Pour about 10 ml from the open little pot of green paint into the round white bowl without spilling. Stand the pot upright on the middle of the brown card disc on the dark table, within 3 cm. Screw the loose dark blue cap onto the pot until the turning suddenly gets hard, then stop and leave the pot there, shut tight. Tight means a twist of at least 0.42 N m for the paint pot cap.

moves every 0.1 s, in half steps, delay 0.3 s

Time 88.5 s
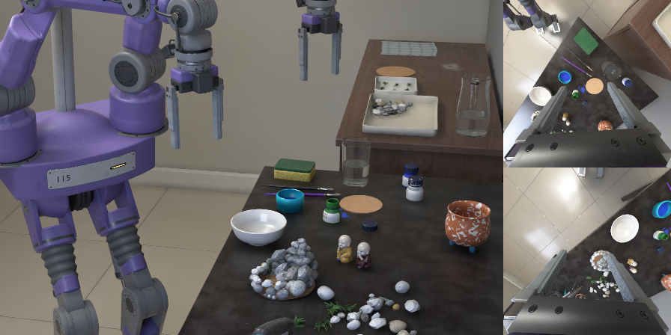C523 R475644622500600500584500555080e394581688 L540639718500600500584500554080e445564758

hold
L499506496499510497500
L498516487496524492500
L496526473496544486500
L491538463496564480500
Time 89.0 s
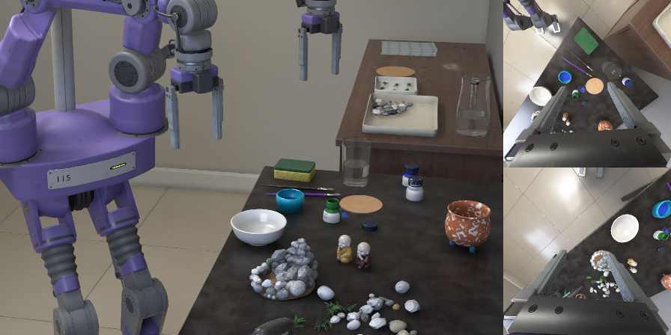C523 R475644622500600500584500555080e394581688 L540640718501600500585500552080e445564758

L491544457496576475500
L493546453499580472500
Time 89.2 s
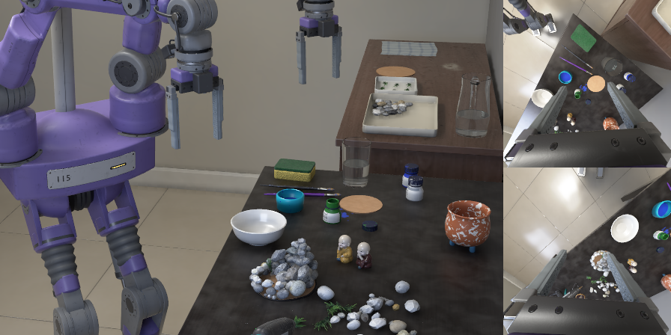C523 R475644622500600500584500555080e394581688 L540643715505600498592496538080e443564759

L491548453502580469500
L491548453505580466500
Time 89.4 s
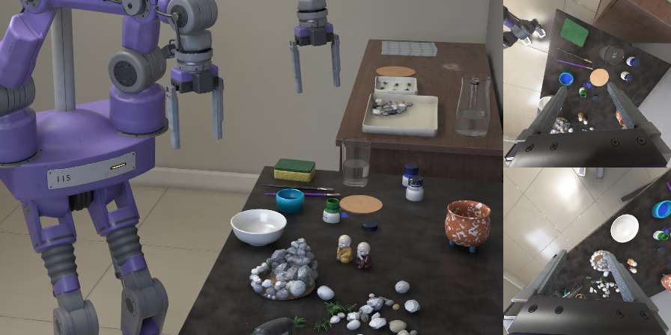C523 R475644622500600500584500555080e394581688 L539648711513599493599487510080e440563760

L490546454510580465500
L490546454512578464480
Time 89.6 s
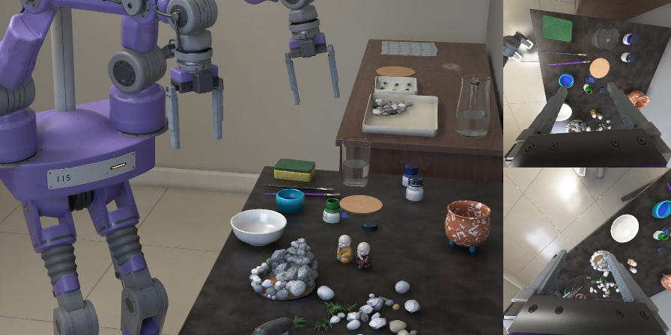C523 R475644622500600500584500555080e394581688 L538653705522597489595476480080e437563761

L493546453515576463500
L491548453518574460500
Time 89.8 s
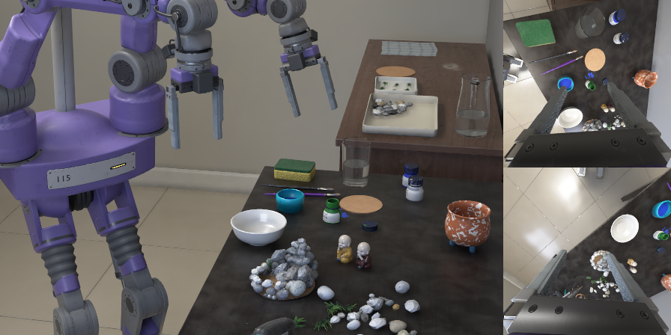C523 R475644622500600500584500555080e394581688 L537658700531594484580465451080e436562761

L492550455522572459500
L494550456525570458500
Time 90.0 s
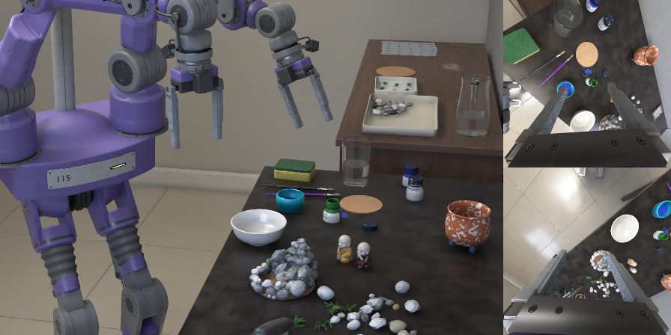C523 R475644622500600500584500555080e394581688 L536664695539590479557458429064e436563761

L498556455528568455500
L503564459529566453500
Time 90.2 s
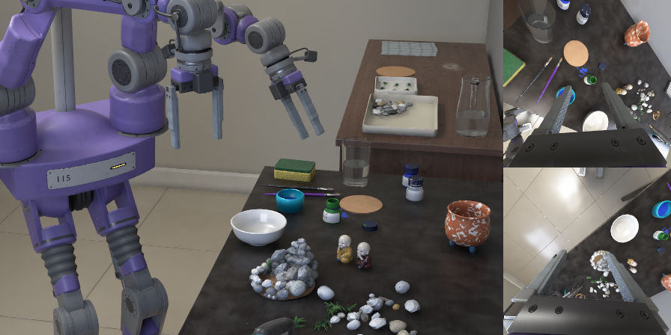C523 R475644622500600500584500555080e394581688 L535669690546585474528458414060e438563759

L510572465530560455500
L517578474529550459500
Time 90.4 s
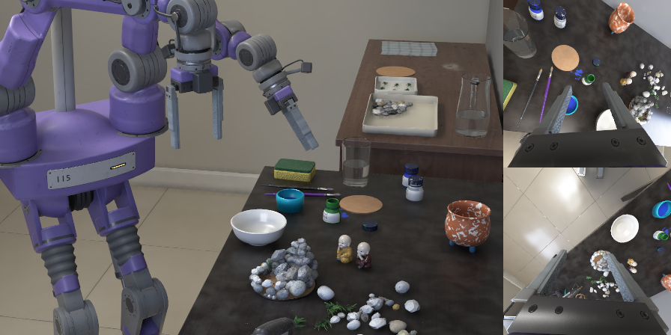C523 R475643622500600500584500555080e394581688 L535675685553579470497466406060e442564755

L519570481523536468500
L516552489516524478500
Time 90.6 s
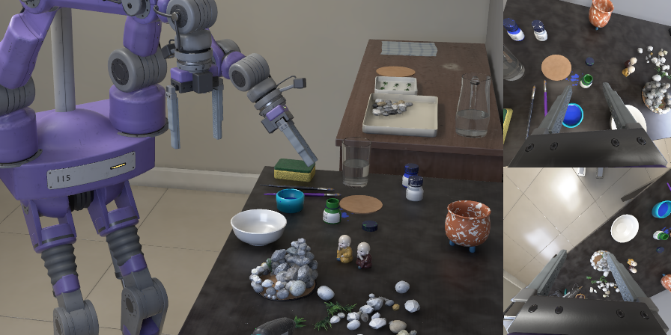C523 R475644622500600500584500555080e394581688 L536683681559573465470479407060e449568748

L510530495511514487500
L504512499
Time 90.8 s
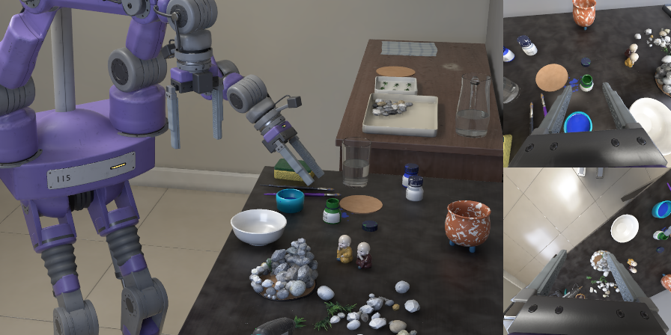C523 R475644622500600500584500555080e394581688 L538691679563568462455493411060e457573740

hold
hold
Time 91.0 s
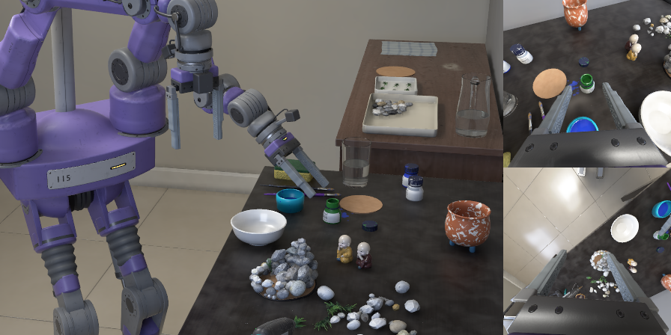C523 R475644622500600500584500555080e394581688 L539695678565565461449500414060e460576737

L505514497
L511528493500500500500
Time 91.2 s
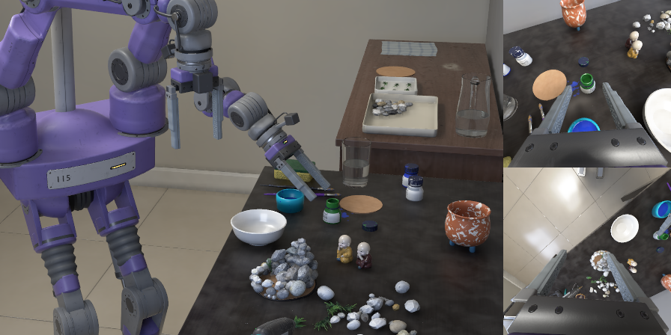C523 R475644622500600500584500555080e394581688 L539695678565565462449500414060e461577737

L518538489
L521542488
L521538488
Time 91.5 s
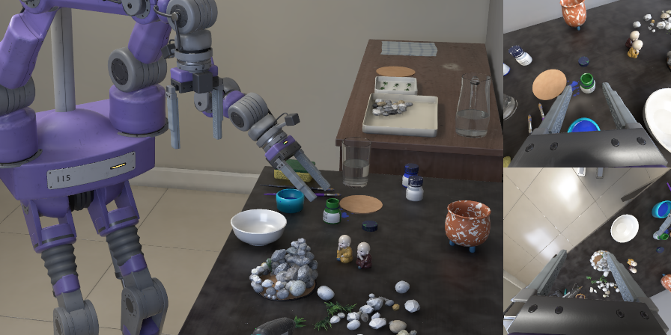C523 R475644622500600500584500555080e394581688 L540697677565566462449500414060e463579734

L522528486
L519522487
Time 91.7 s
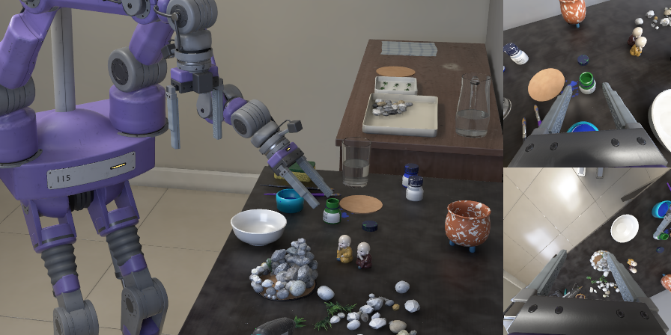C523 R475644622500600500584500555080e394581688 L542702676565565462449500414060e467583731

L516518489
L511510493
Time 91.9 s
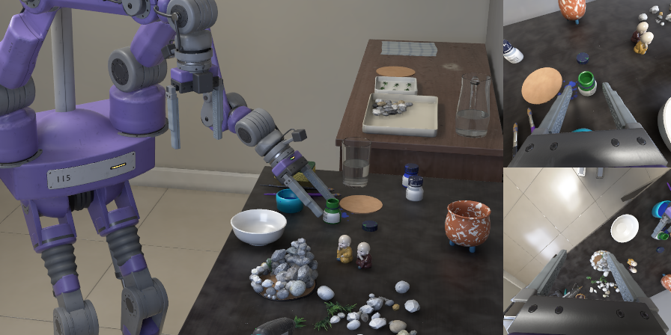C523 R475644622500600500584500555080e394581688 L545706675565565462449500414060e469586729

hold
hold
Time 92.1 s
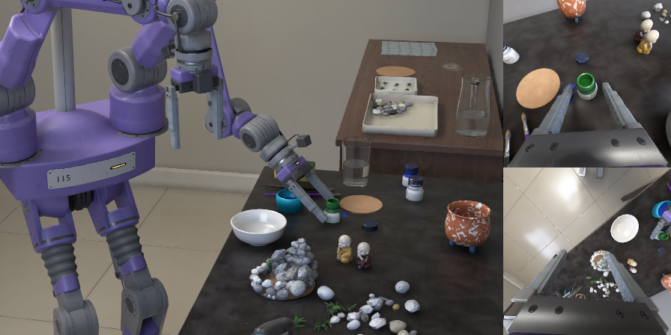C523 R475644622500600500584500555080e394581688 L547708673565565462449500414060e471588728

L499500502500500500473
hold
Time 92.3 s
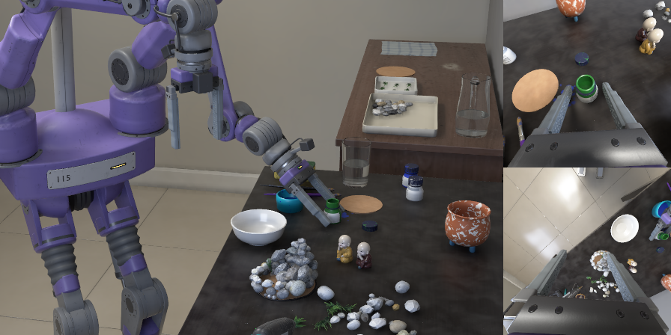C523 R475644622500600500584500555080e394581688 L548709673565566462449500414060e472589728

L500500500
hold
hold
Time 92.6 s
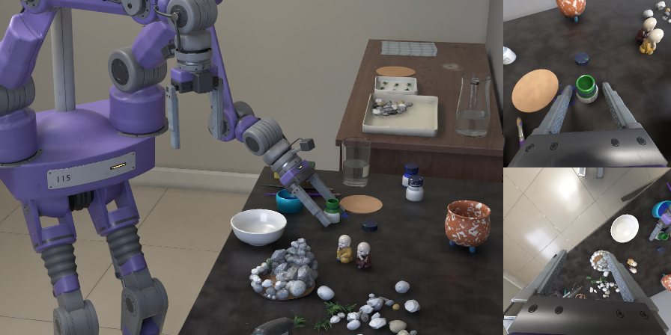C523 R475644622500600500584500555080e394581688 L548709673565566462449500414060e472589728

hold
hold
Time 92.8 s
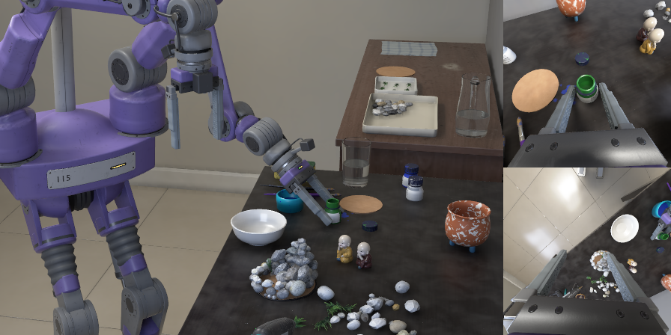C523 R475644622500600500584500555080e394581688 L548709673565566462449500414039e472589728

hold
L500482500500500500490
L498460499
L493440496
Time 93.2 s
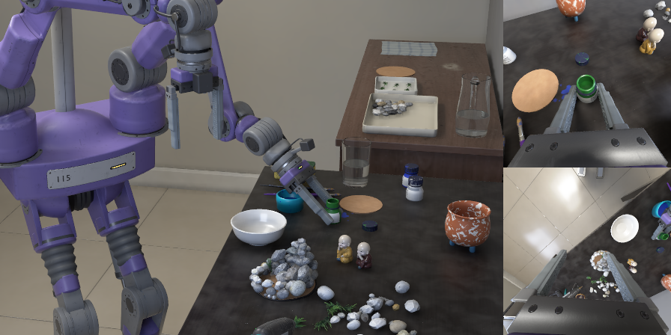C523 R475644622500600500584500555080e394581688 L548709673565566462449500414038e472589728

L482432490500504500500
L458446473500508500500
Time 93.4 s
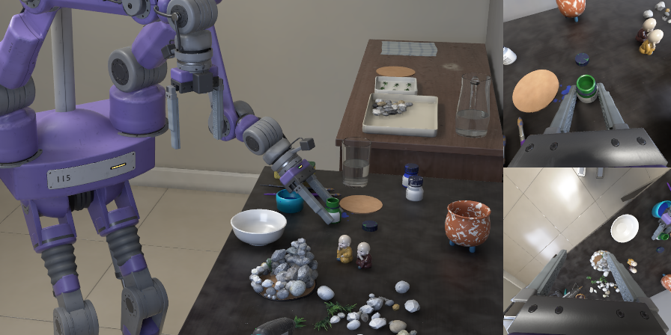C523 R475644622500600500584500555080e394581688 L548706673565566462449500414038e469585730

L434466457498512499500
L420484448498516499500
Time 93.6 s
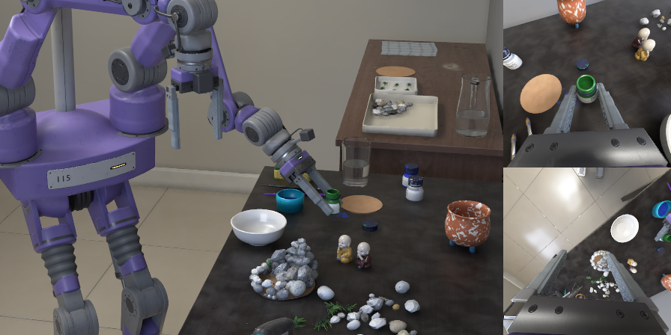C523 R475644622500600500584500555080e394581688 L547699672565566462449500414038e464580734

L415496446497516501500
L417500447490506505500
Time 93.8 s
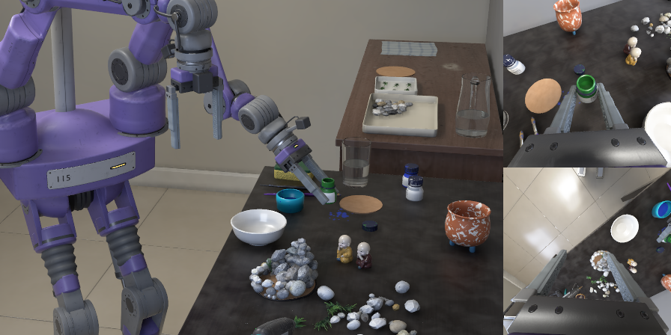C523 R475644622500600500584500555080e394581688 L541694669563566459446500416038e459577735

L420502448481496513500
L431502454470486520500
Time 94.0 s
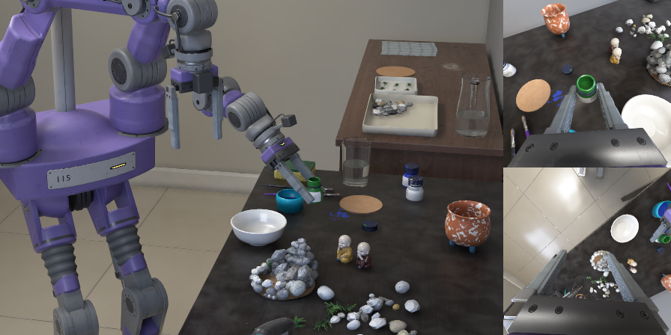C523 R475644622500600500584500555080e394581688 L532693663561566455441500420038e456576734

L439502461462478525500
L449504468461472529500
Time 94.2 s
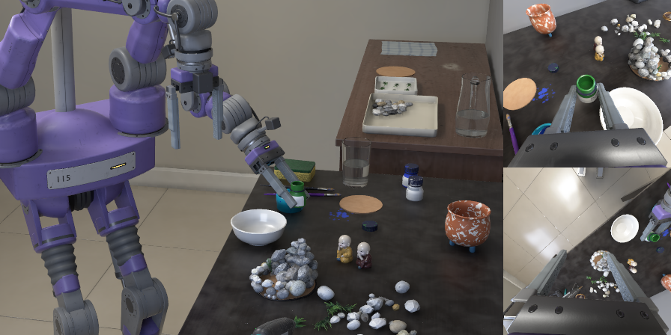C523 R475644622500600500584500555080e394581688 L523693657559565451440494420038e454576733

L458504473460470531500
L464502475462472532500
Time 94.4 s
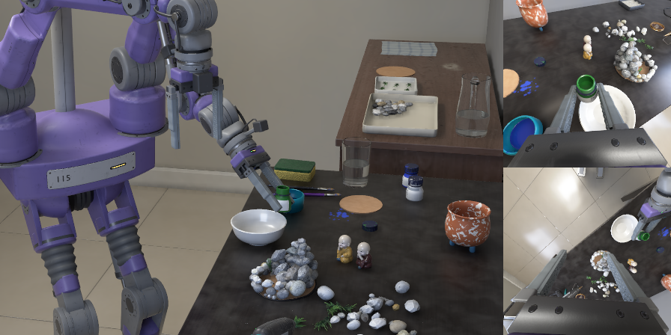C523 R475644622500600500584500555080e394581688 L515693652557563447447479418038e452576731

L467502478465476528500
L474502483473480523500
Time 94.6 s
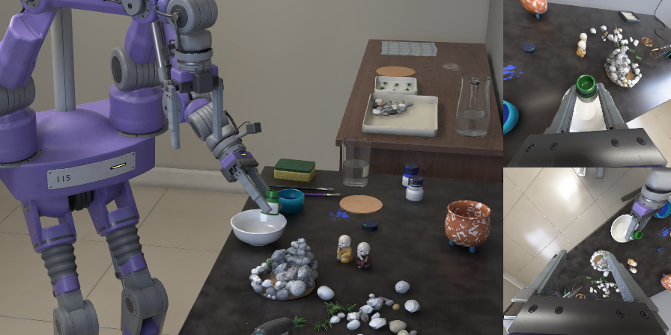C523 R475644622500600500584500555080e394581688 L510693649556561444459461417038e451577729

L483500488482486517500
L491500495490494509500
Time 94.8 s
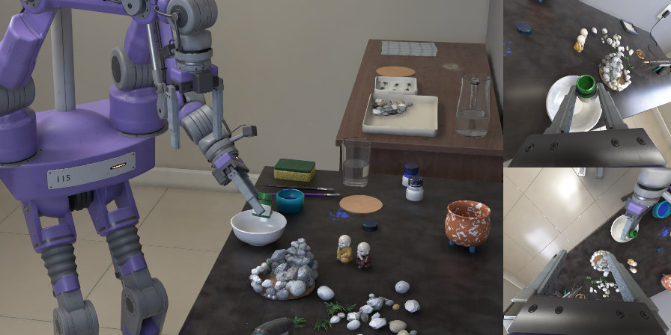C523 R475644622500600500584500555080e394581688 L506694646555559441473446421038e451578727

hold
L500500500498500499500
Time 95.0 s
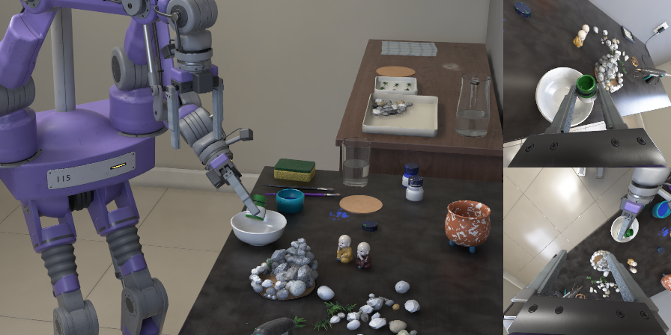C523 R475644622500600500584500555080e394581688 L503694644554558439483437424038e450579726

hold
hold
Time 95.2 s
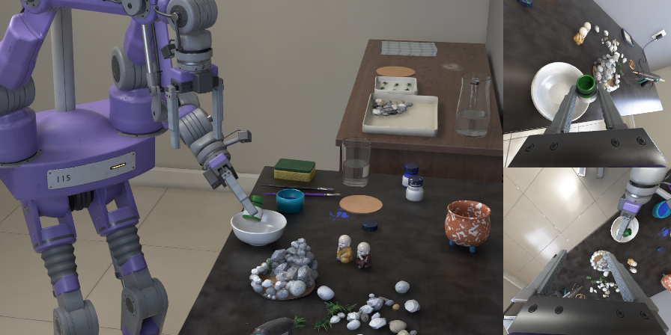C523 R475644622500600500584500555080e394581688 L503694644554558439486434426038e450579726

hold
hold
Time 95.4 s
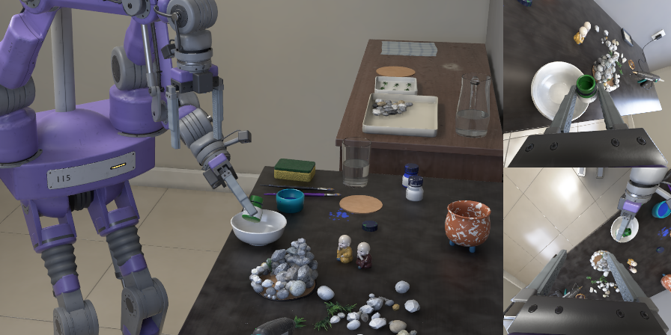C523 R475644622500600500584500555080e394581688 L503694644554557438486434426038e450579726

hold
hold
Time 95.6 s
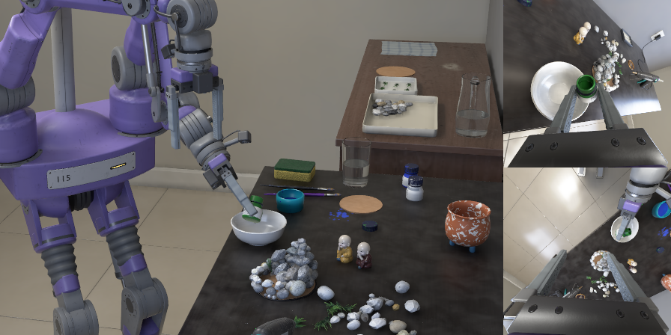C523 R475644622500600500584500555080e394581688 L503694644554557438486434426038e450579726

hold
L501498498496494507500
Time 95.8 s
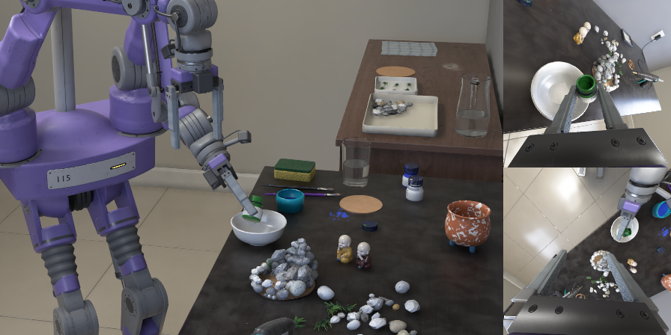C523 R475644622500600500584500555080e394581688 L503694644554557438486434426038e450579726

L499496497489488513500
L499496497483482520500
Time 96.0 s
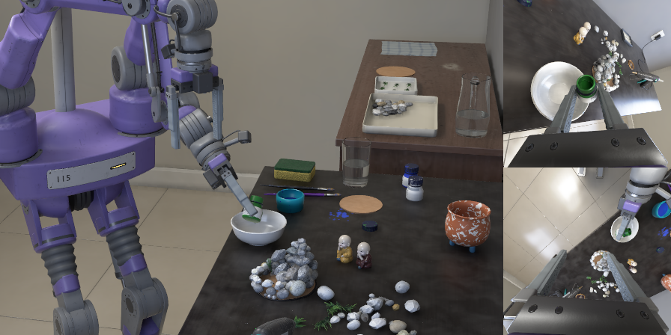C523 R475644622500600500584500555080e394581688 L503694644554557438486434426038e450579726

L501498496477476524500
L504498495476472528500
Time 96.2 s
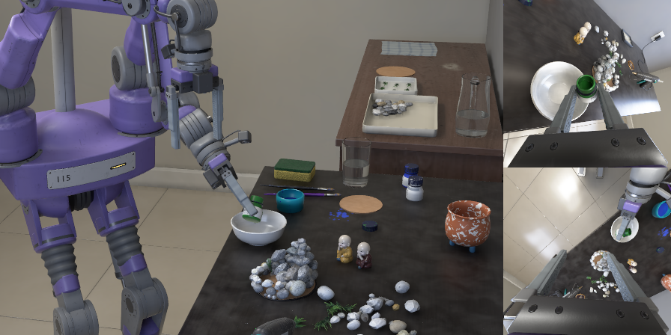C523 R475644622500600500584500555080e394581688 L503693644554558438491432428038e450578726

L503500497473472531500
L503500499473472531500
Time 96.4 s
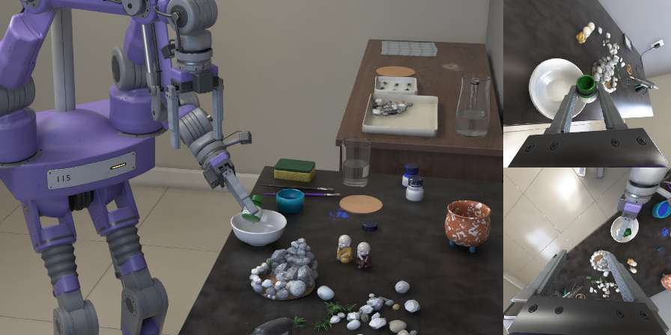C523 R475644622500600500584500555080e394581688 L503693643554557438502426433038e450579726

L505500497473472529500
L505500497475472530500
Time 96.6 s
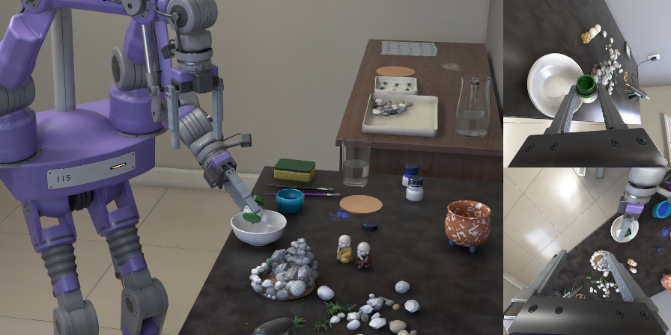C523 R475644622500600500584500555080e394581688 L503693643554557439517421441038e450579726

L506500500475472532500
L506498502473472529500
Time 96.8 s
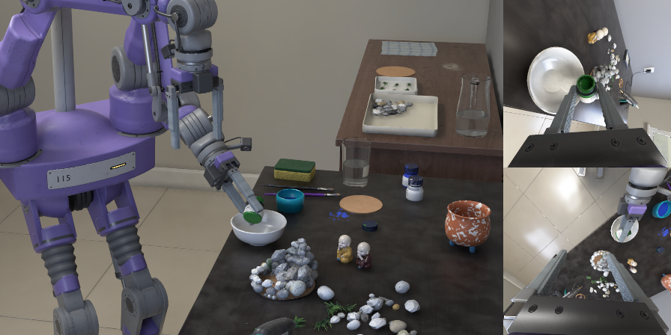C523 R475644622500600500584500555080e394581688 L504693643554557438533418453038e450579726

L506498502476474528500
L504500499482480521500
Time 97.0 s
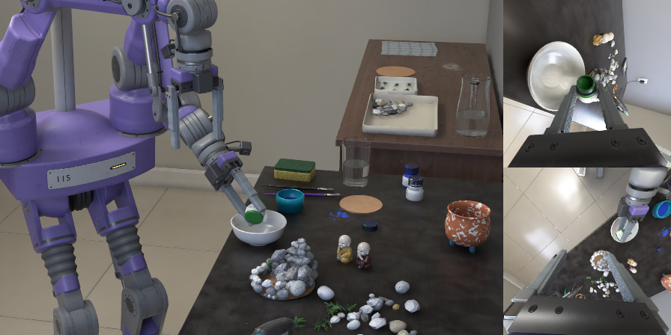C523 R475644622500600500584500555080e394581688 L504693642554558439547419465038e451579726

L504500499487486515500
L502500501
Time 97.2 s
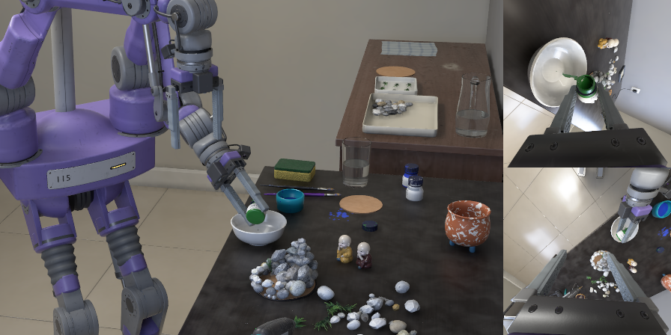C523 R475644622500600500584500555080e394581688 L505693643554557439558422479038e451579726

hold
L500500500500500500500
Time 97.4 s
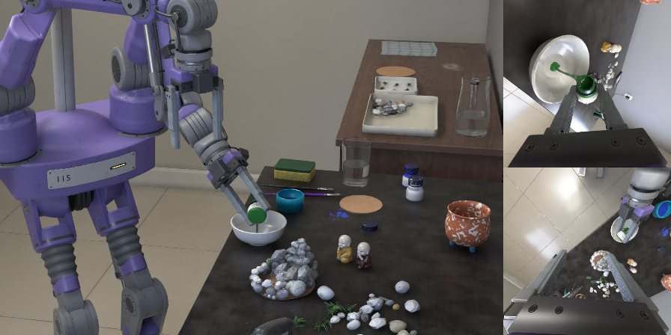C523 R475644622500600500584500555080e394581688 L505693642554558439565425488038e451579726

hold
hold
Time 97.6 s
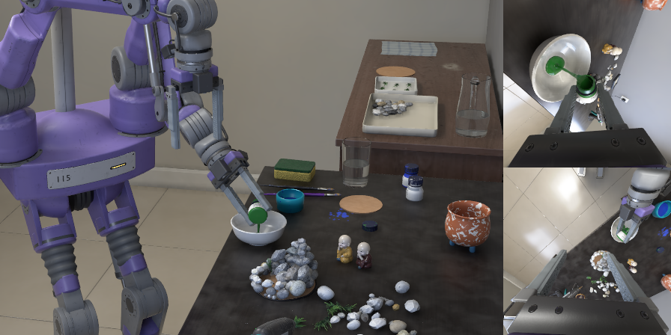C523 R475644622500600500584500555080e394581688 L506693643554557439567426490038e451579726

hold
hold
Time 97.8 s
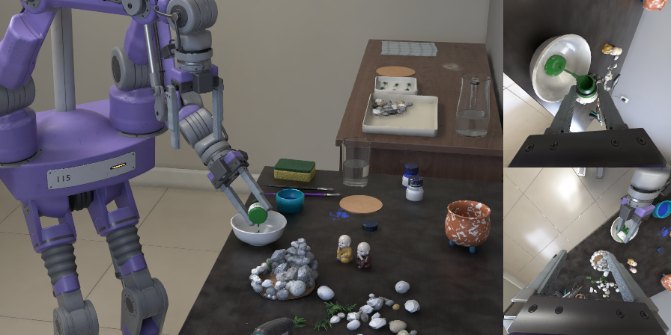C523 R475644622500600500584500555080e394581688 L506693643554557439567426490038e451579726

L497500501507508492500
L496500501517518480500
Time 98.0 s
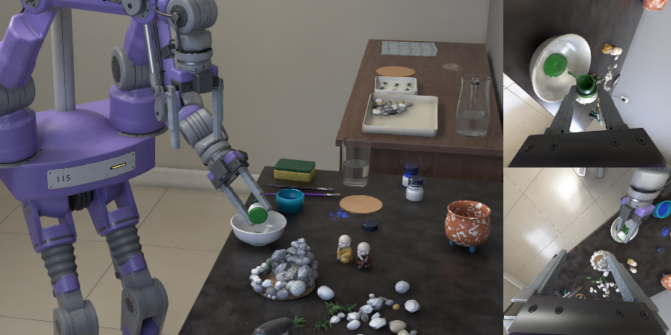C523 R475644622500600500584500555080e394581688 L506693643554557439567426490038e451579726

L494500500527528469500
L492500499534538461500
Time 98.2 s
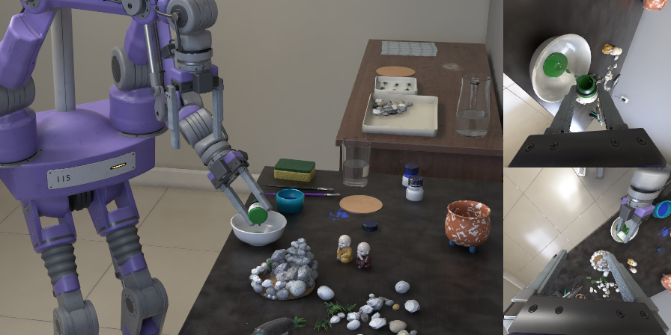C523 R475644622500600500584500555080e394581688 L506693643554557439566426489038e451579726

L491500501538542456500
L493500502541542455500
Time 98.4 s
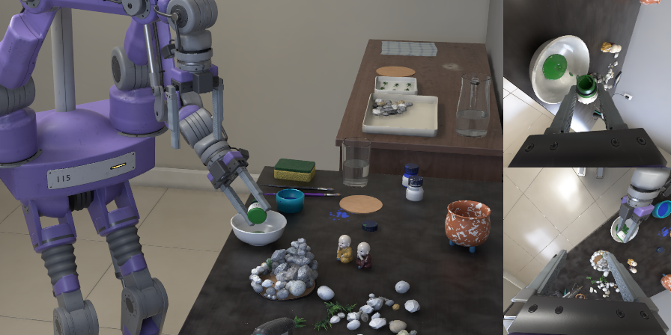C523 R475644622500600500584500555080e394581688 L505693643554557439558421477038e451579726

L496502505541542453500
L500502506541544453500
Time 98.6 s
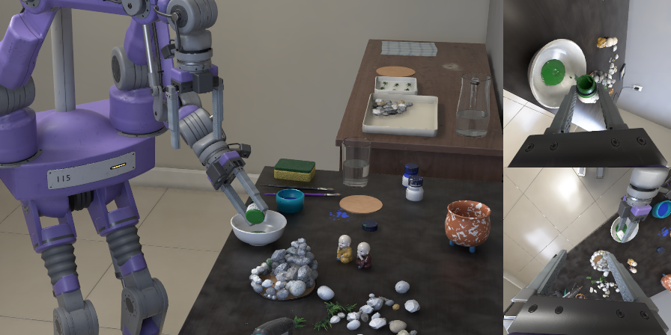C523 R475644622500600500584500555080e394581688 L504693643554557438540418459038e450579726

L507500511542544455500
L513498517546542456500
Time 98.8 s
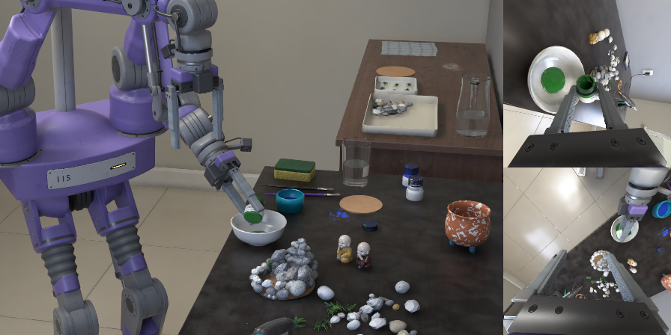C523 R475644622500600500584500555080e394581688 L503693643554558439517421441038e450579726

L522496522548540457500
L531496527549540460500
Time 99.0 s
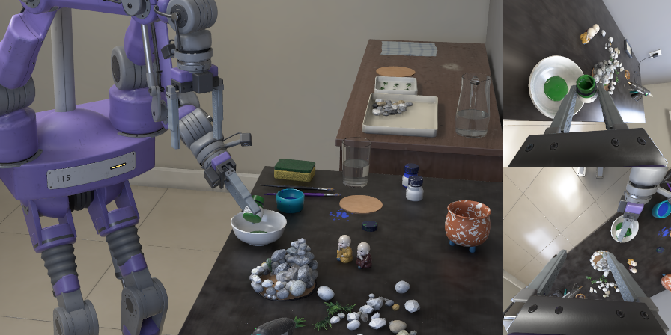C523 R475644622500600500584500555080e394581688 L504693644554558439493431428038e450578727

L542496533551542460500
L551496542549538462500
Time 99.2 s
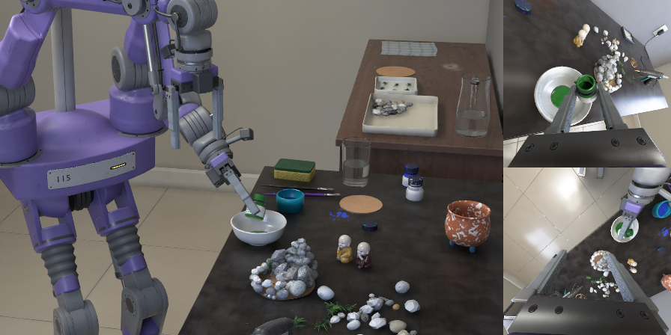C523 R475644622500600500584500555080e394581688 L505693646554560441471447420038e450577729

L566498554537524472500
L580500563525506483500
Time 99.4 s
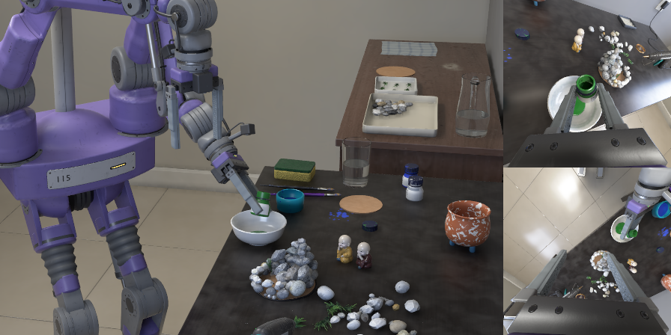C523 R475644622500600500584500555080e394581688 L509693649555562444452469418038e451576731

L585502567513492492500
L587504567505484497500
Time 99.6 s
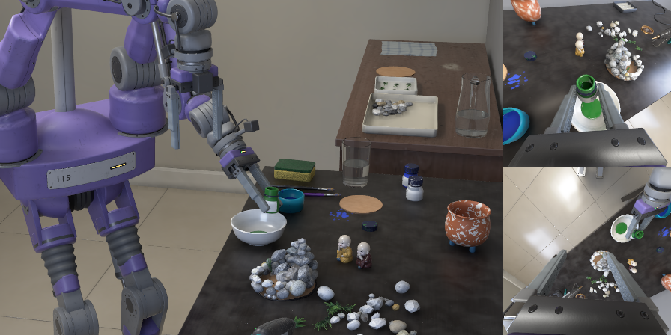C523 R475644622500600500584500555080e394581688 L515692654556564448438490422038e453575734

L587504569500482500500
L585504568500480500500
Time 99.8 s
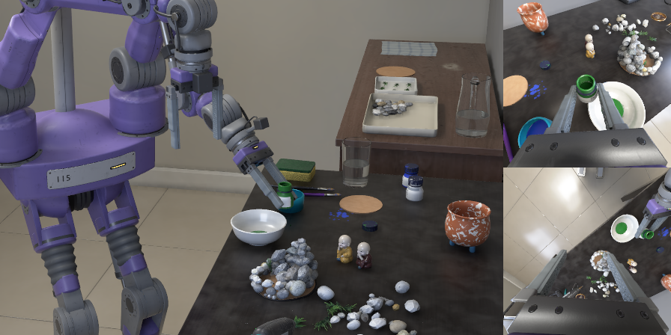C523 R475644622500600500584500555080e394581688 L525692661559566453438499422038e455575735

L585504567500480500500
L587506567501480498500
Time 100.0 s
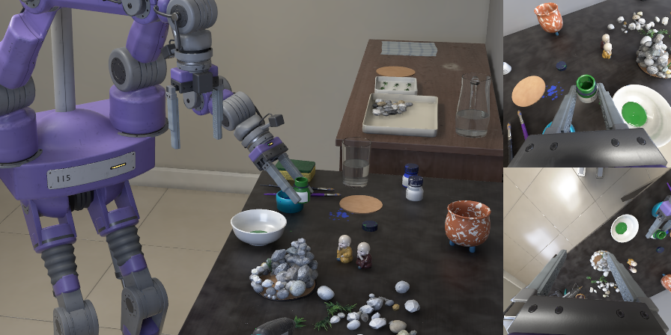C523 R475644622500600500584500555080e394581688 L534693669562566457443500418038e458576737

L585506568501480498500
L581510565500480500500
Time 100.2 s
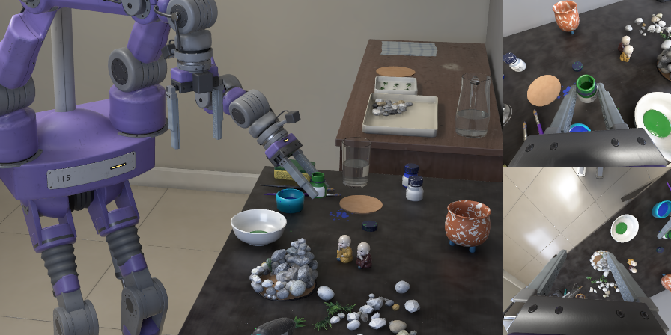C523 R475644622500600500584500555080e394581688 L544693677565566462449500414038e462576738

L566528554500484500500
L547548537500490500500
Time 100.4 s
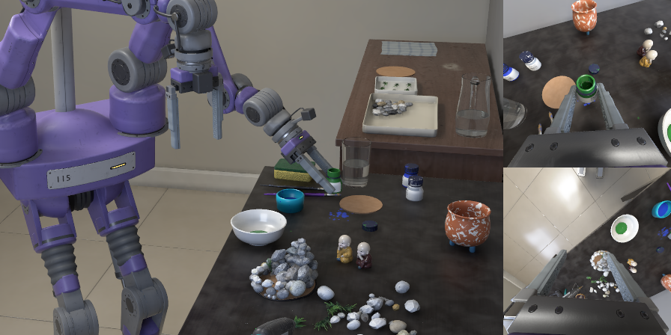C523 R475644622500600500584500555080e394581688 L553694684568566467456500410038e466578739

L523552518
L506546506500498500500
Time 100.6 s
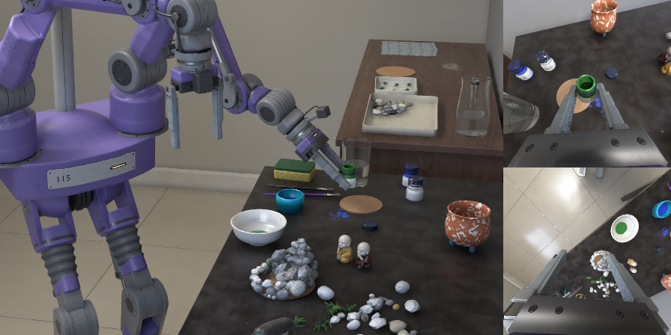C523 R475644622500600500584500555080e394581688 L562696691570566471462500407038e470581739

L498534499
L499522497
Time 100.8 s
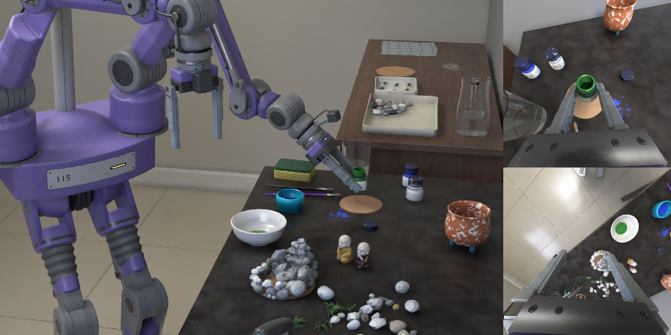C523 R475644622500600500584500555080e394581688 L566701695571565473465500406038e475585737

L498510499
hold
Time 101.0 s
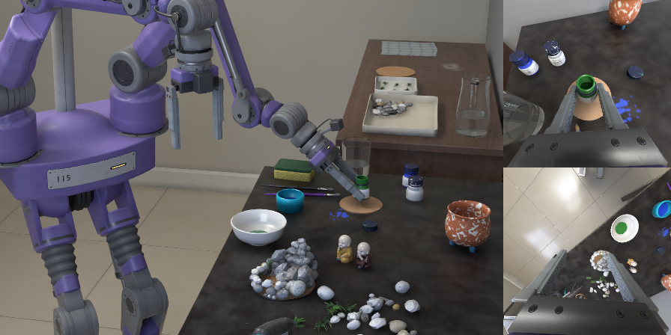C523 R475644622500600500584500555080e394581688 L567706695571565473465499406038e478588736

L500500500
hold
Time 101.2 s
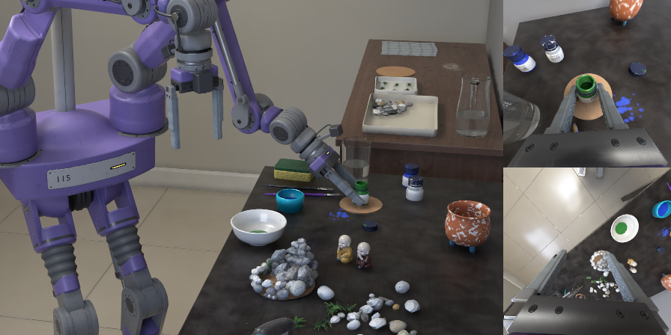C523 R475644622500600500584500555080e394581688 L566708695571565474465500406038e478589735

L500500500502500501520
hold
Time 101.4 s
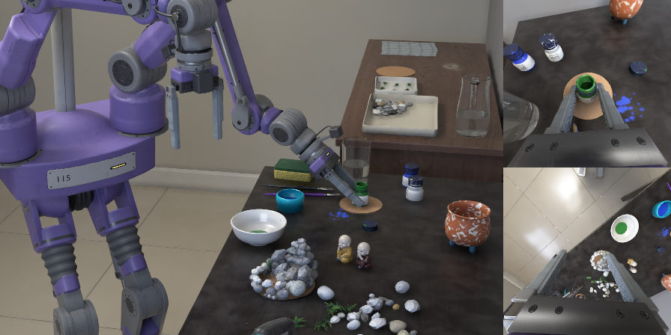C523 R475644622500600500584500555080e394581688 L566708695571565474465500406038e478589735

L500500500500500500500
hold
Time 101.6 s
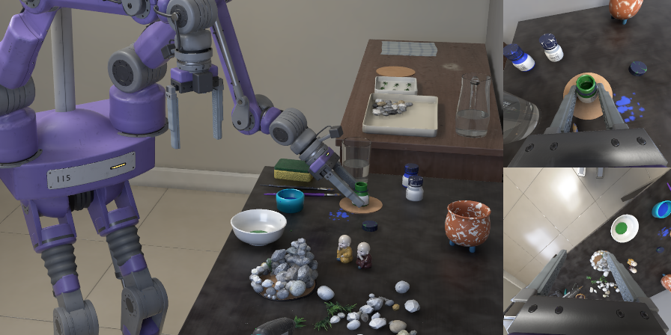C523 R475644622500600500584500555080e394581688 L566708695571566474465500406038e478589735

L500496500
L493480502499500502500
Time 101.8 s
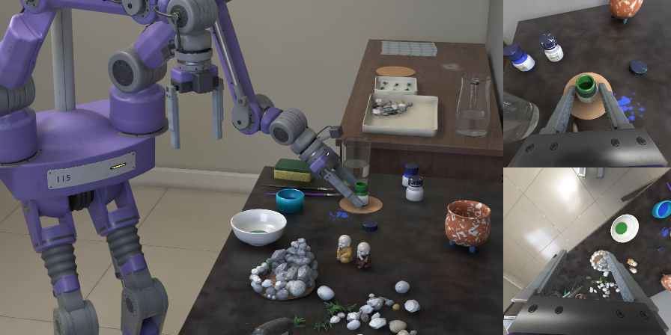C523 R475644622500600500584500555080e394581688 L566708695571566474465500406058e478589735

L486460504498498506500
L482442502491488514500
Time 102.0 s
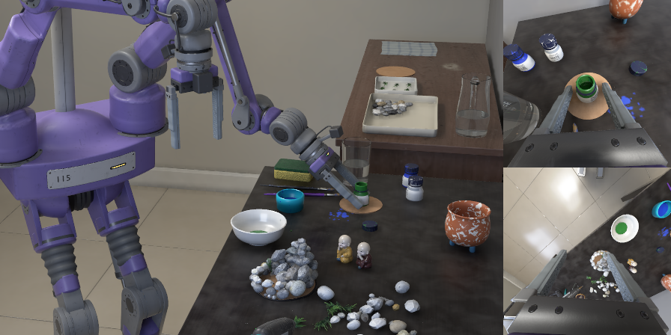C523 R475644622500600500584500555080e394581688 L566708695571566474465500406058e478589735

L482432498480474523500
L487442494463456530500
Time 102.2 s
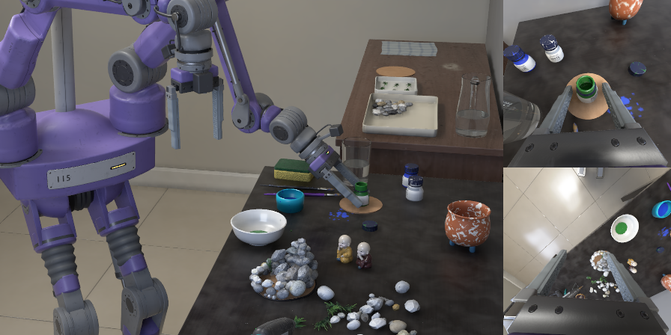C523 R475644622500600500584500555080e394581688 L565705695570567474466499406058e475585737

L496460488446440535500
L501474484442430535500
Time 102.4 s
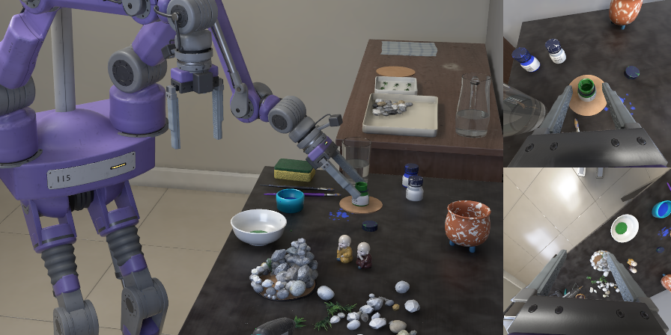C523 R475644622500600500584500555080e394581688 L563698695567570475472492404058e468579741

R502502501500502500500 L502478482444426536500
R511510512497512495500 L503480480446426537500
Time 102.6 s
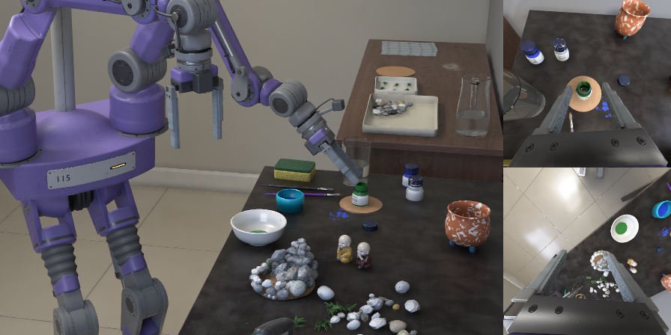C523 R475644622500600500584500555080e394581688 L562692694563574476493474404058e465576743

R524518529493524489500 L502482482448424535500
R540530549491538484500 L501482484450422536500
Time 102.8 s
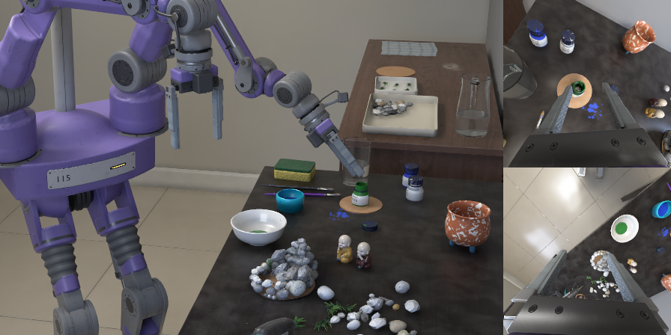C523 R475644622500600500584500555080e394581688 L562690692559577476523455414058e463575744

R553540562492550478500 L501482484452420535500
R559544568497556472500 L504484482454420535500
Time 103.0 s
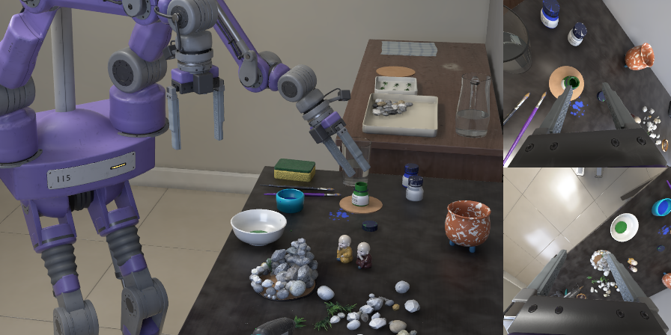C523 R476645624503600498587498549080e393579690 L563687690555580476552445435058e463574744

R561544571500556468500 L503486480455418533500
R562546573505556466500 L502486482459416533500
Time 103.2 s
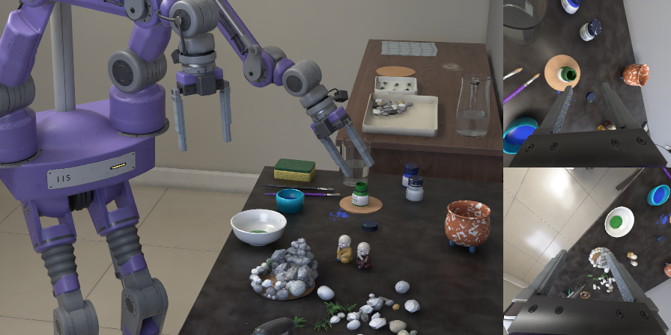C523 R482649630509599494594494534080e391576694 L563685688551583477575444465058e462574745

R562546573510556463500 L502490482461416533500
R562544573517554463500 L502494482463414534500
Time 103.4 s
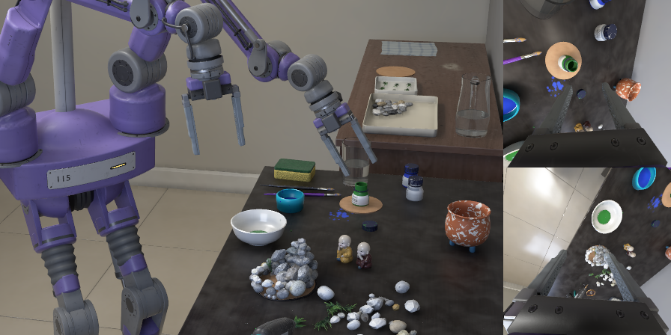C523 R488654638518598490598483514080e389573698 L563684686547585477588452500058e463574744

R563544576521554463500 L503496480465412535500
R563544576527552463500 L503498480468412532500
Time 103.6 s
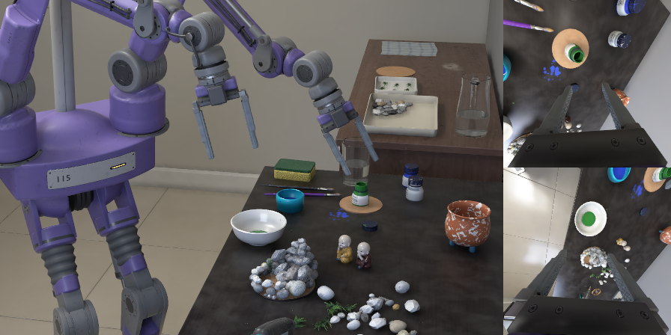C523 R495659646529595487595470492080e388572701 L563682684543588479587466535058e464575743

R563544576532548462480 L503502480473412531500
R561544577538546462500 L501508477475410532500
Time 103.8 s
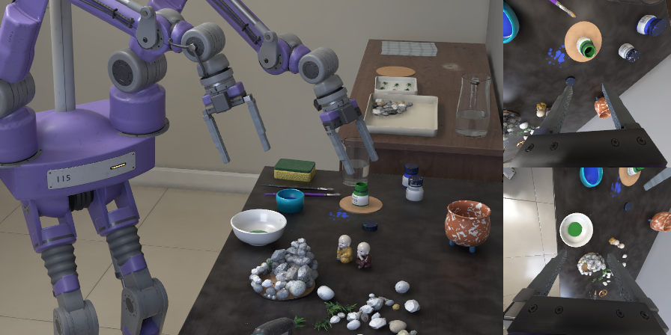C523 R502664655539591486586458471080e389572702 L563682682538590480574483565058e465576742

R561544577544544464500 L501512477477408530500
R564544574548540465500 L503518478482406530500
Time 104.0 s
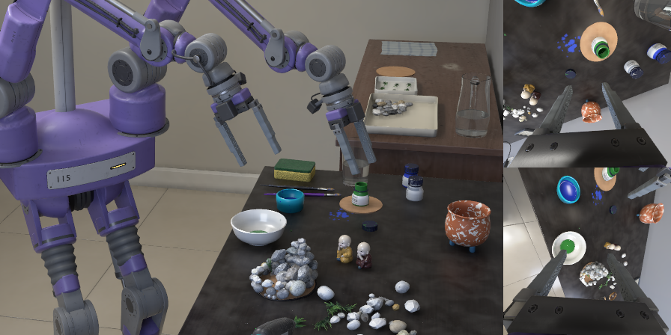C523 R509669663549586487572451451080e391573703 L564681680533592482549500587058e467578741

R567544571549536468500 L503522478483406530500
R570546561546532471500 L504528476487406527500
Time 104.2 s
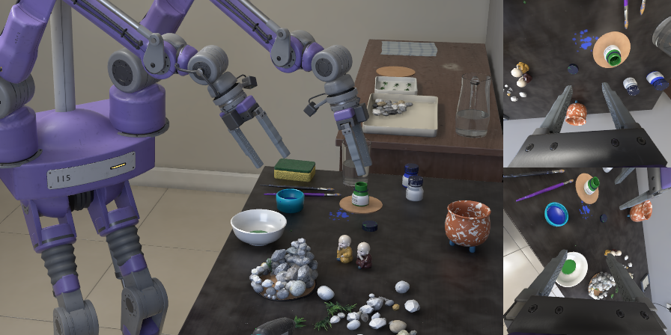C523 R516674672559580490554451432063e395575704 L564682677528595484515512598058e470581739

R573548552542528476500 L502534475491406527500
R576548543537522479500 L502538475496404526500
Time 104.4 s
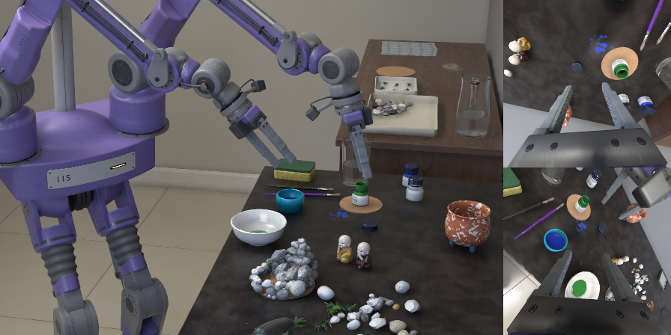C523 R523679680568573494537459417060e401579704 L564685675522597487478518596058e473584736

R578548532532520481500 L504538476499404523500
R578546526528518484500 L504536476502406520500
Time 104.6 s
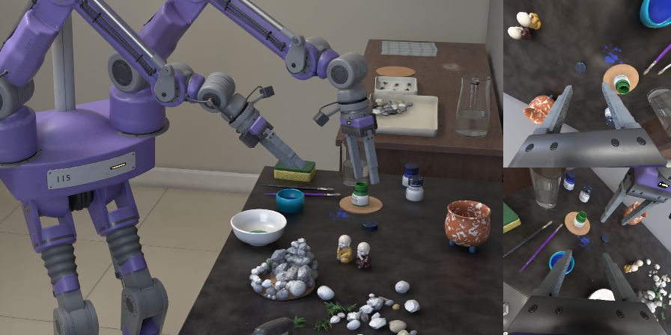C523 R531684687575566498523471407060e408584704 L564688672517598489444518581058e477589733

R575544521523516487500 L502532475503412516500
R558536515518512489500 L500526481504430512500
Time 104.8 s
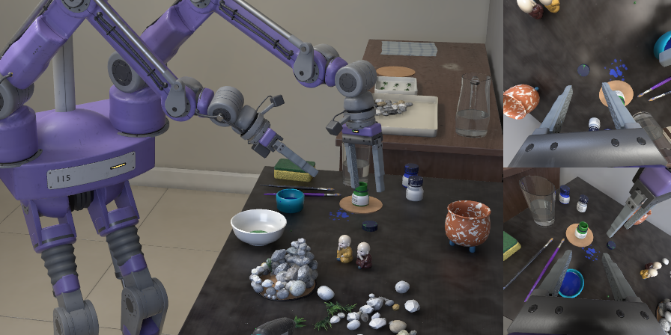C523 R540690691580560500513482402060e416592704 L565692670510599493417512555058e481596729

R540524511513508492500 L501518490504452508500
R521512505 L502508494501476503500
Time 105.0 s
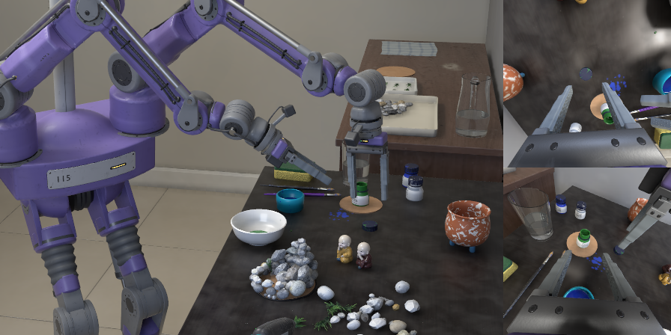C523 R548695694583556500505492400060e422599705 L565696667505600497403505523058e484602726

hold
L498500499500500500500
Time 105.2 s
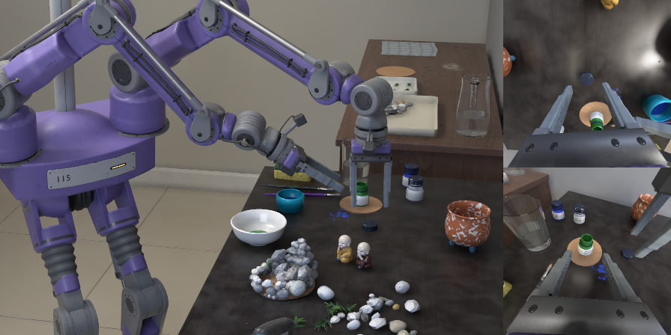C523 R554698695585552500501499400060e425604705 L565699665501600500400501500058e486606725

hold
hold
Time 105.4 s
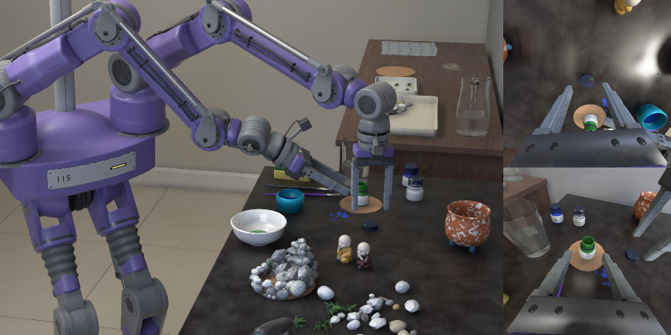C523 R556699696586552500500500400060e426605705 L565699664500600500400500493058e486607725

hold
R513514500501500498500 L500516500
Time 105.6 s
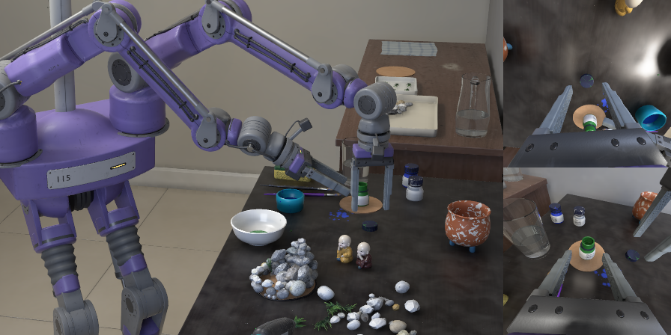C523 R556699696586552500500500400060e426605705 L565699664500600500400500493058e486607724

R525526500500500494500 L499530502
R534530499 L500536500
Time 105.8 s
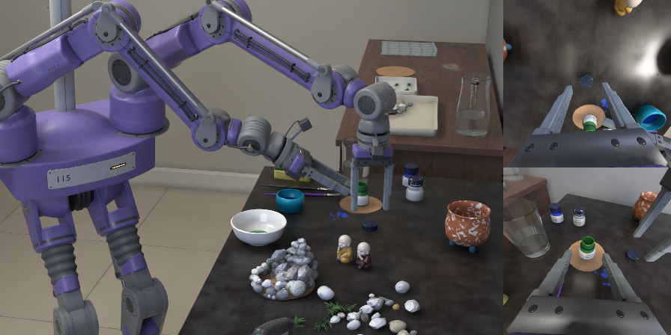C523 R556699696586552500500500400060e426605705 L565699664500600500400500493058e486607724

R534526499501500498500 L500536500
R532522500501500498500 L500534500
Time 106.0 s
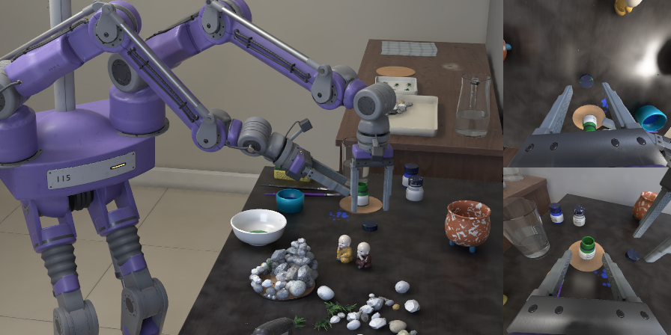C523 R558701696586550500500500400060e428609705 L565702665500600500400500493058e487608724

R527516501 L500526500
R516508501 L500516500
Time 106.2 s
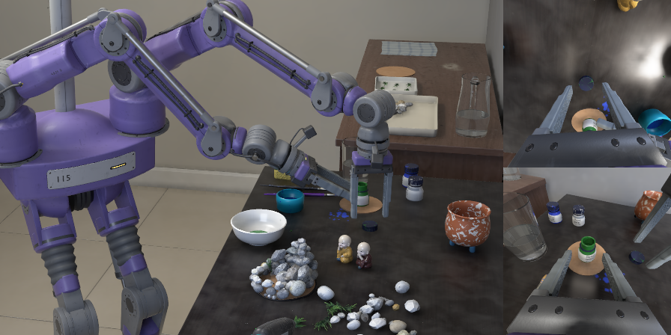C523 R562705695587549500500500400060e430614705 L565706665500600500400500493058e487610724

R506502500
R500500500
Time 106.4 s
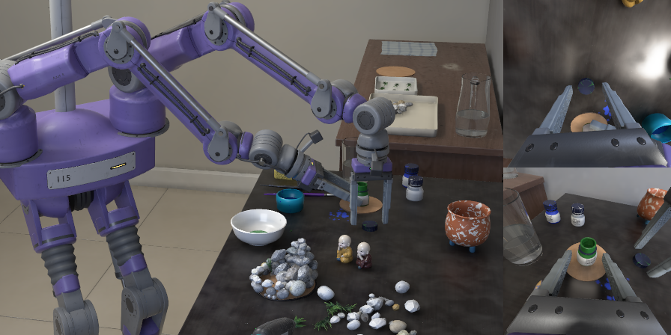C523 R565707695587548500500500400060e432618706 L565709665500600500400500493058e488611723

R498500499500500500460 L500498500500500500460
R500500500500500500460 L500500500500500500460
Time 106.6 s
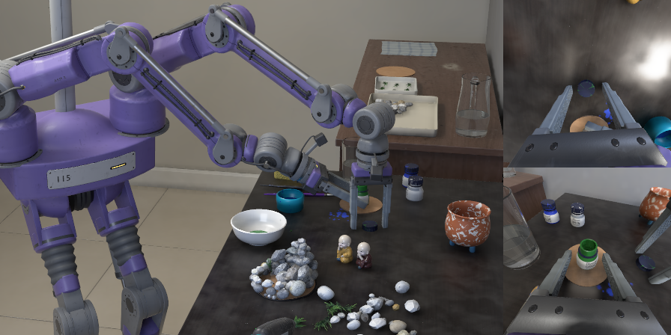C523 R566707696587548500500500400060e432618706 L565711665500600500400500493058e488612723

R500500500500500500460 L500500500500500500460
R500500500500500500460 L500500500500500500460
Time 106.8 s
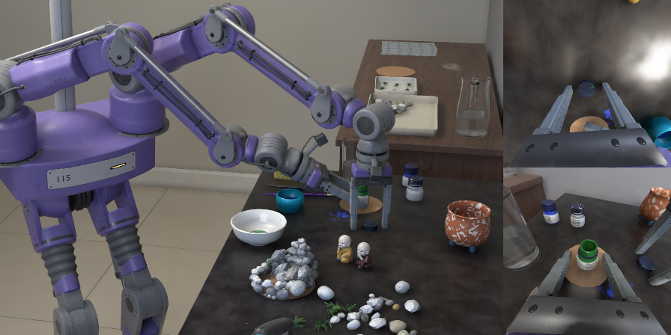C523 R566708696587548500500500400060e432618706 L565710665500600500400500493058e488612723

R500500500500500500490 L500500500500500500467
R500500500500500500490
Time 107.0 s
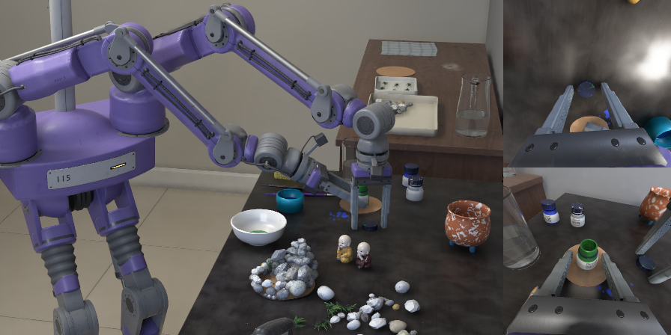C523 R566708696587548500500500400042e432618706 L565711665500600500400500493040e488612723

R500500500500500500490
hold
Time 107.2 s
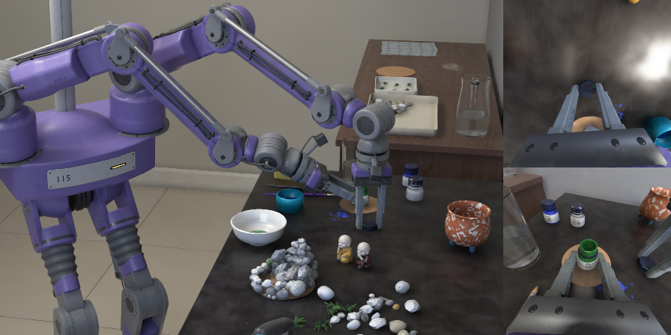C523 R566708696587548500500500400039e432618706 L565710665500600500400500493032e488612723

hold
hold
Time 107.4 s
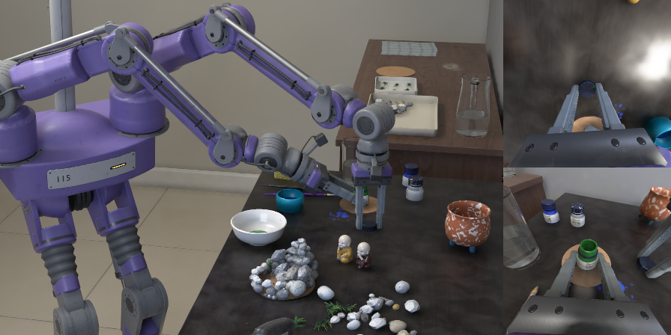C523 R566708696587548500500500400039e432618706 L565711665500600500400500493032e488612723

hold
L500482500
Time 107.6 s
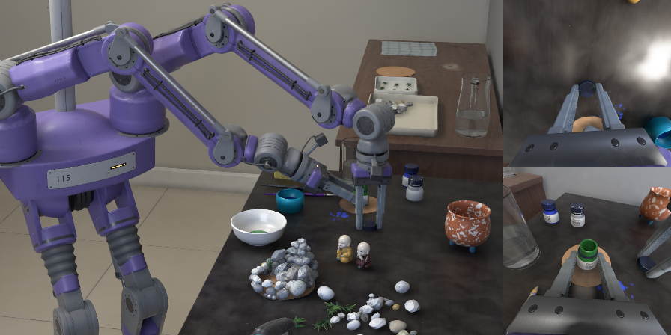C523 R566708696587548500500500400039e432618706 L565711665500600500400500493032e488612723

L498460499
L497440501
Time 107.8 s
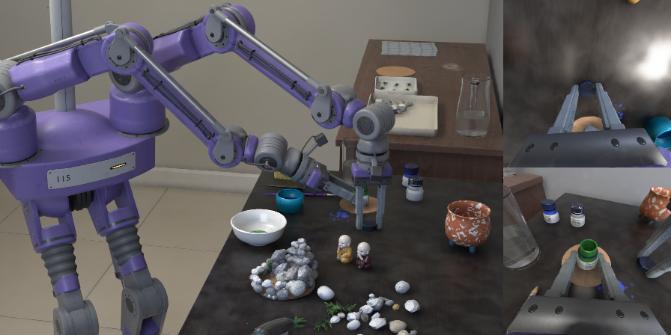C523 R566708696587548500500500400039e432618706 L565711665500600500400500493032e488612723

L499430510500498500500
L498440537500494500500
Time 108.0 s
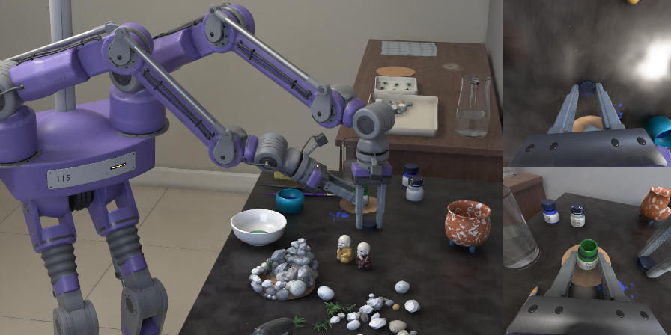C523 R566708696587548500500500400039e432618706 L565708665500600500400500493032e487610724

L498458563500492500500
L497478579500490500500
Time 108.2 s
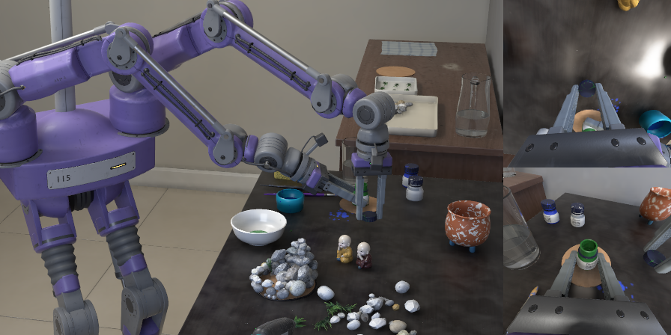C523 R566708696587548500500500400039e432618706 L565701665500600500400500493032e486606725

L496494587500488500500
L496502587500488500500
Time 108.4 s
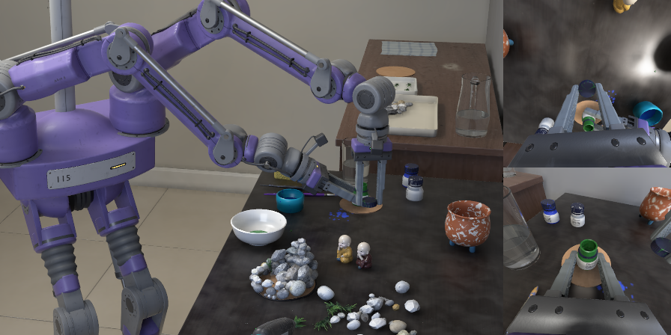C523 R566708696587548500500500400039e432618706 L565695670500600500400500490032e484599729

L496504581501488503500
L497510558501492503500
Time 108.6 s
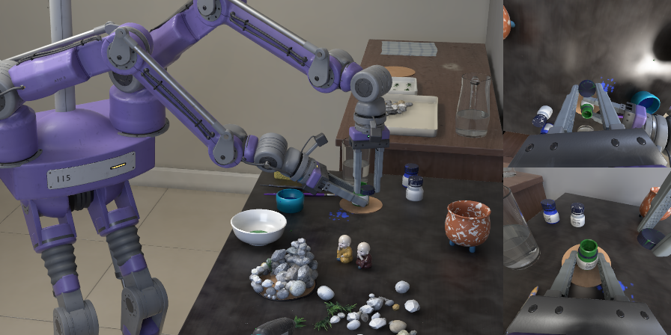C523 R566708696587548500500500400039e432618706 L564693679501600500401500486032e482594733

L499516534500496500500
L499512515
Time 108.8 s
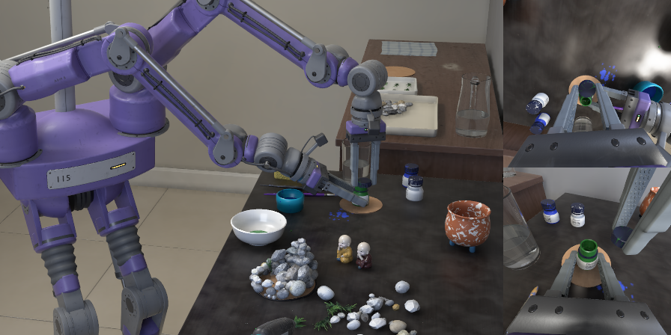C523 R566708696587548500500500400039e432618706 L564693689501600499402500482032e481590737

L501504504502498501500
L500500500
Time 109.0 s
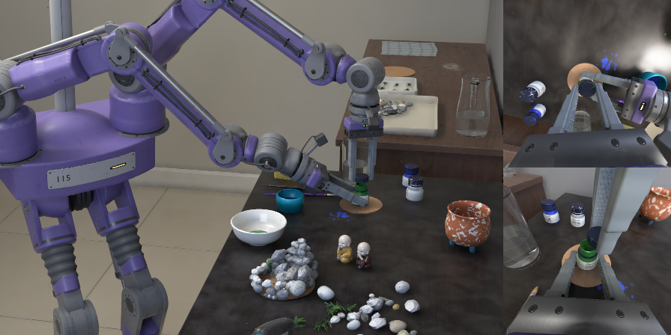C523 R566708696587548500500500400039e432618706 L563695694500600500402500479032e481589738

L501500498500500500500
hold
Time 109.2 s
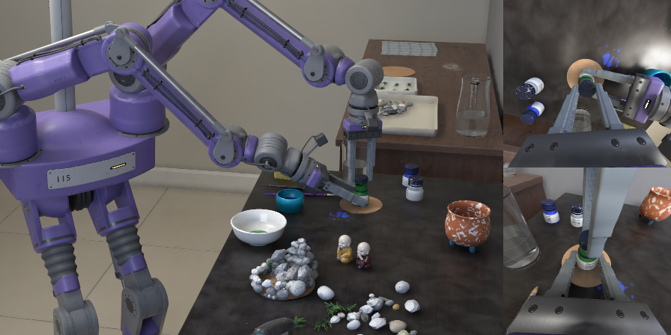C523 R566708696587548500500500400039e432618706 L563696696500600500402500479032e481590738

hold
hold
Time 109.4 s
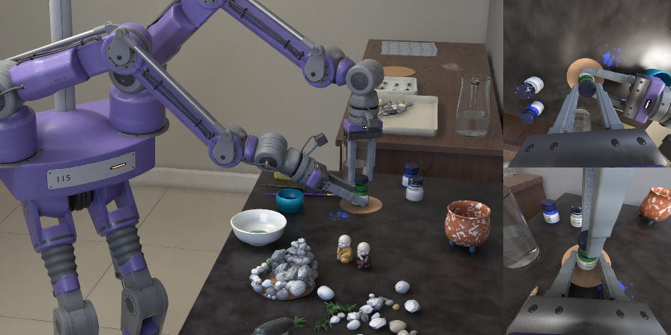C523 R566708696587548500500500400039e432618706 L563695696500600500402500478032e481590738

L502504501
L503508499
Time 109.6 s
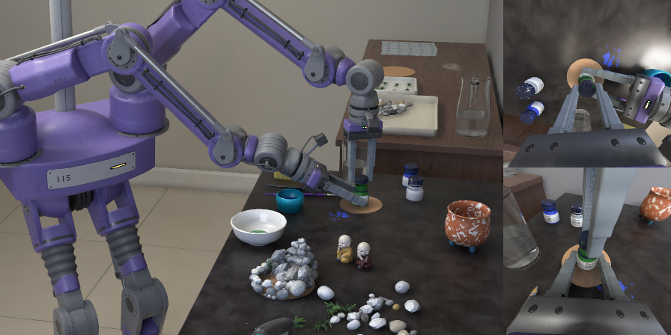C523 R566708696587548500500500400039e432618706 L563695695500600500402500478032e481590738

L503510499
L501510498
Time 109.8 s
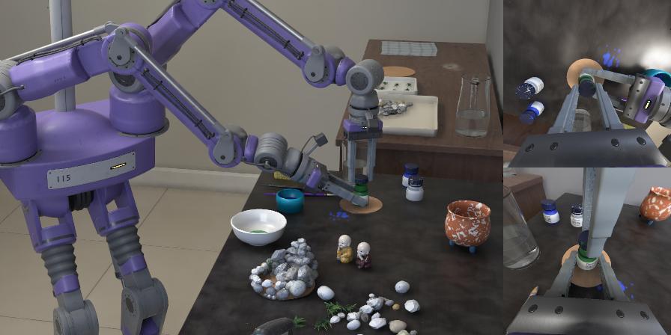C523 R566708696587548500500500400039e432618706 L563696695500600500402500478032e481590738

L500510500
L500510500
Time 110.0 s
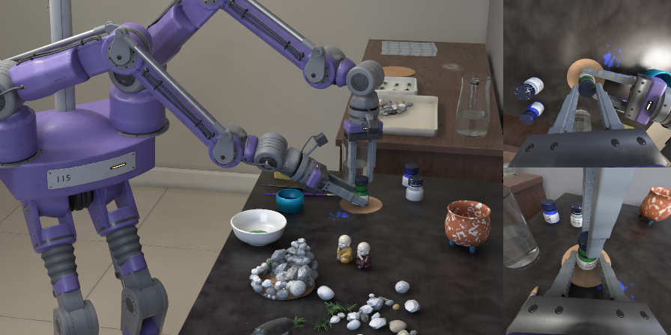C523 R566708696587548500500500400039e432618706 L564697695500600500402500478032e482591738

L500500500
hold
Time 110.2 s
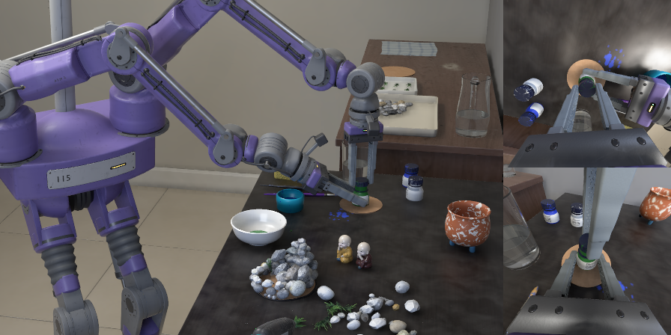C523 R566708696587548500500500400039e432618706 L564697695500600500402500478032e482591738

hold
hold
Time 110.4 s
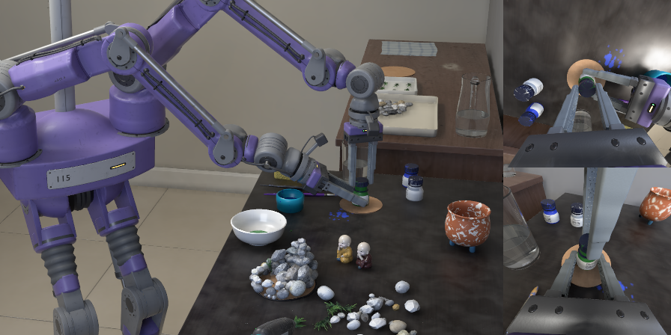C523 R566708696587548500500500400039e432618706 L564697695500600500402500478032e482591738

hold
hold
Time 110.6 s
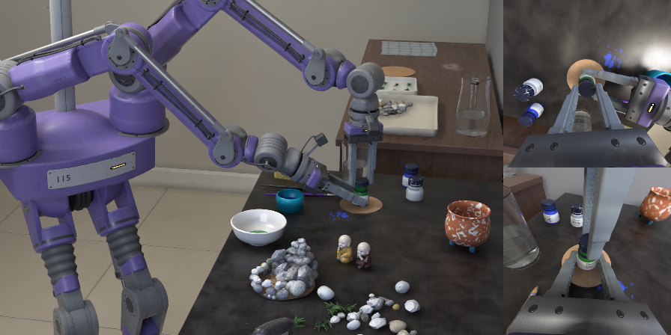C523 R566708696587548500500500400039e432618706 L564697695500600500402500478032e482591738

L500494500
L500488500
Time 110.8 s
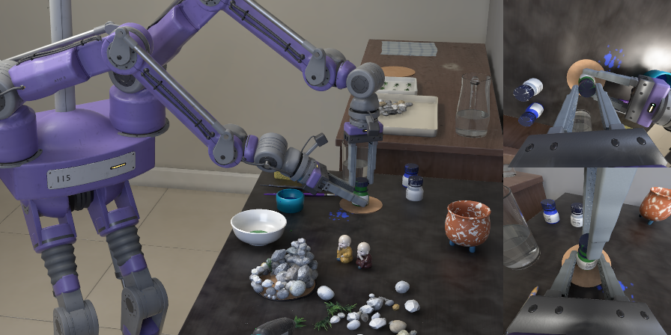C523 R566708696587548500500500400039e432618706 L564697695500600500402500478032e482591738

hold
hold
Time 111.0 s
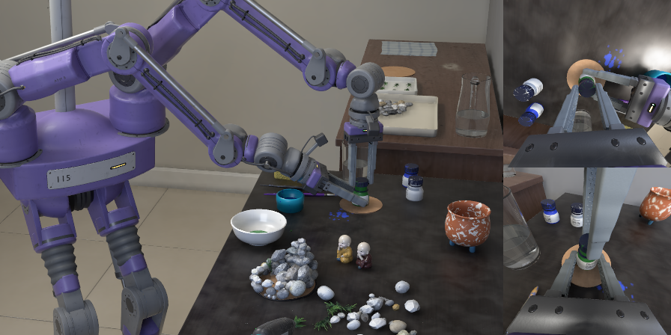C523 R566708696587548500500500400039e432618706 L564697695500600500402500478032e482590738

hold
hold
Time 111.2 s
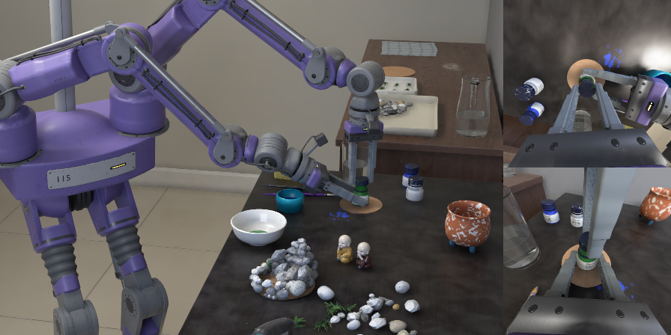C523 R566708696587548500500500400039e432618706 L564696695500600500402500478032e482590738

hold
hold
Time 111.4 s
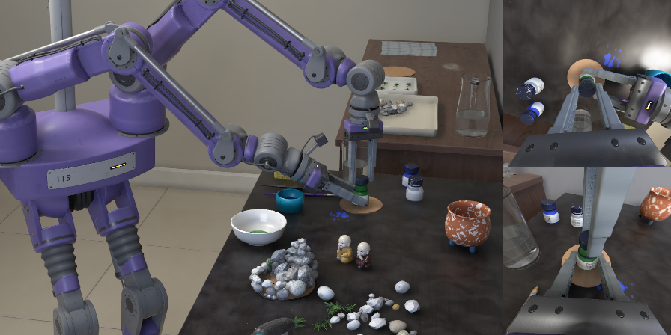C523 R566708696587548500500500400039e432618706 L564696695500600500402500478032e482590738

L501504503
L501508503
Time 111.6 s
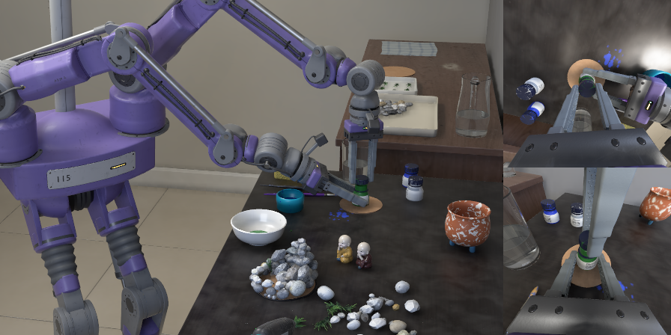C523 R566708696587548500500500400039e432618706 L564696695500600500402500478032e482590738

L502510501
L502510501
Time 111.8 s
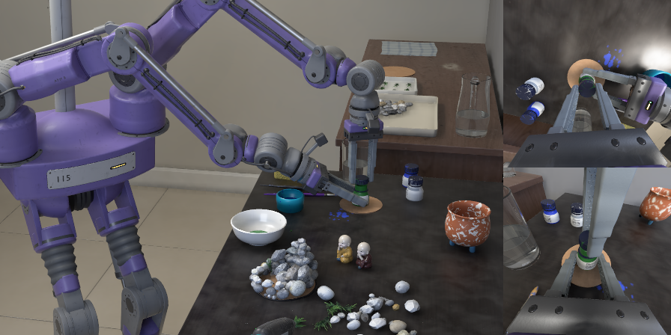C523 R566708696587548500500500400039e432618706 L564696695500600500402500478032e482590738

L500510500
L500508500
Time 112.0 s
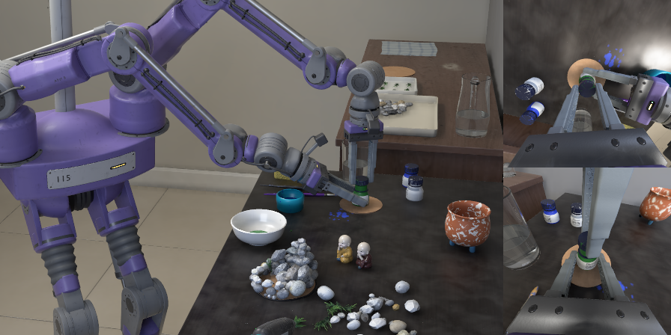C523 R566708696587548500500500400039e432618706 L564697696500600500402500478032e482591738

hold
hold
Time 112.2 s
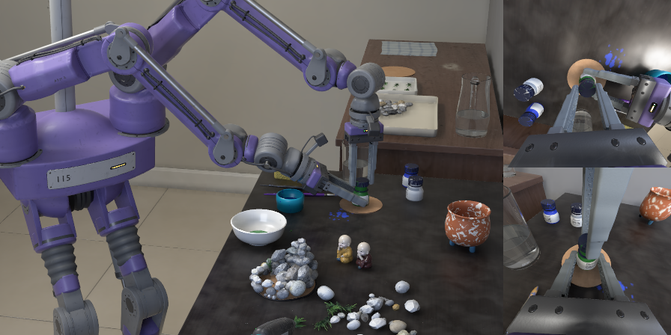C523 R566708696587548500500500400039e432618706 L564698696500600500402500478032e482591738

L500502500501506498500
L500502500501540498500
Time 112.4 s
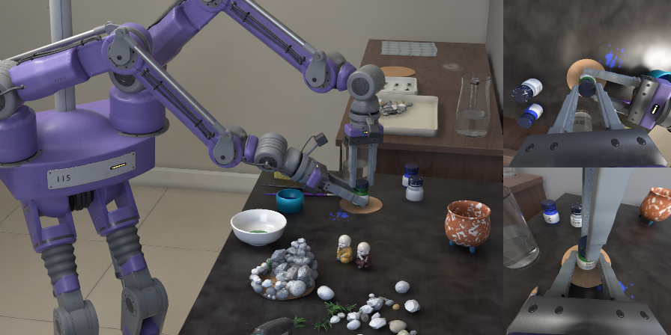C523 R566708696588548500500500400039e432618706 L564699696499600500402499478032e483591738

L500502500500574500500
L500504500500588500500
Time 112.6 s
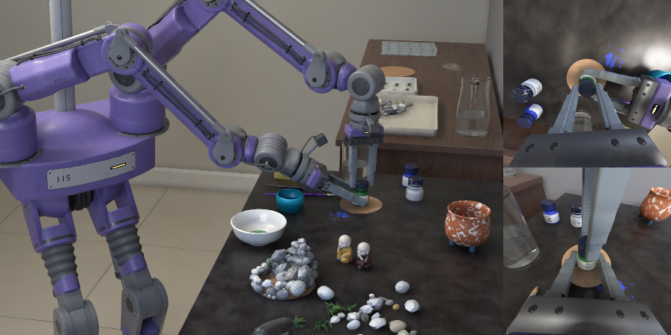C523 R566708696588548500500500400039e432618706 L564699696500600500402500479032e483591738

L500504500500592500500
L500502500501592498500
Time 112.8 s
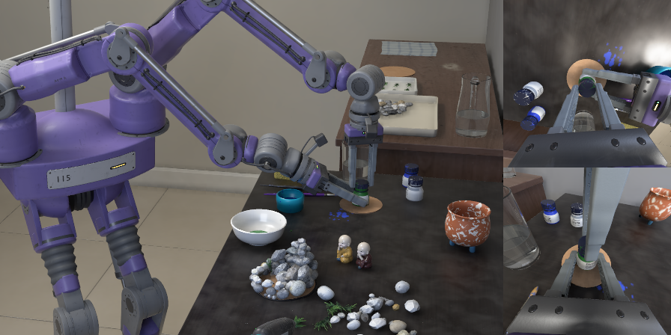C523 R566708696588548500500500400039e432618706 L564699696500600500400500499032e483591738

L500502500501592498500
L500504500500592500500
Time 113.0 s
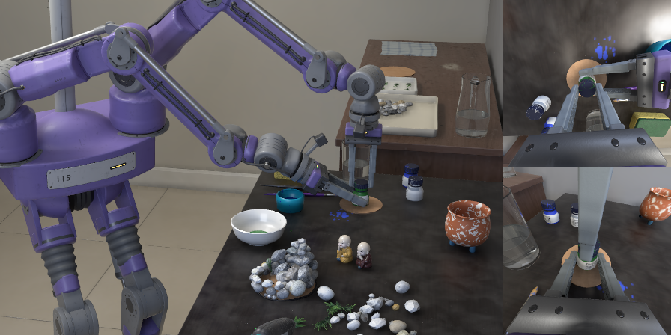C523 R566708696588548500500500400039e432618706 L564699696500600500405500533032e483591738

L500504500500590500500
L500504500500590500500
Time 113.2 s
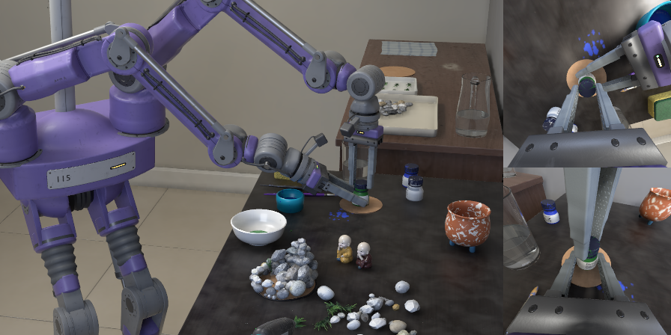C523 R566708696588548500500500400039e432618706 L564699696500600500422500563032e483591738

L500502500500592500500
L500502500500592500500
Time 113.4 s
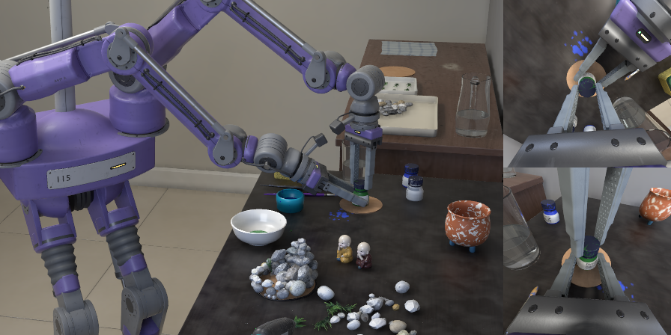C523 R566708696588548500500500400039e432618706 L564699696500600500449500586032e483591738

L500504500500592500500
L500504500500592500500
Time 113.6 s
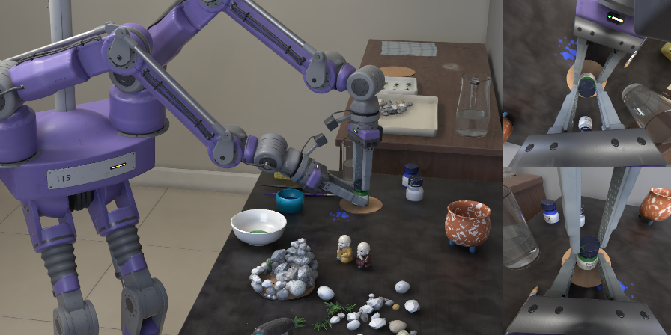C523 R566708696588548500500500400039e432618706 L564699696500600500481500598032e483591738

L500502500500592500500
L500502500500592500500
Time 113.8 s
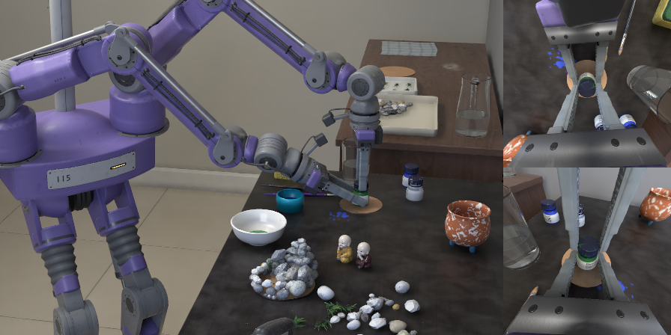C523 R566708696588548500500500400039e432618706 L564699696500600500516500599032e483592738

L500504500500590500500
L500504500498590499500
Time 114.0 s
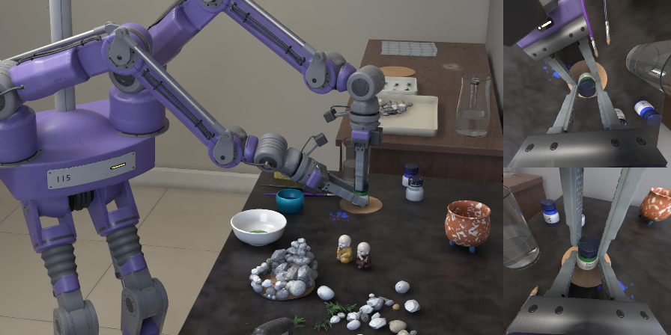C523 R566708696588548500500500400039e432618706 L564699696500600500549500587032e483592738

L500502500498592499500
L500502500500590500500
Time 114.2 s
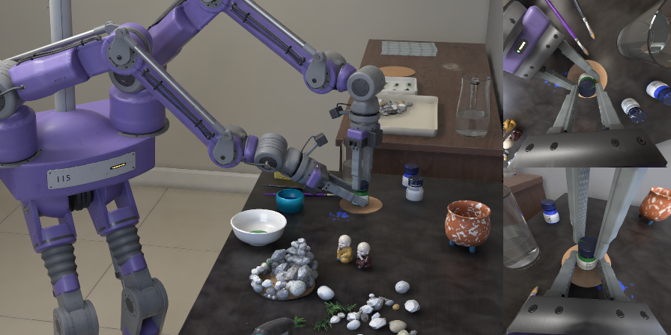C523 R566708696588548500500500400039e432618706 L564699696500600500576500565032e483592738

L501504498500570500500
L500504500500546500500
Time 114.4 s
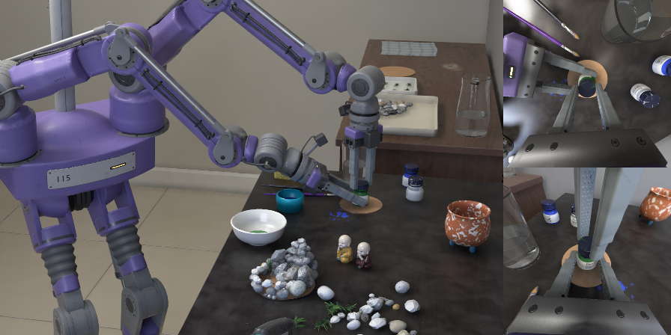C523 R566708696588548500500500400039e432618706 L564699696500600500593500536032e483591738

L500504500500534500500
L500504500500532500500
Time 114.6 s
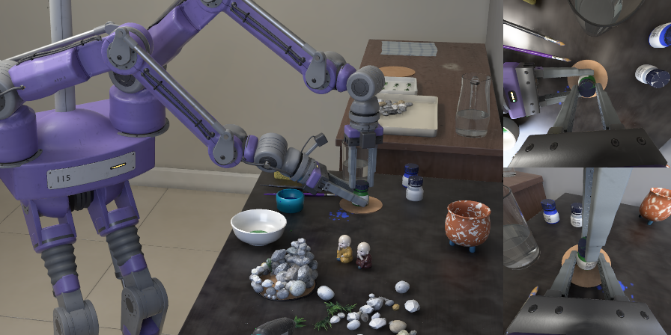C523 R566708696588548500500500400039e432618706 L564699696500600500600500505032e483592738

L500502500500532500500
L500502500500530500500
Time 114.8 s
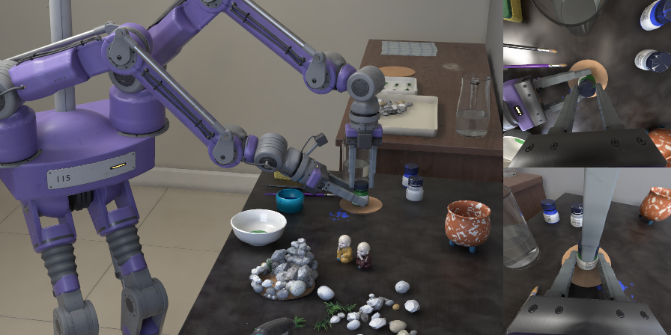C523 R566708696588548500500500400039e432618706 L564699696500600500599500489032e483592738

L500504500500530500500
L500504500500544500500
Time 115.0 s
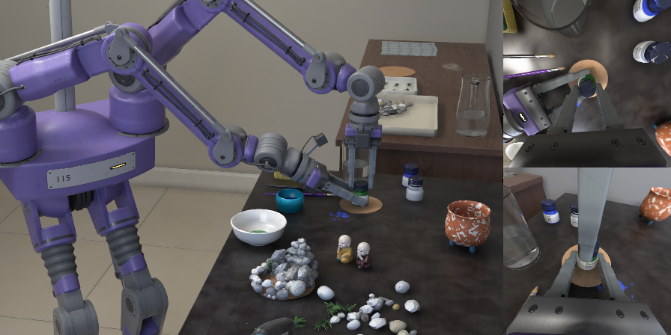C523 R566708696588548500500500400039e432618706 L564699696500600500597500477032e483592738

L500504500500560500500
L502504501500562500500
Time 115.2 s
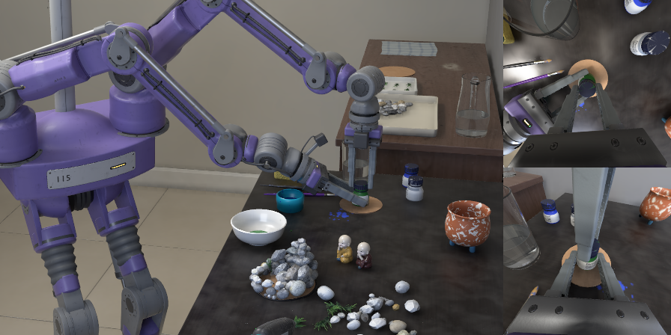C523 R566708696587548500500500400039e432618706 L564699696500600500594500466032e483592738

L502504501500552500500
L500504500500540500500
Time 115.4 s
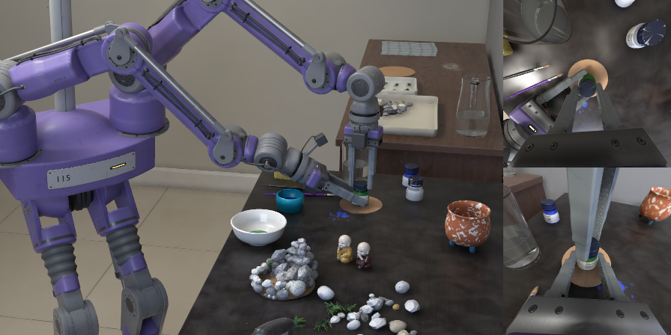C523 R566708696588548500500500400039e432618706 L564699696500600500586500449032e483592738

L500504500501530498500
L500504500500524500500
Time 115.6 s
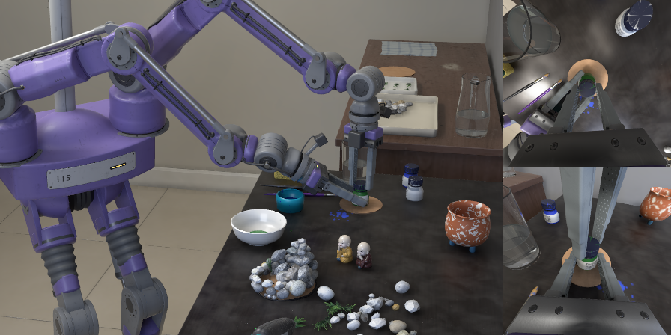C523 R566708696587549500500500400039e432618706 L564699696500600500572500431032e483592738

L502504501500522500500
L502504501500522500500
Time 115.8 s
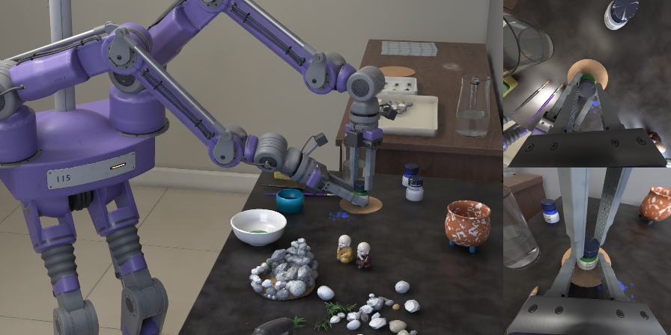C523 R566708696588548500500500400039e432618706 L564699696500600500562500421032e483591738

L500504500500524500500
L500504500501520498500
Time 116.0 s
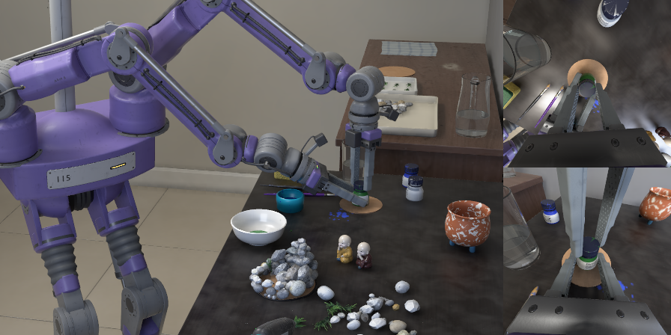C523 R566708696588548500500500400039e432618706 L564699696500600500555500416032e483592738

L500504500500514500500
L500504500500510500500
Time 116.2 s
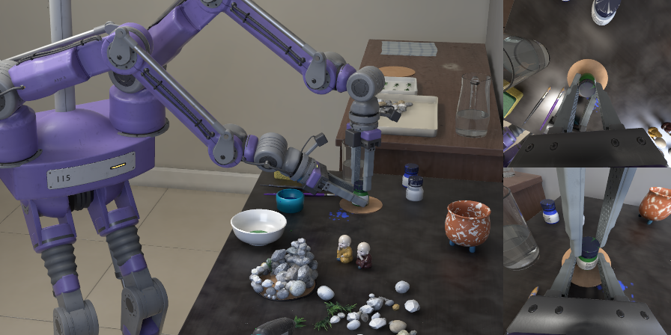C523 R566708696587548499499500400039e432618706 L564699696500600500548500412032e483592738

L502504501500510500500
L500504500500510500500
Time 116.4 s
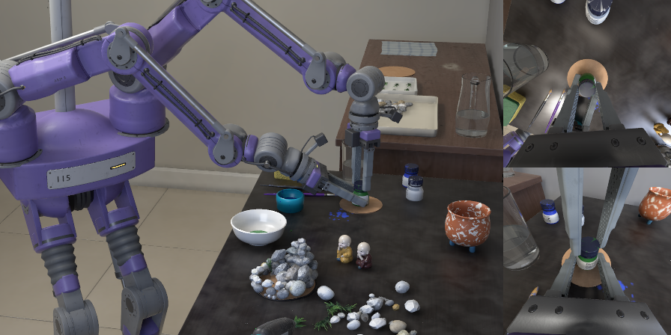C523 R566708696588548499499500400039e432618706 L564699696500600500543500410032e483592738

R500500500500500500500 L500500500500498500500
hold
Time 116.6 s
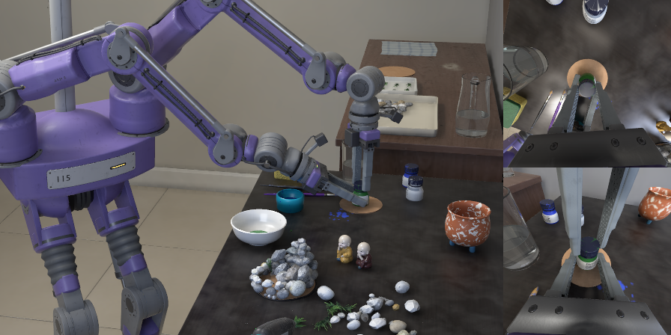C523 R566708696588548499499500400039e432618706 L564699696500600500541500409032e483592738

hold
hold
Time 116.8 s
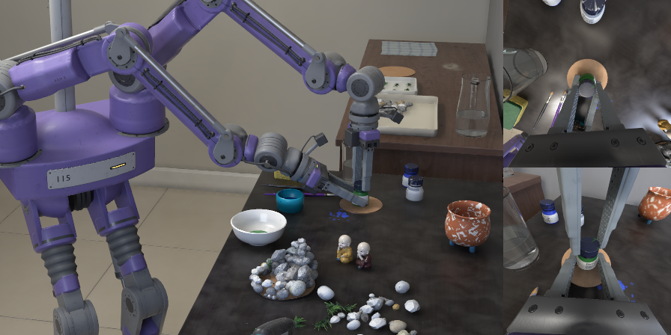C523 R566708695588548499498500400039e432618706 L564699696500600500539500408032e483591738

hold
L500500500500502500500
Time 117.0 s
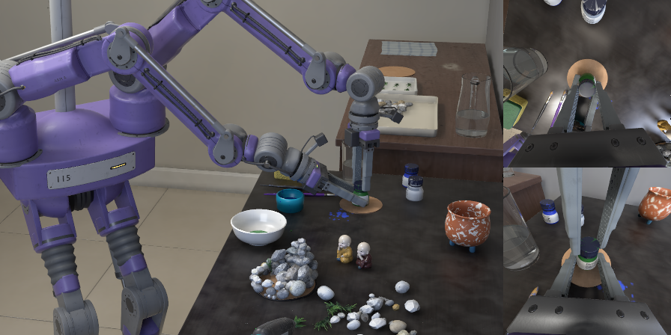C523 R566708696588548499499500400039e432618706 L564699696500600500540500408032e483591738

L500500500500506500500
L500500500500506500500
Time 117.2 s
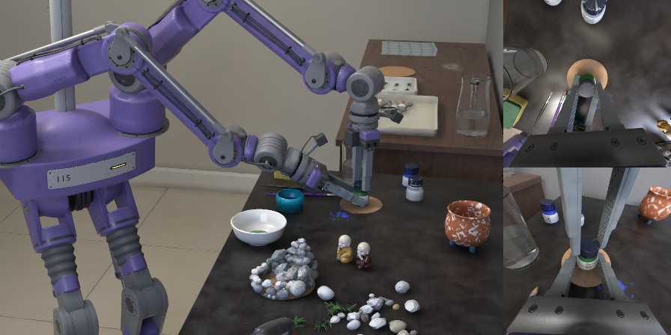C523 R566708696588548499499500400039e432618706 L564699696500600500540500408032e483591738

hold
hold
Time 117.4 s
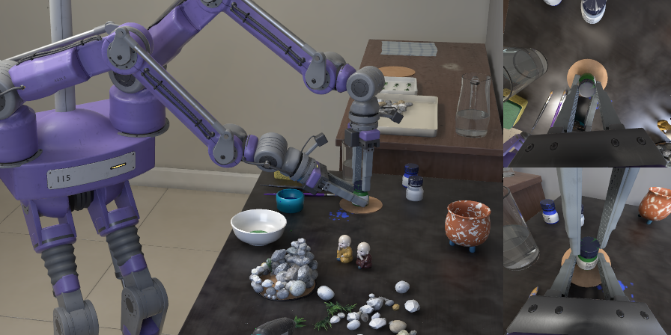C523 R566708695588548499499500400039e432618706 L564699696500600500539500408032e483592738

R500500500500498500521 L500500500500502500521
hold
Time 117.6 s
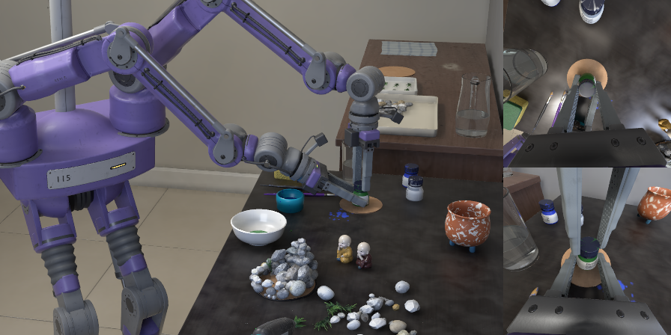C523 R566708695588548498498500400039e432618706 L564699695500600500538500408032e483592738

hold
L500500500500502500500
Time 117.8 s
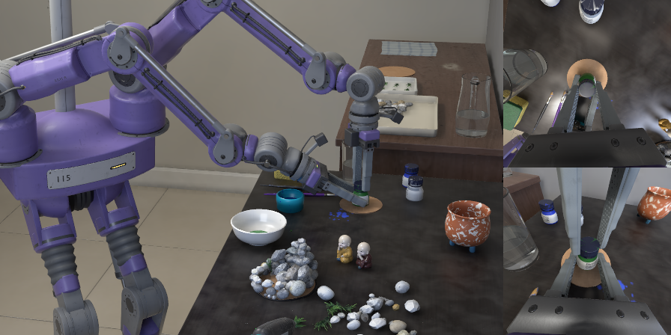C523 R566708695588548498498500400039e432618706 L564699695500600500538500408032e483591738

hold
hold
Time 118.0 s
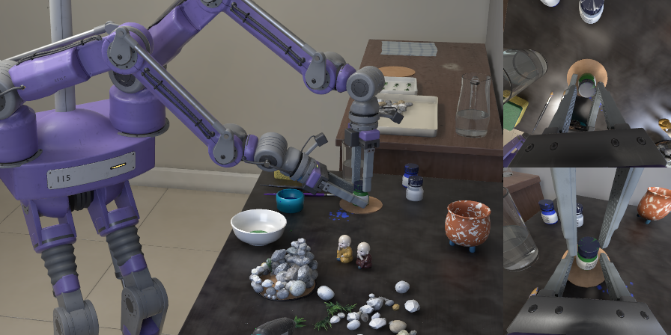C523 R566708695588548498498500400060e432618706 L564699696500600500538500407053e483591738

R494496500 L500492500
R484490499500504500500 L500478500500496500500
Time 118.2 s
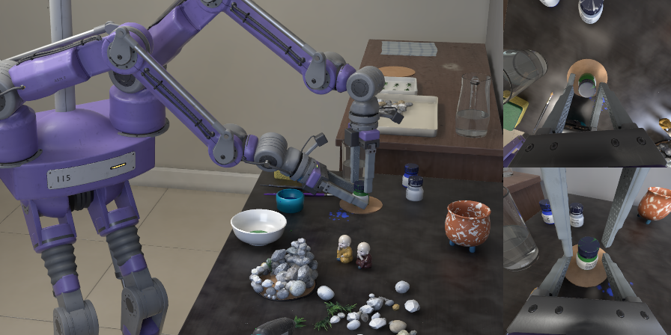C523 R566708695588548499498500400060e432618706 L564699696500600500537500407053e483591738

R468482500 L500456500
R455474502500502500500 L500436500
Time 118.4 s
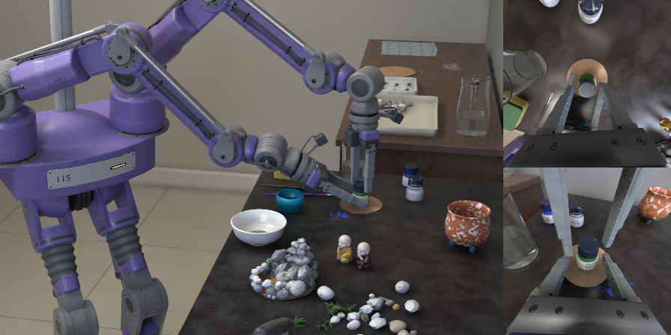C523 R566708695588548499499500400060e432618706 L564699696500600500537500407053e482591738

R449468502 L500426500
R446466503 L500424500
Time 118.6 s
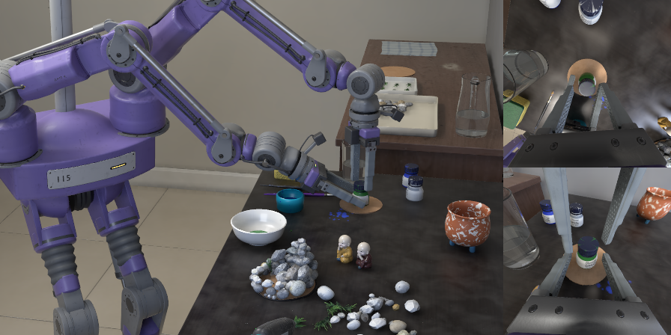C523 R564706695588548497497500400060e431614706 L564696695500600500538500408053e481589739

R453472501 L500434500
R466480501 L499450502
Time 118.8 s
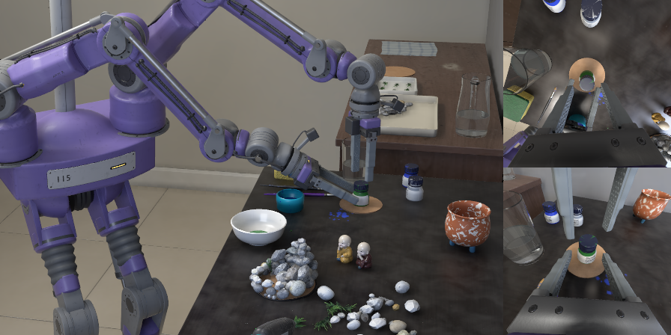C523 R558703695588548497496500400060e428608706 L564688695500600500539500408053e479587740

R481488500 L500470500
R494494500
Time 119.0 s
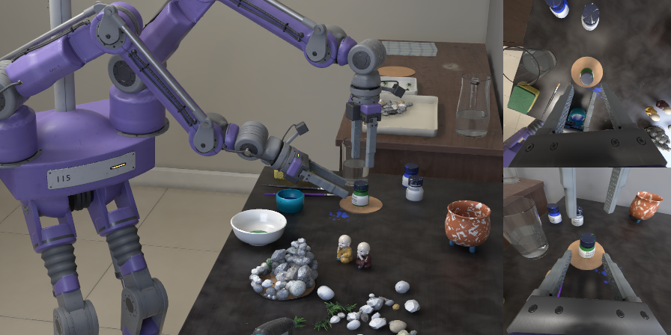C523 R552699696588548497496500400060e425603706 L564680695500600500539500408053e477584741

hold
hold
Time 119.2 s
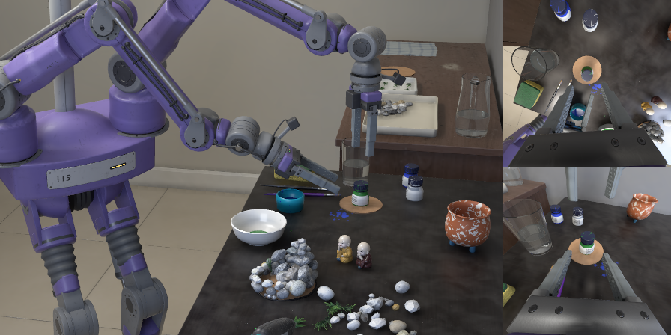C523 R549697696588548497496500400060e423601706 L564675696500600500539500408053e476583742

hold
hold
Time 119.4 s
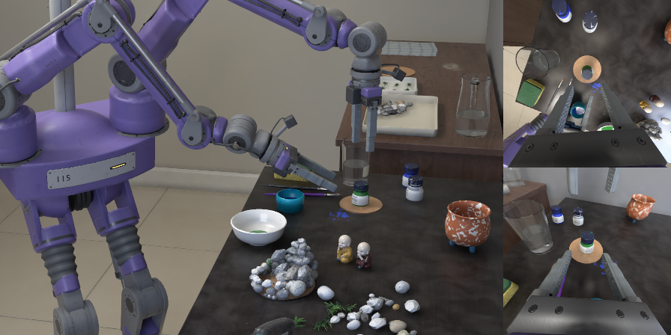C523 R549697696587548497496500400060e423600706 L564674695500600500539500408053e476583742

hold
hold
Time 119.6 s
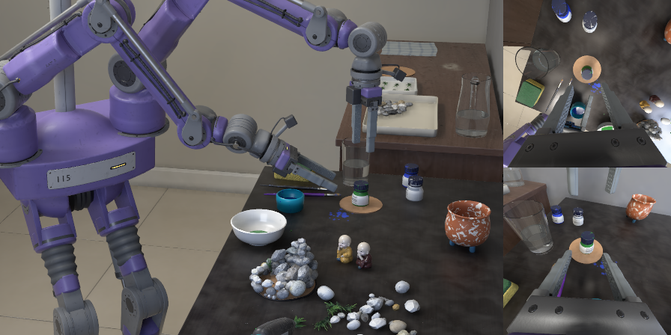C523 R549697696587548497496500400060e423600706 L564674695500600500539500408053e476583742

hold
hold
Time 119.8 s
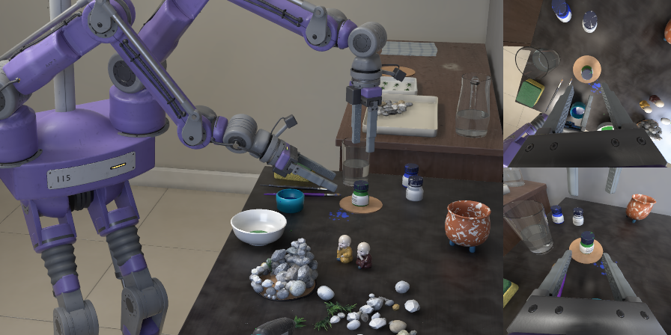C523 R549697696587548497496500400060e423600706 L564674695500600500539500408053e476583742

hold
hold
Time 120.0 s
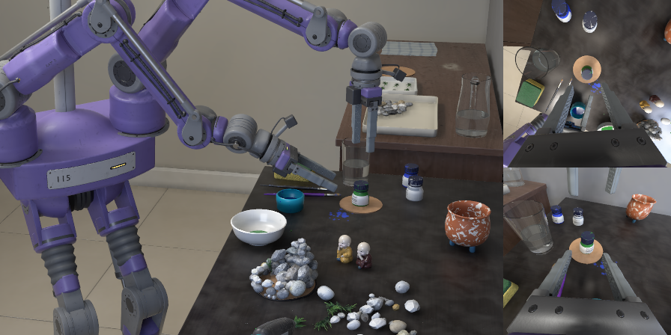C523 R549697696587548497496500400060e423600706 L564674695500600500539500408053e476583742

hold
hold
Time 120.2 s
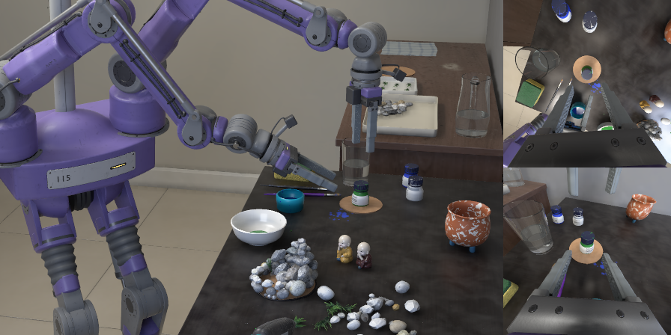C523 R549697696587548497496500400060e423600706 L564674695500600500539500408053e476583742

hold
hold
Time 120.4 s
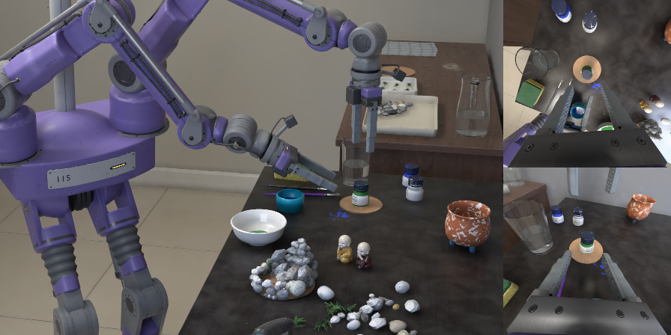C523 R549697696587548497496500400060e423600706 L564675695500600500539500408053e476583742

hold
hold
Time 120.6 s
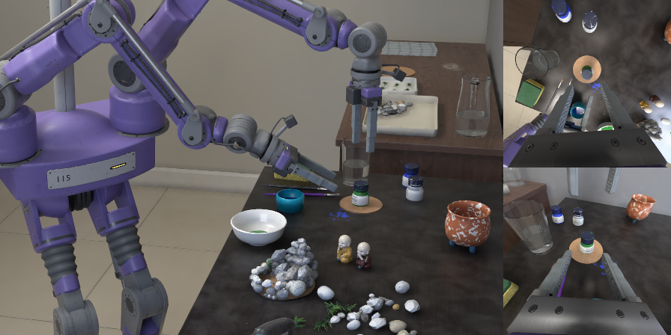C523 R549697696587548497496500400060e423600706 L564674695500600500539500408053e476583742

hold
hold
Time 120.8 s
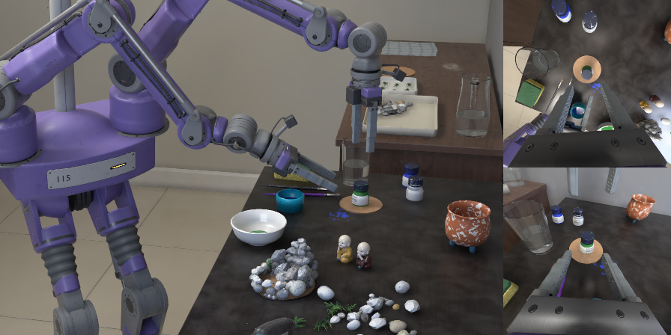C523 R549697696587548497496500400060e423600706 L564674695500600500539500408053e476583742

done
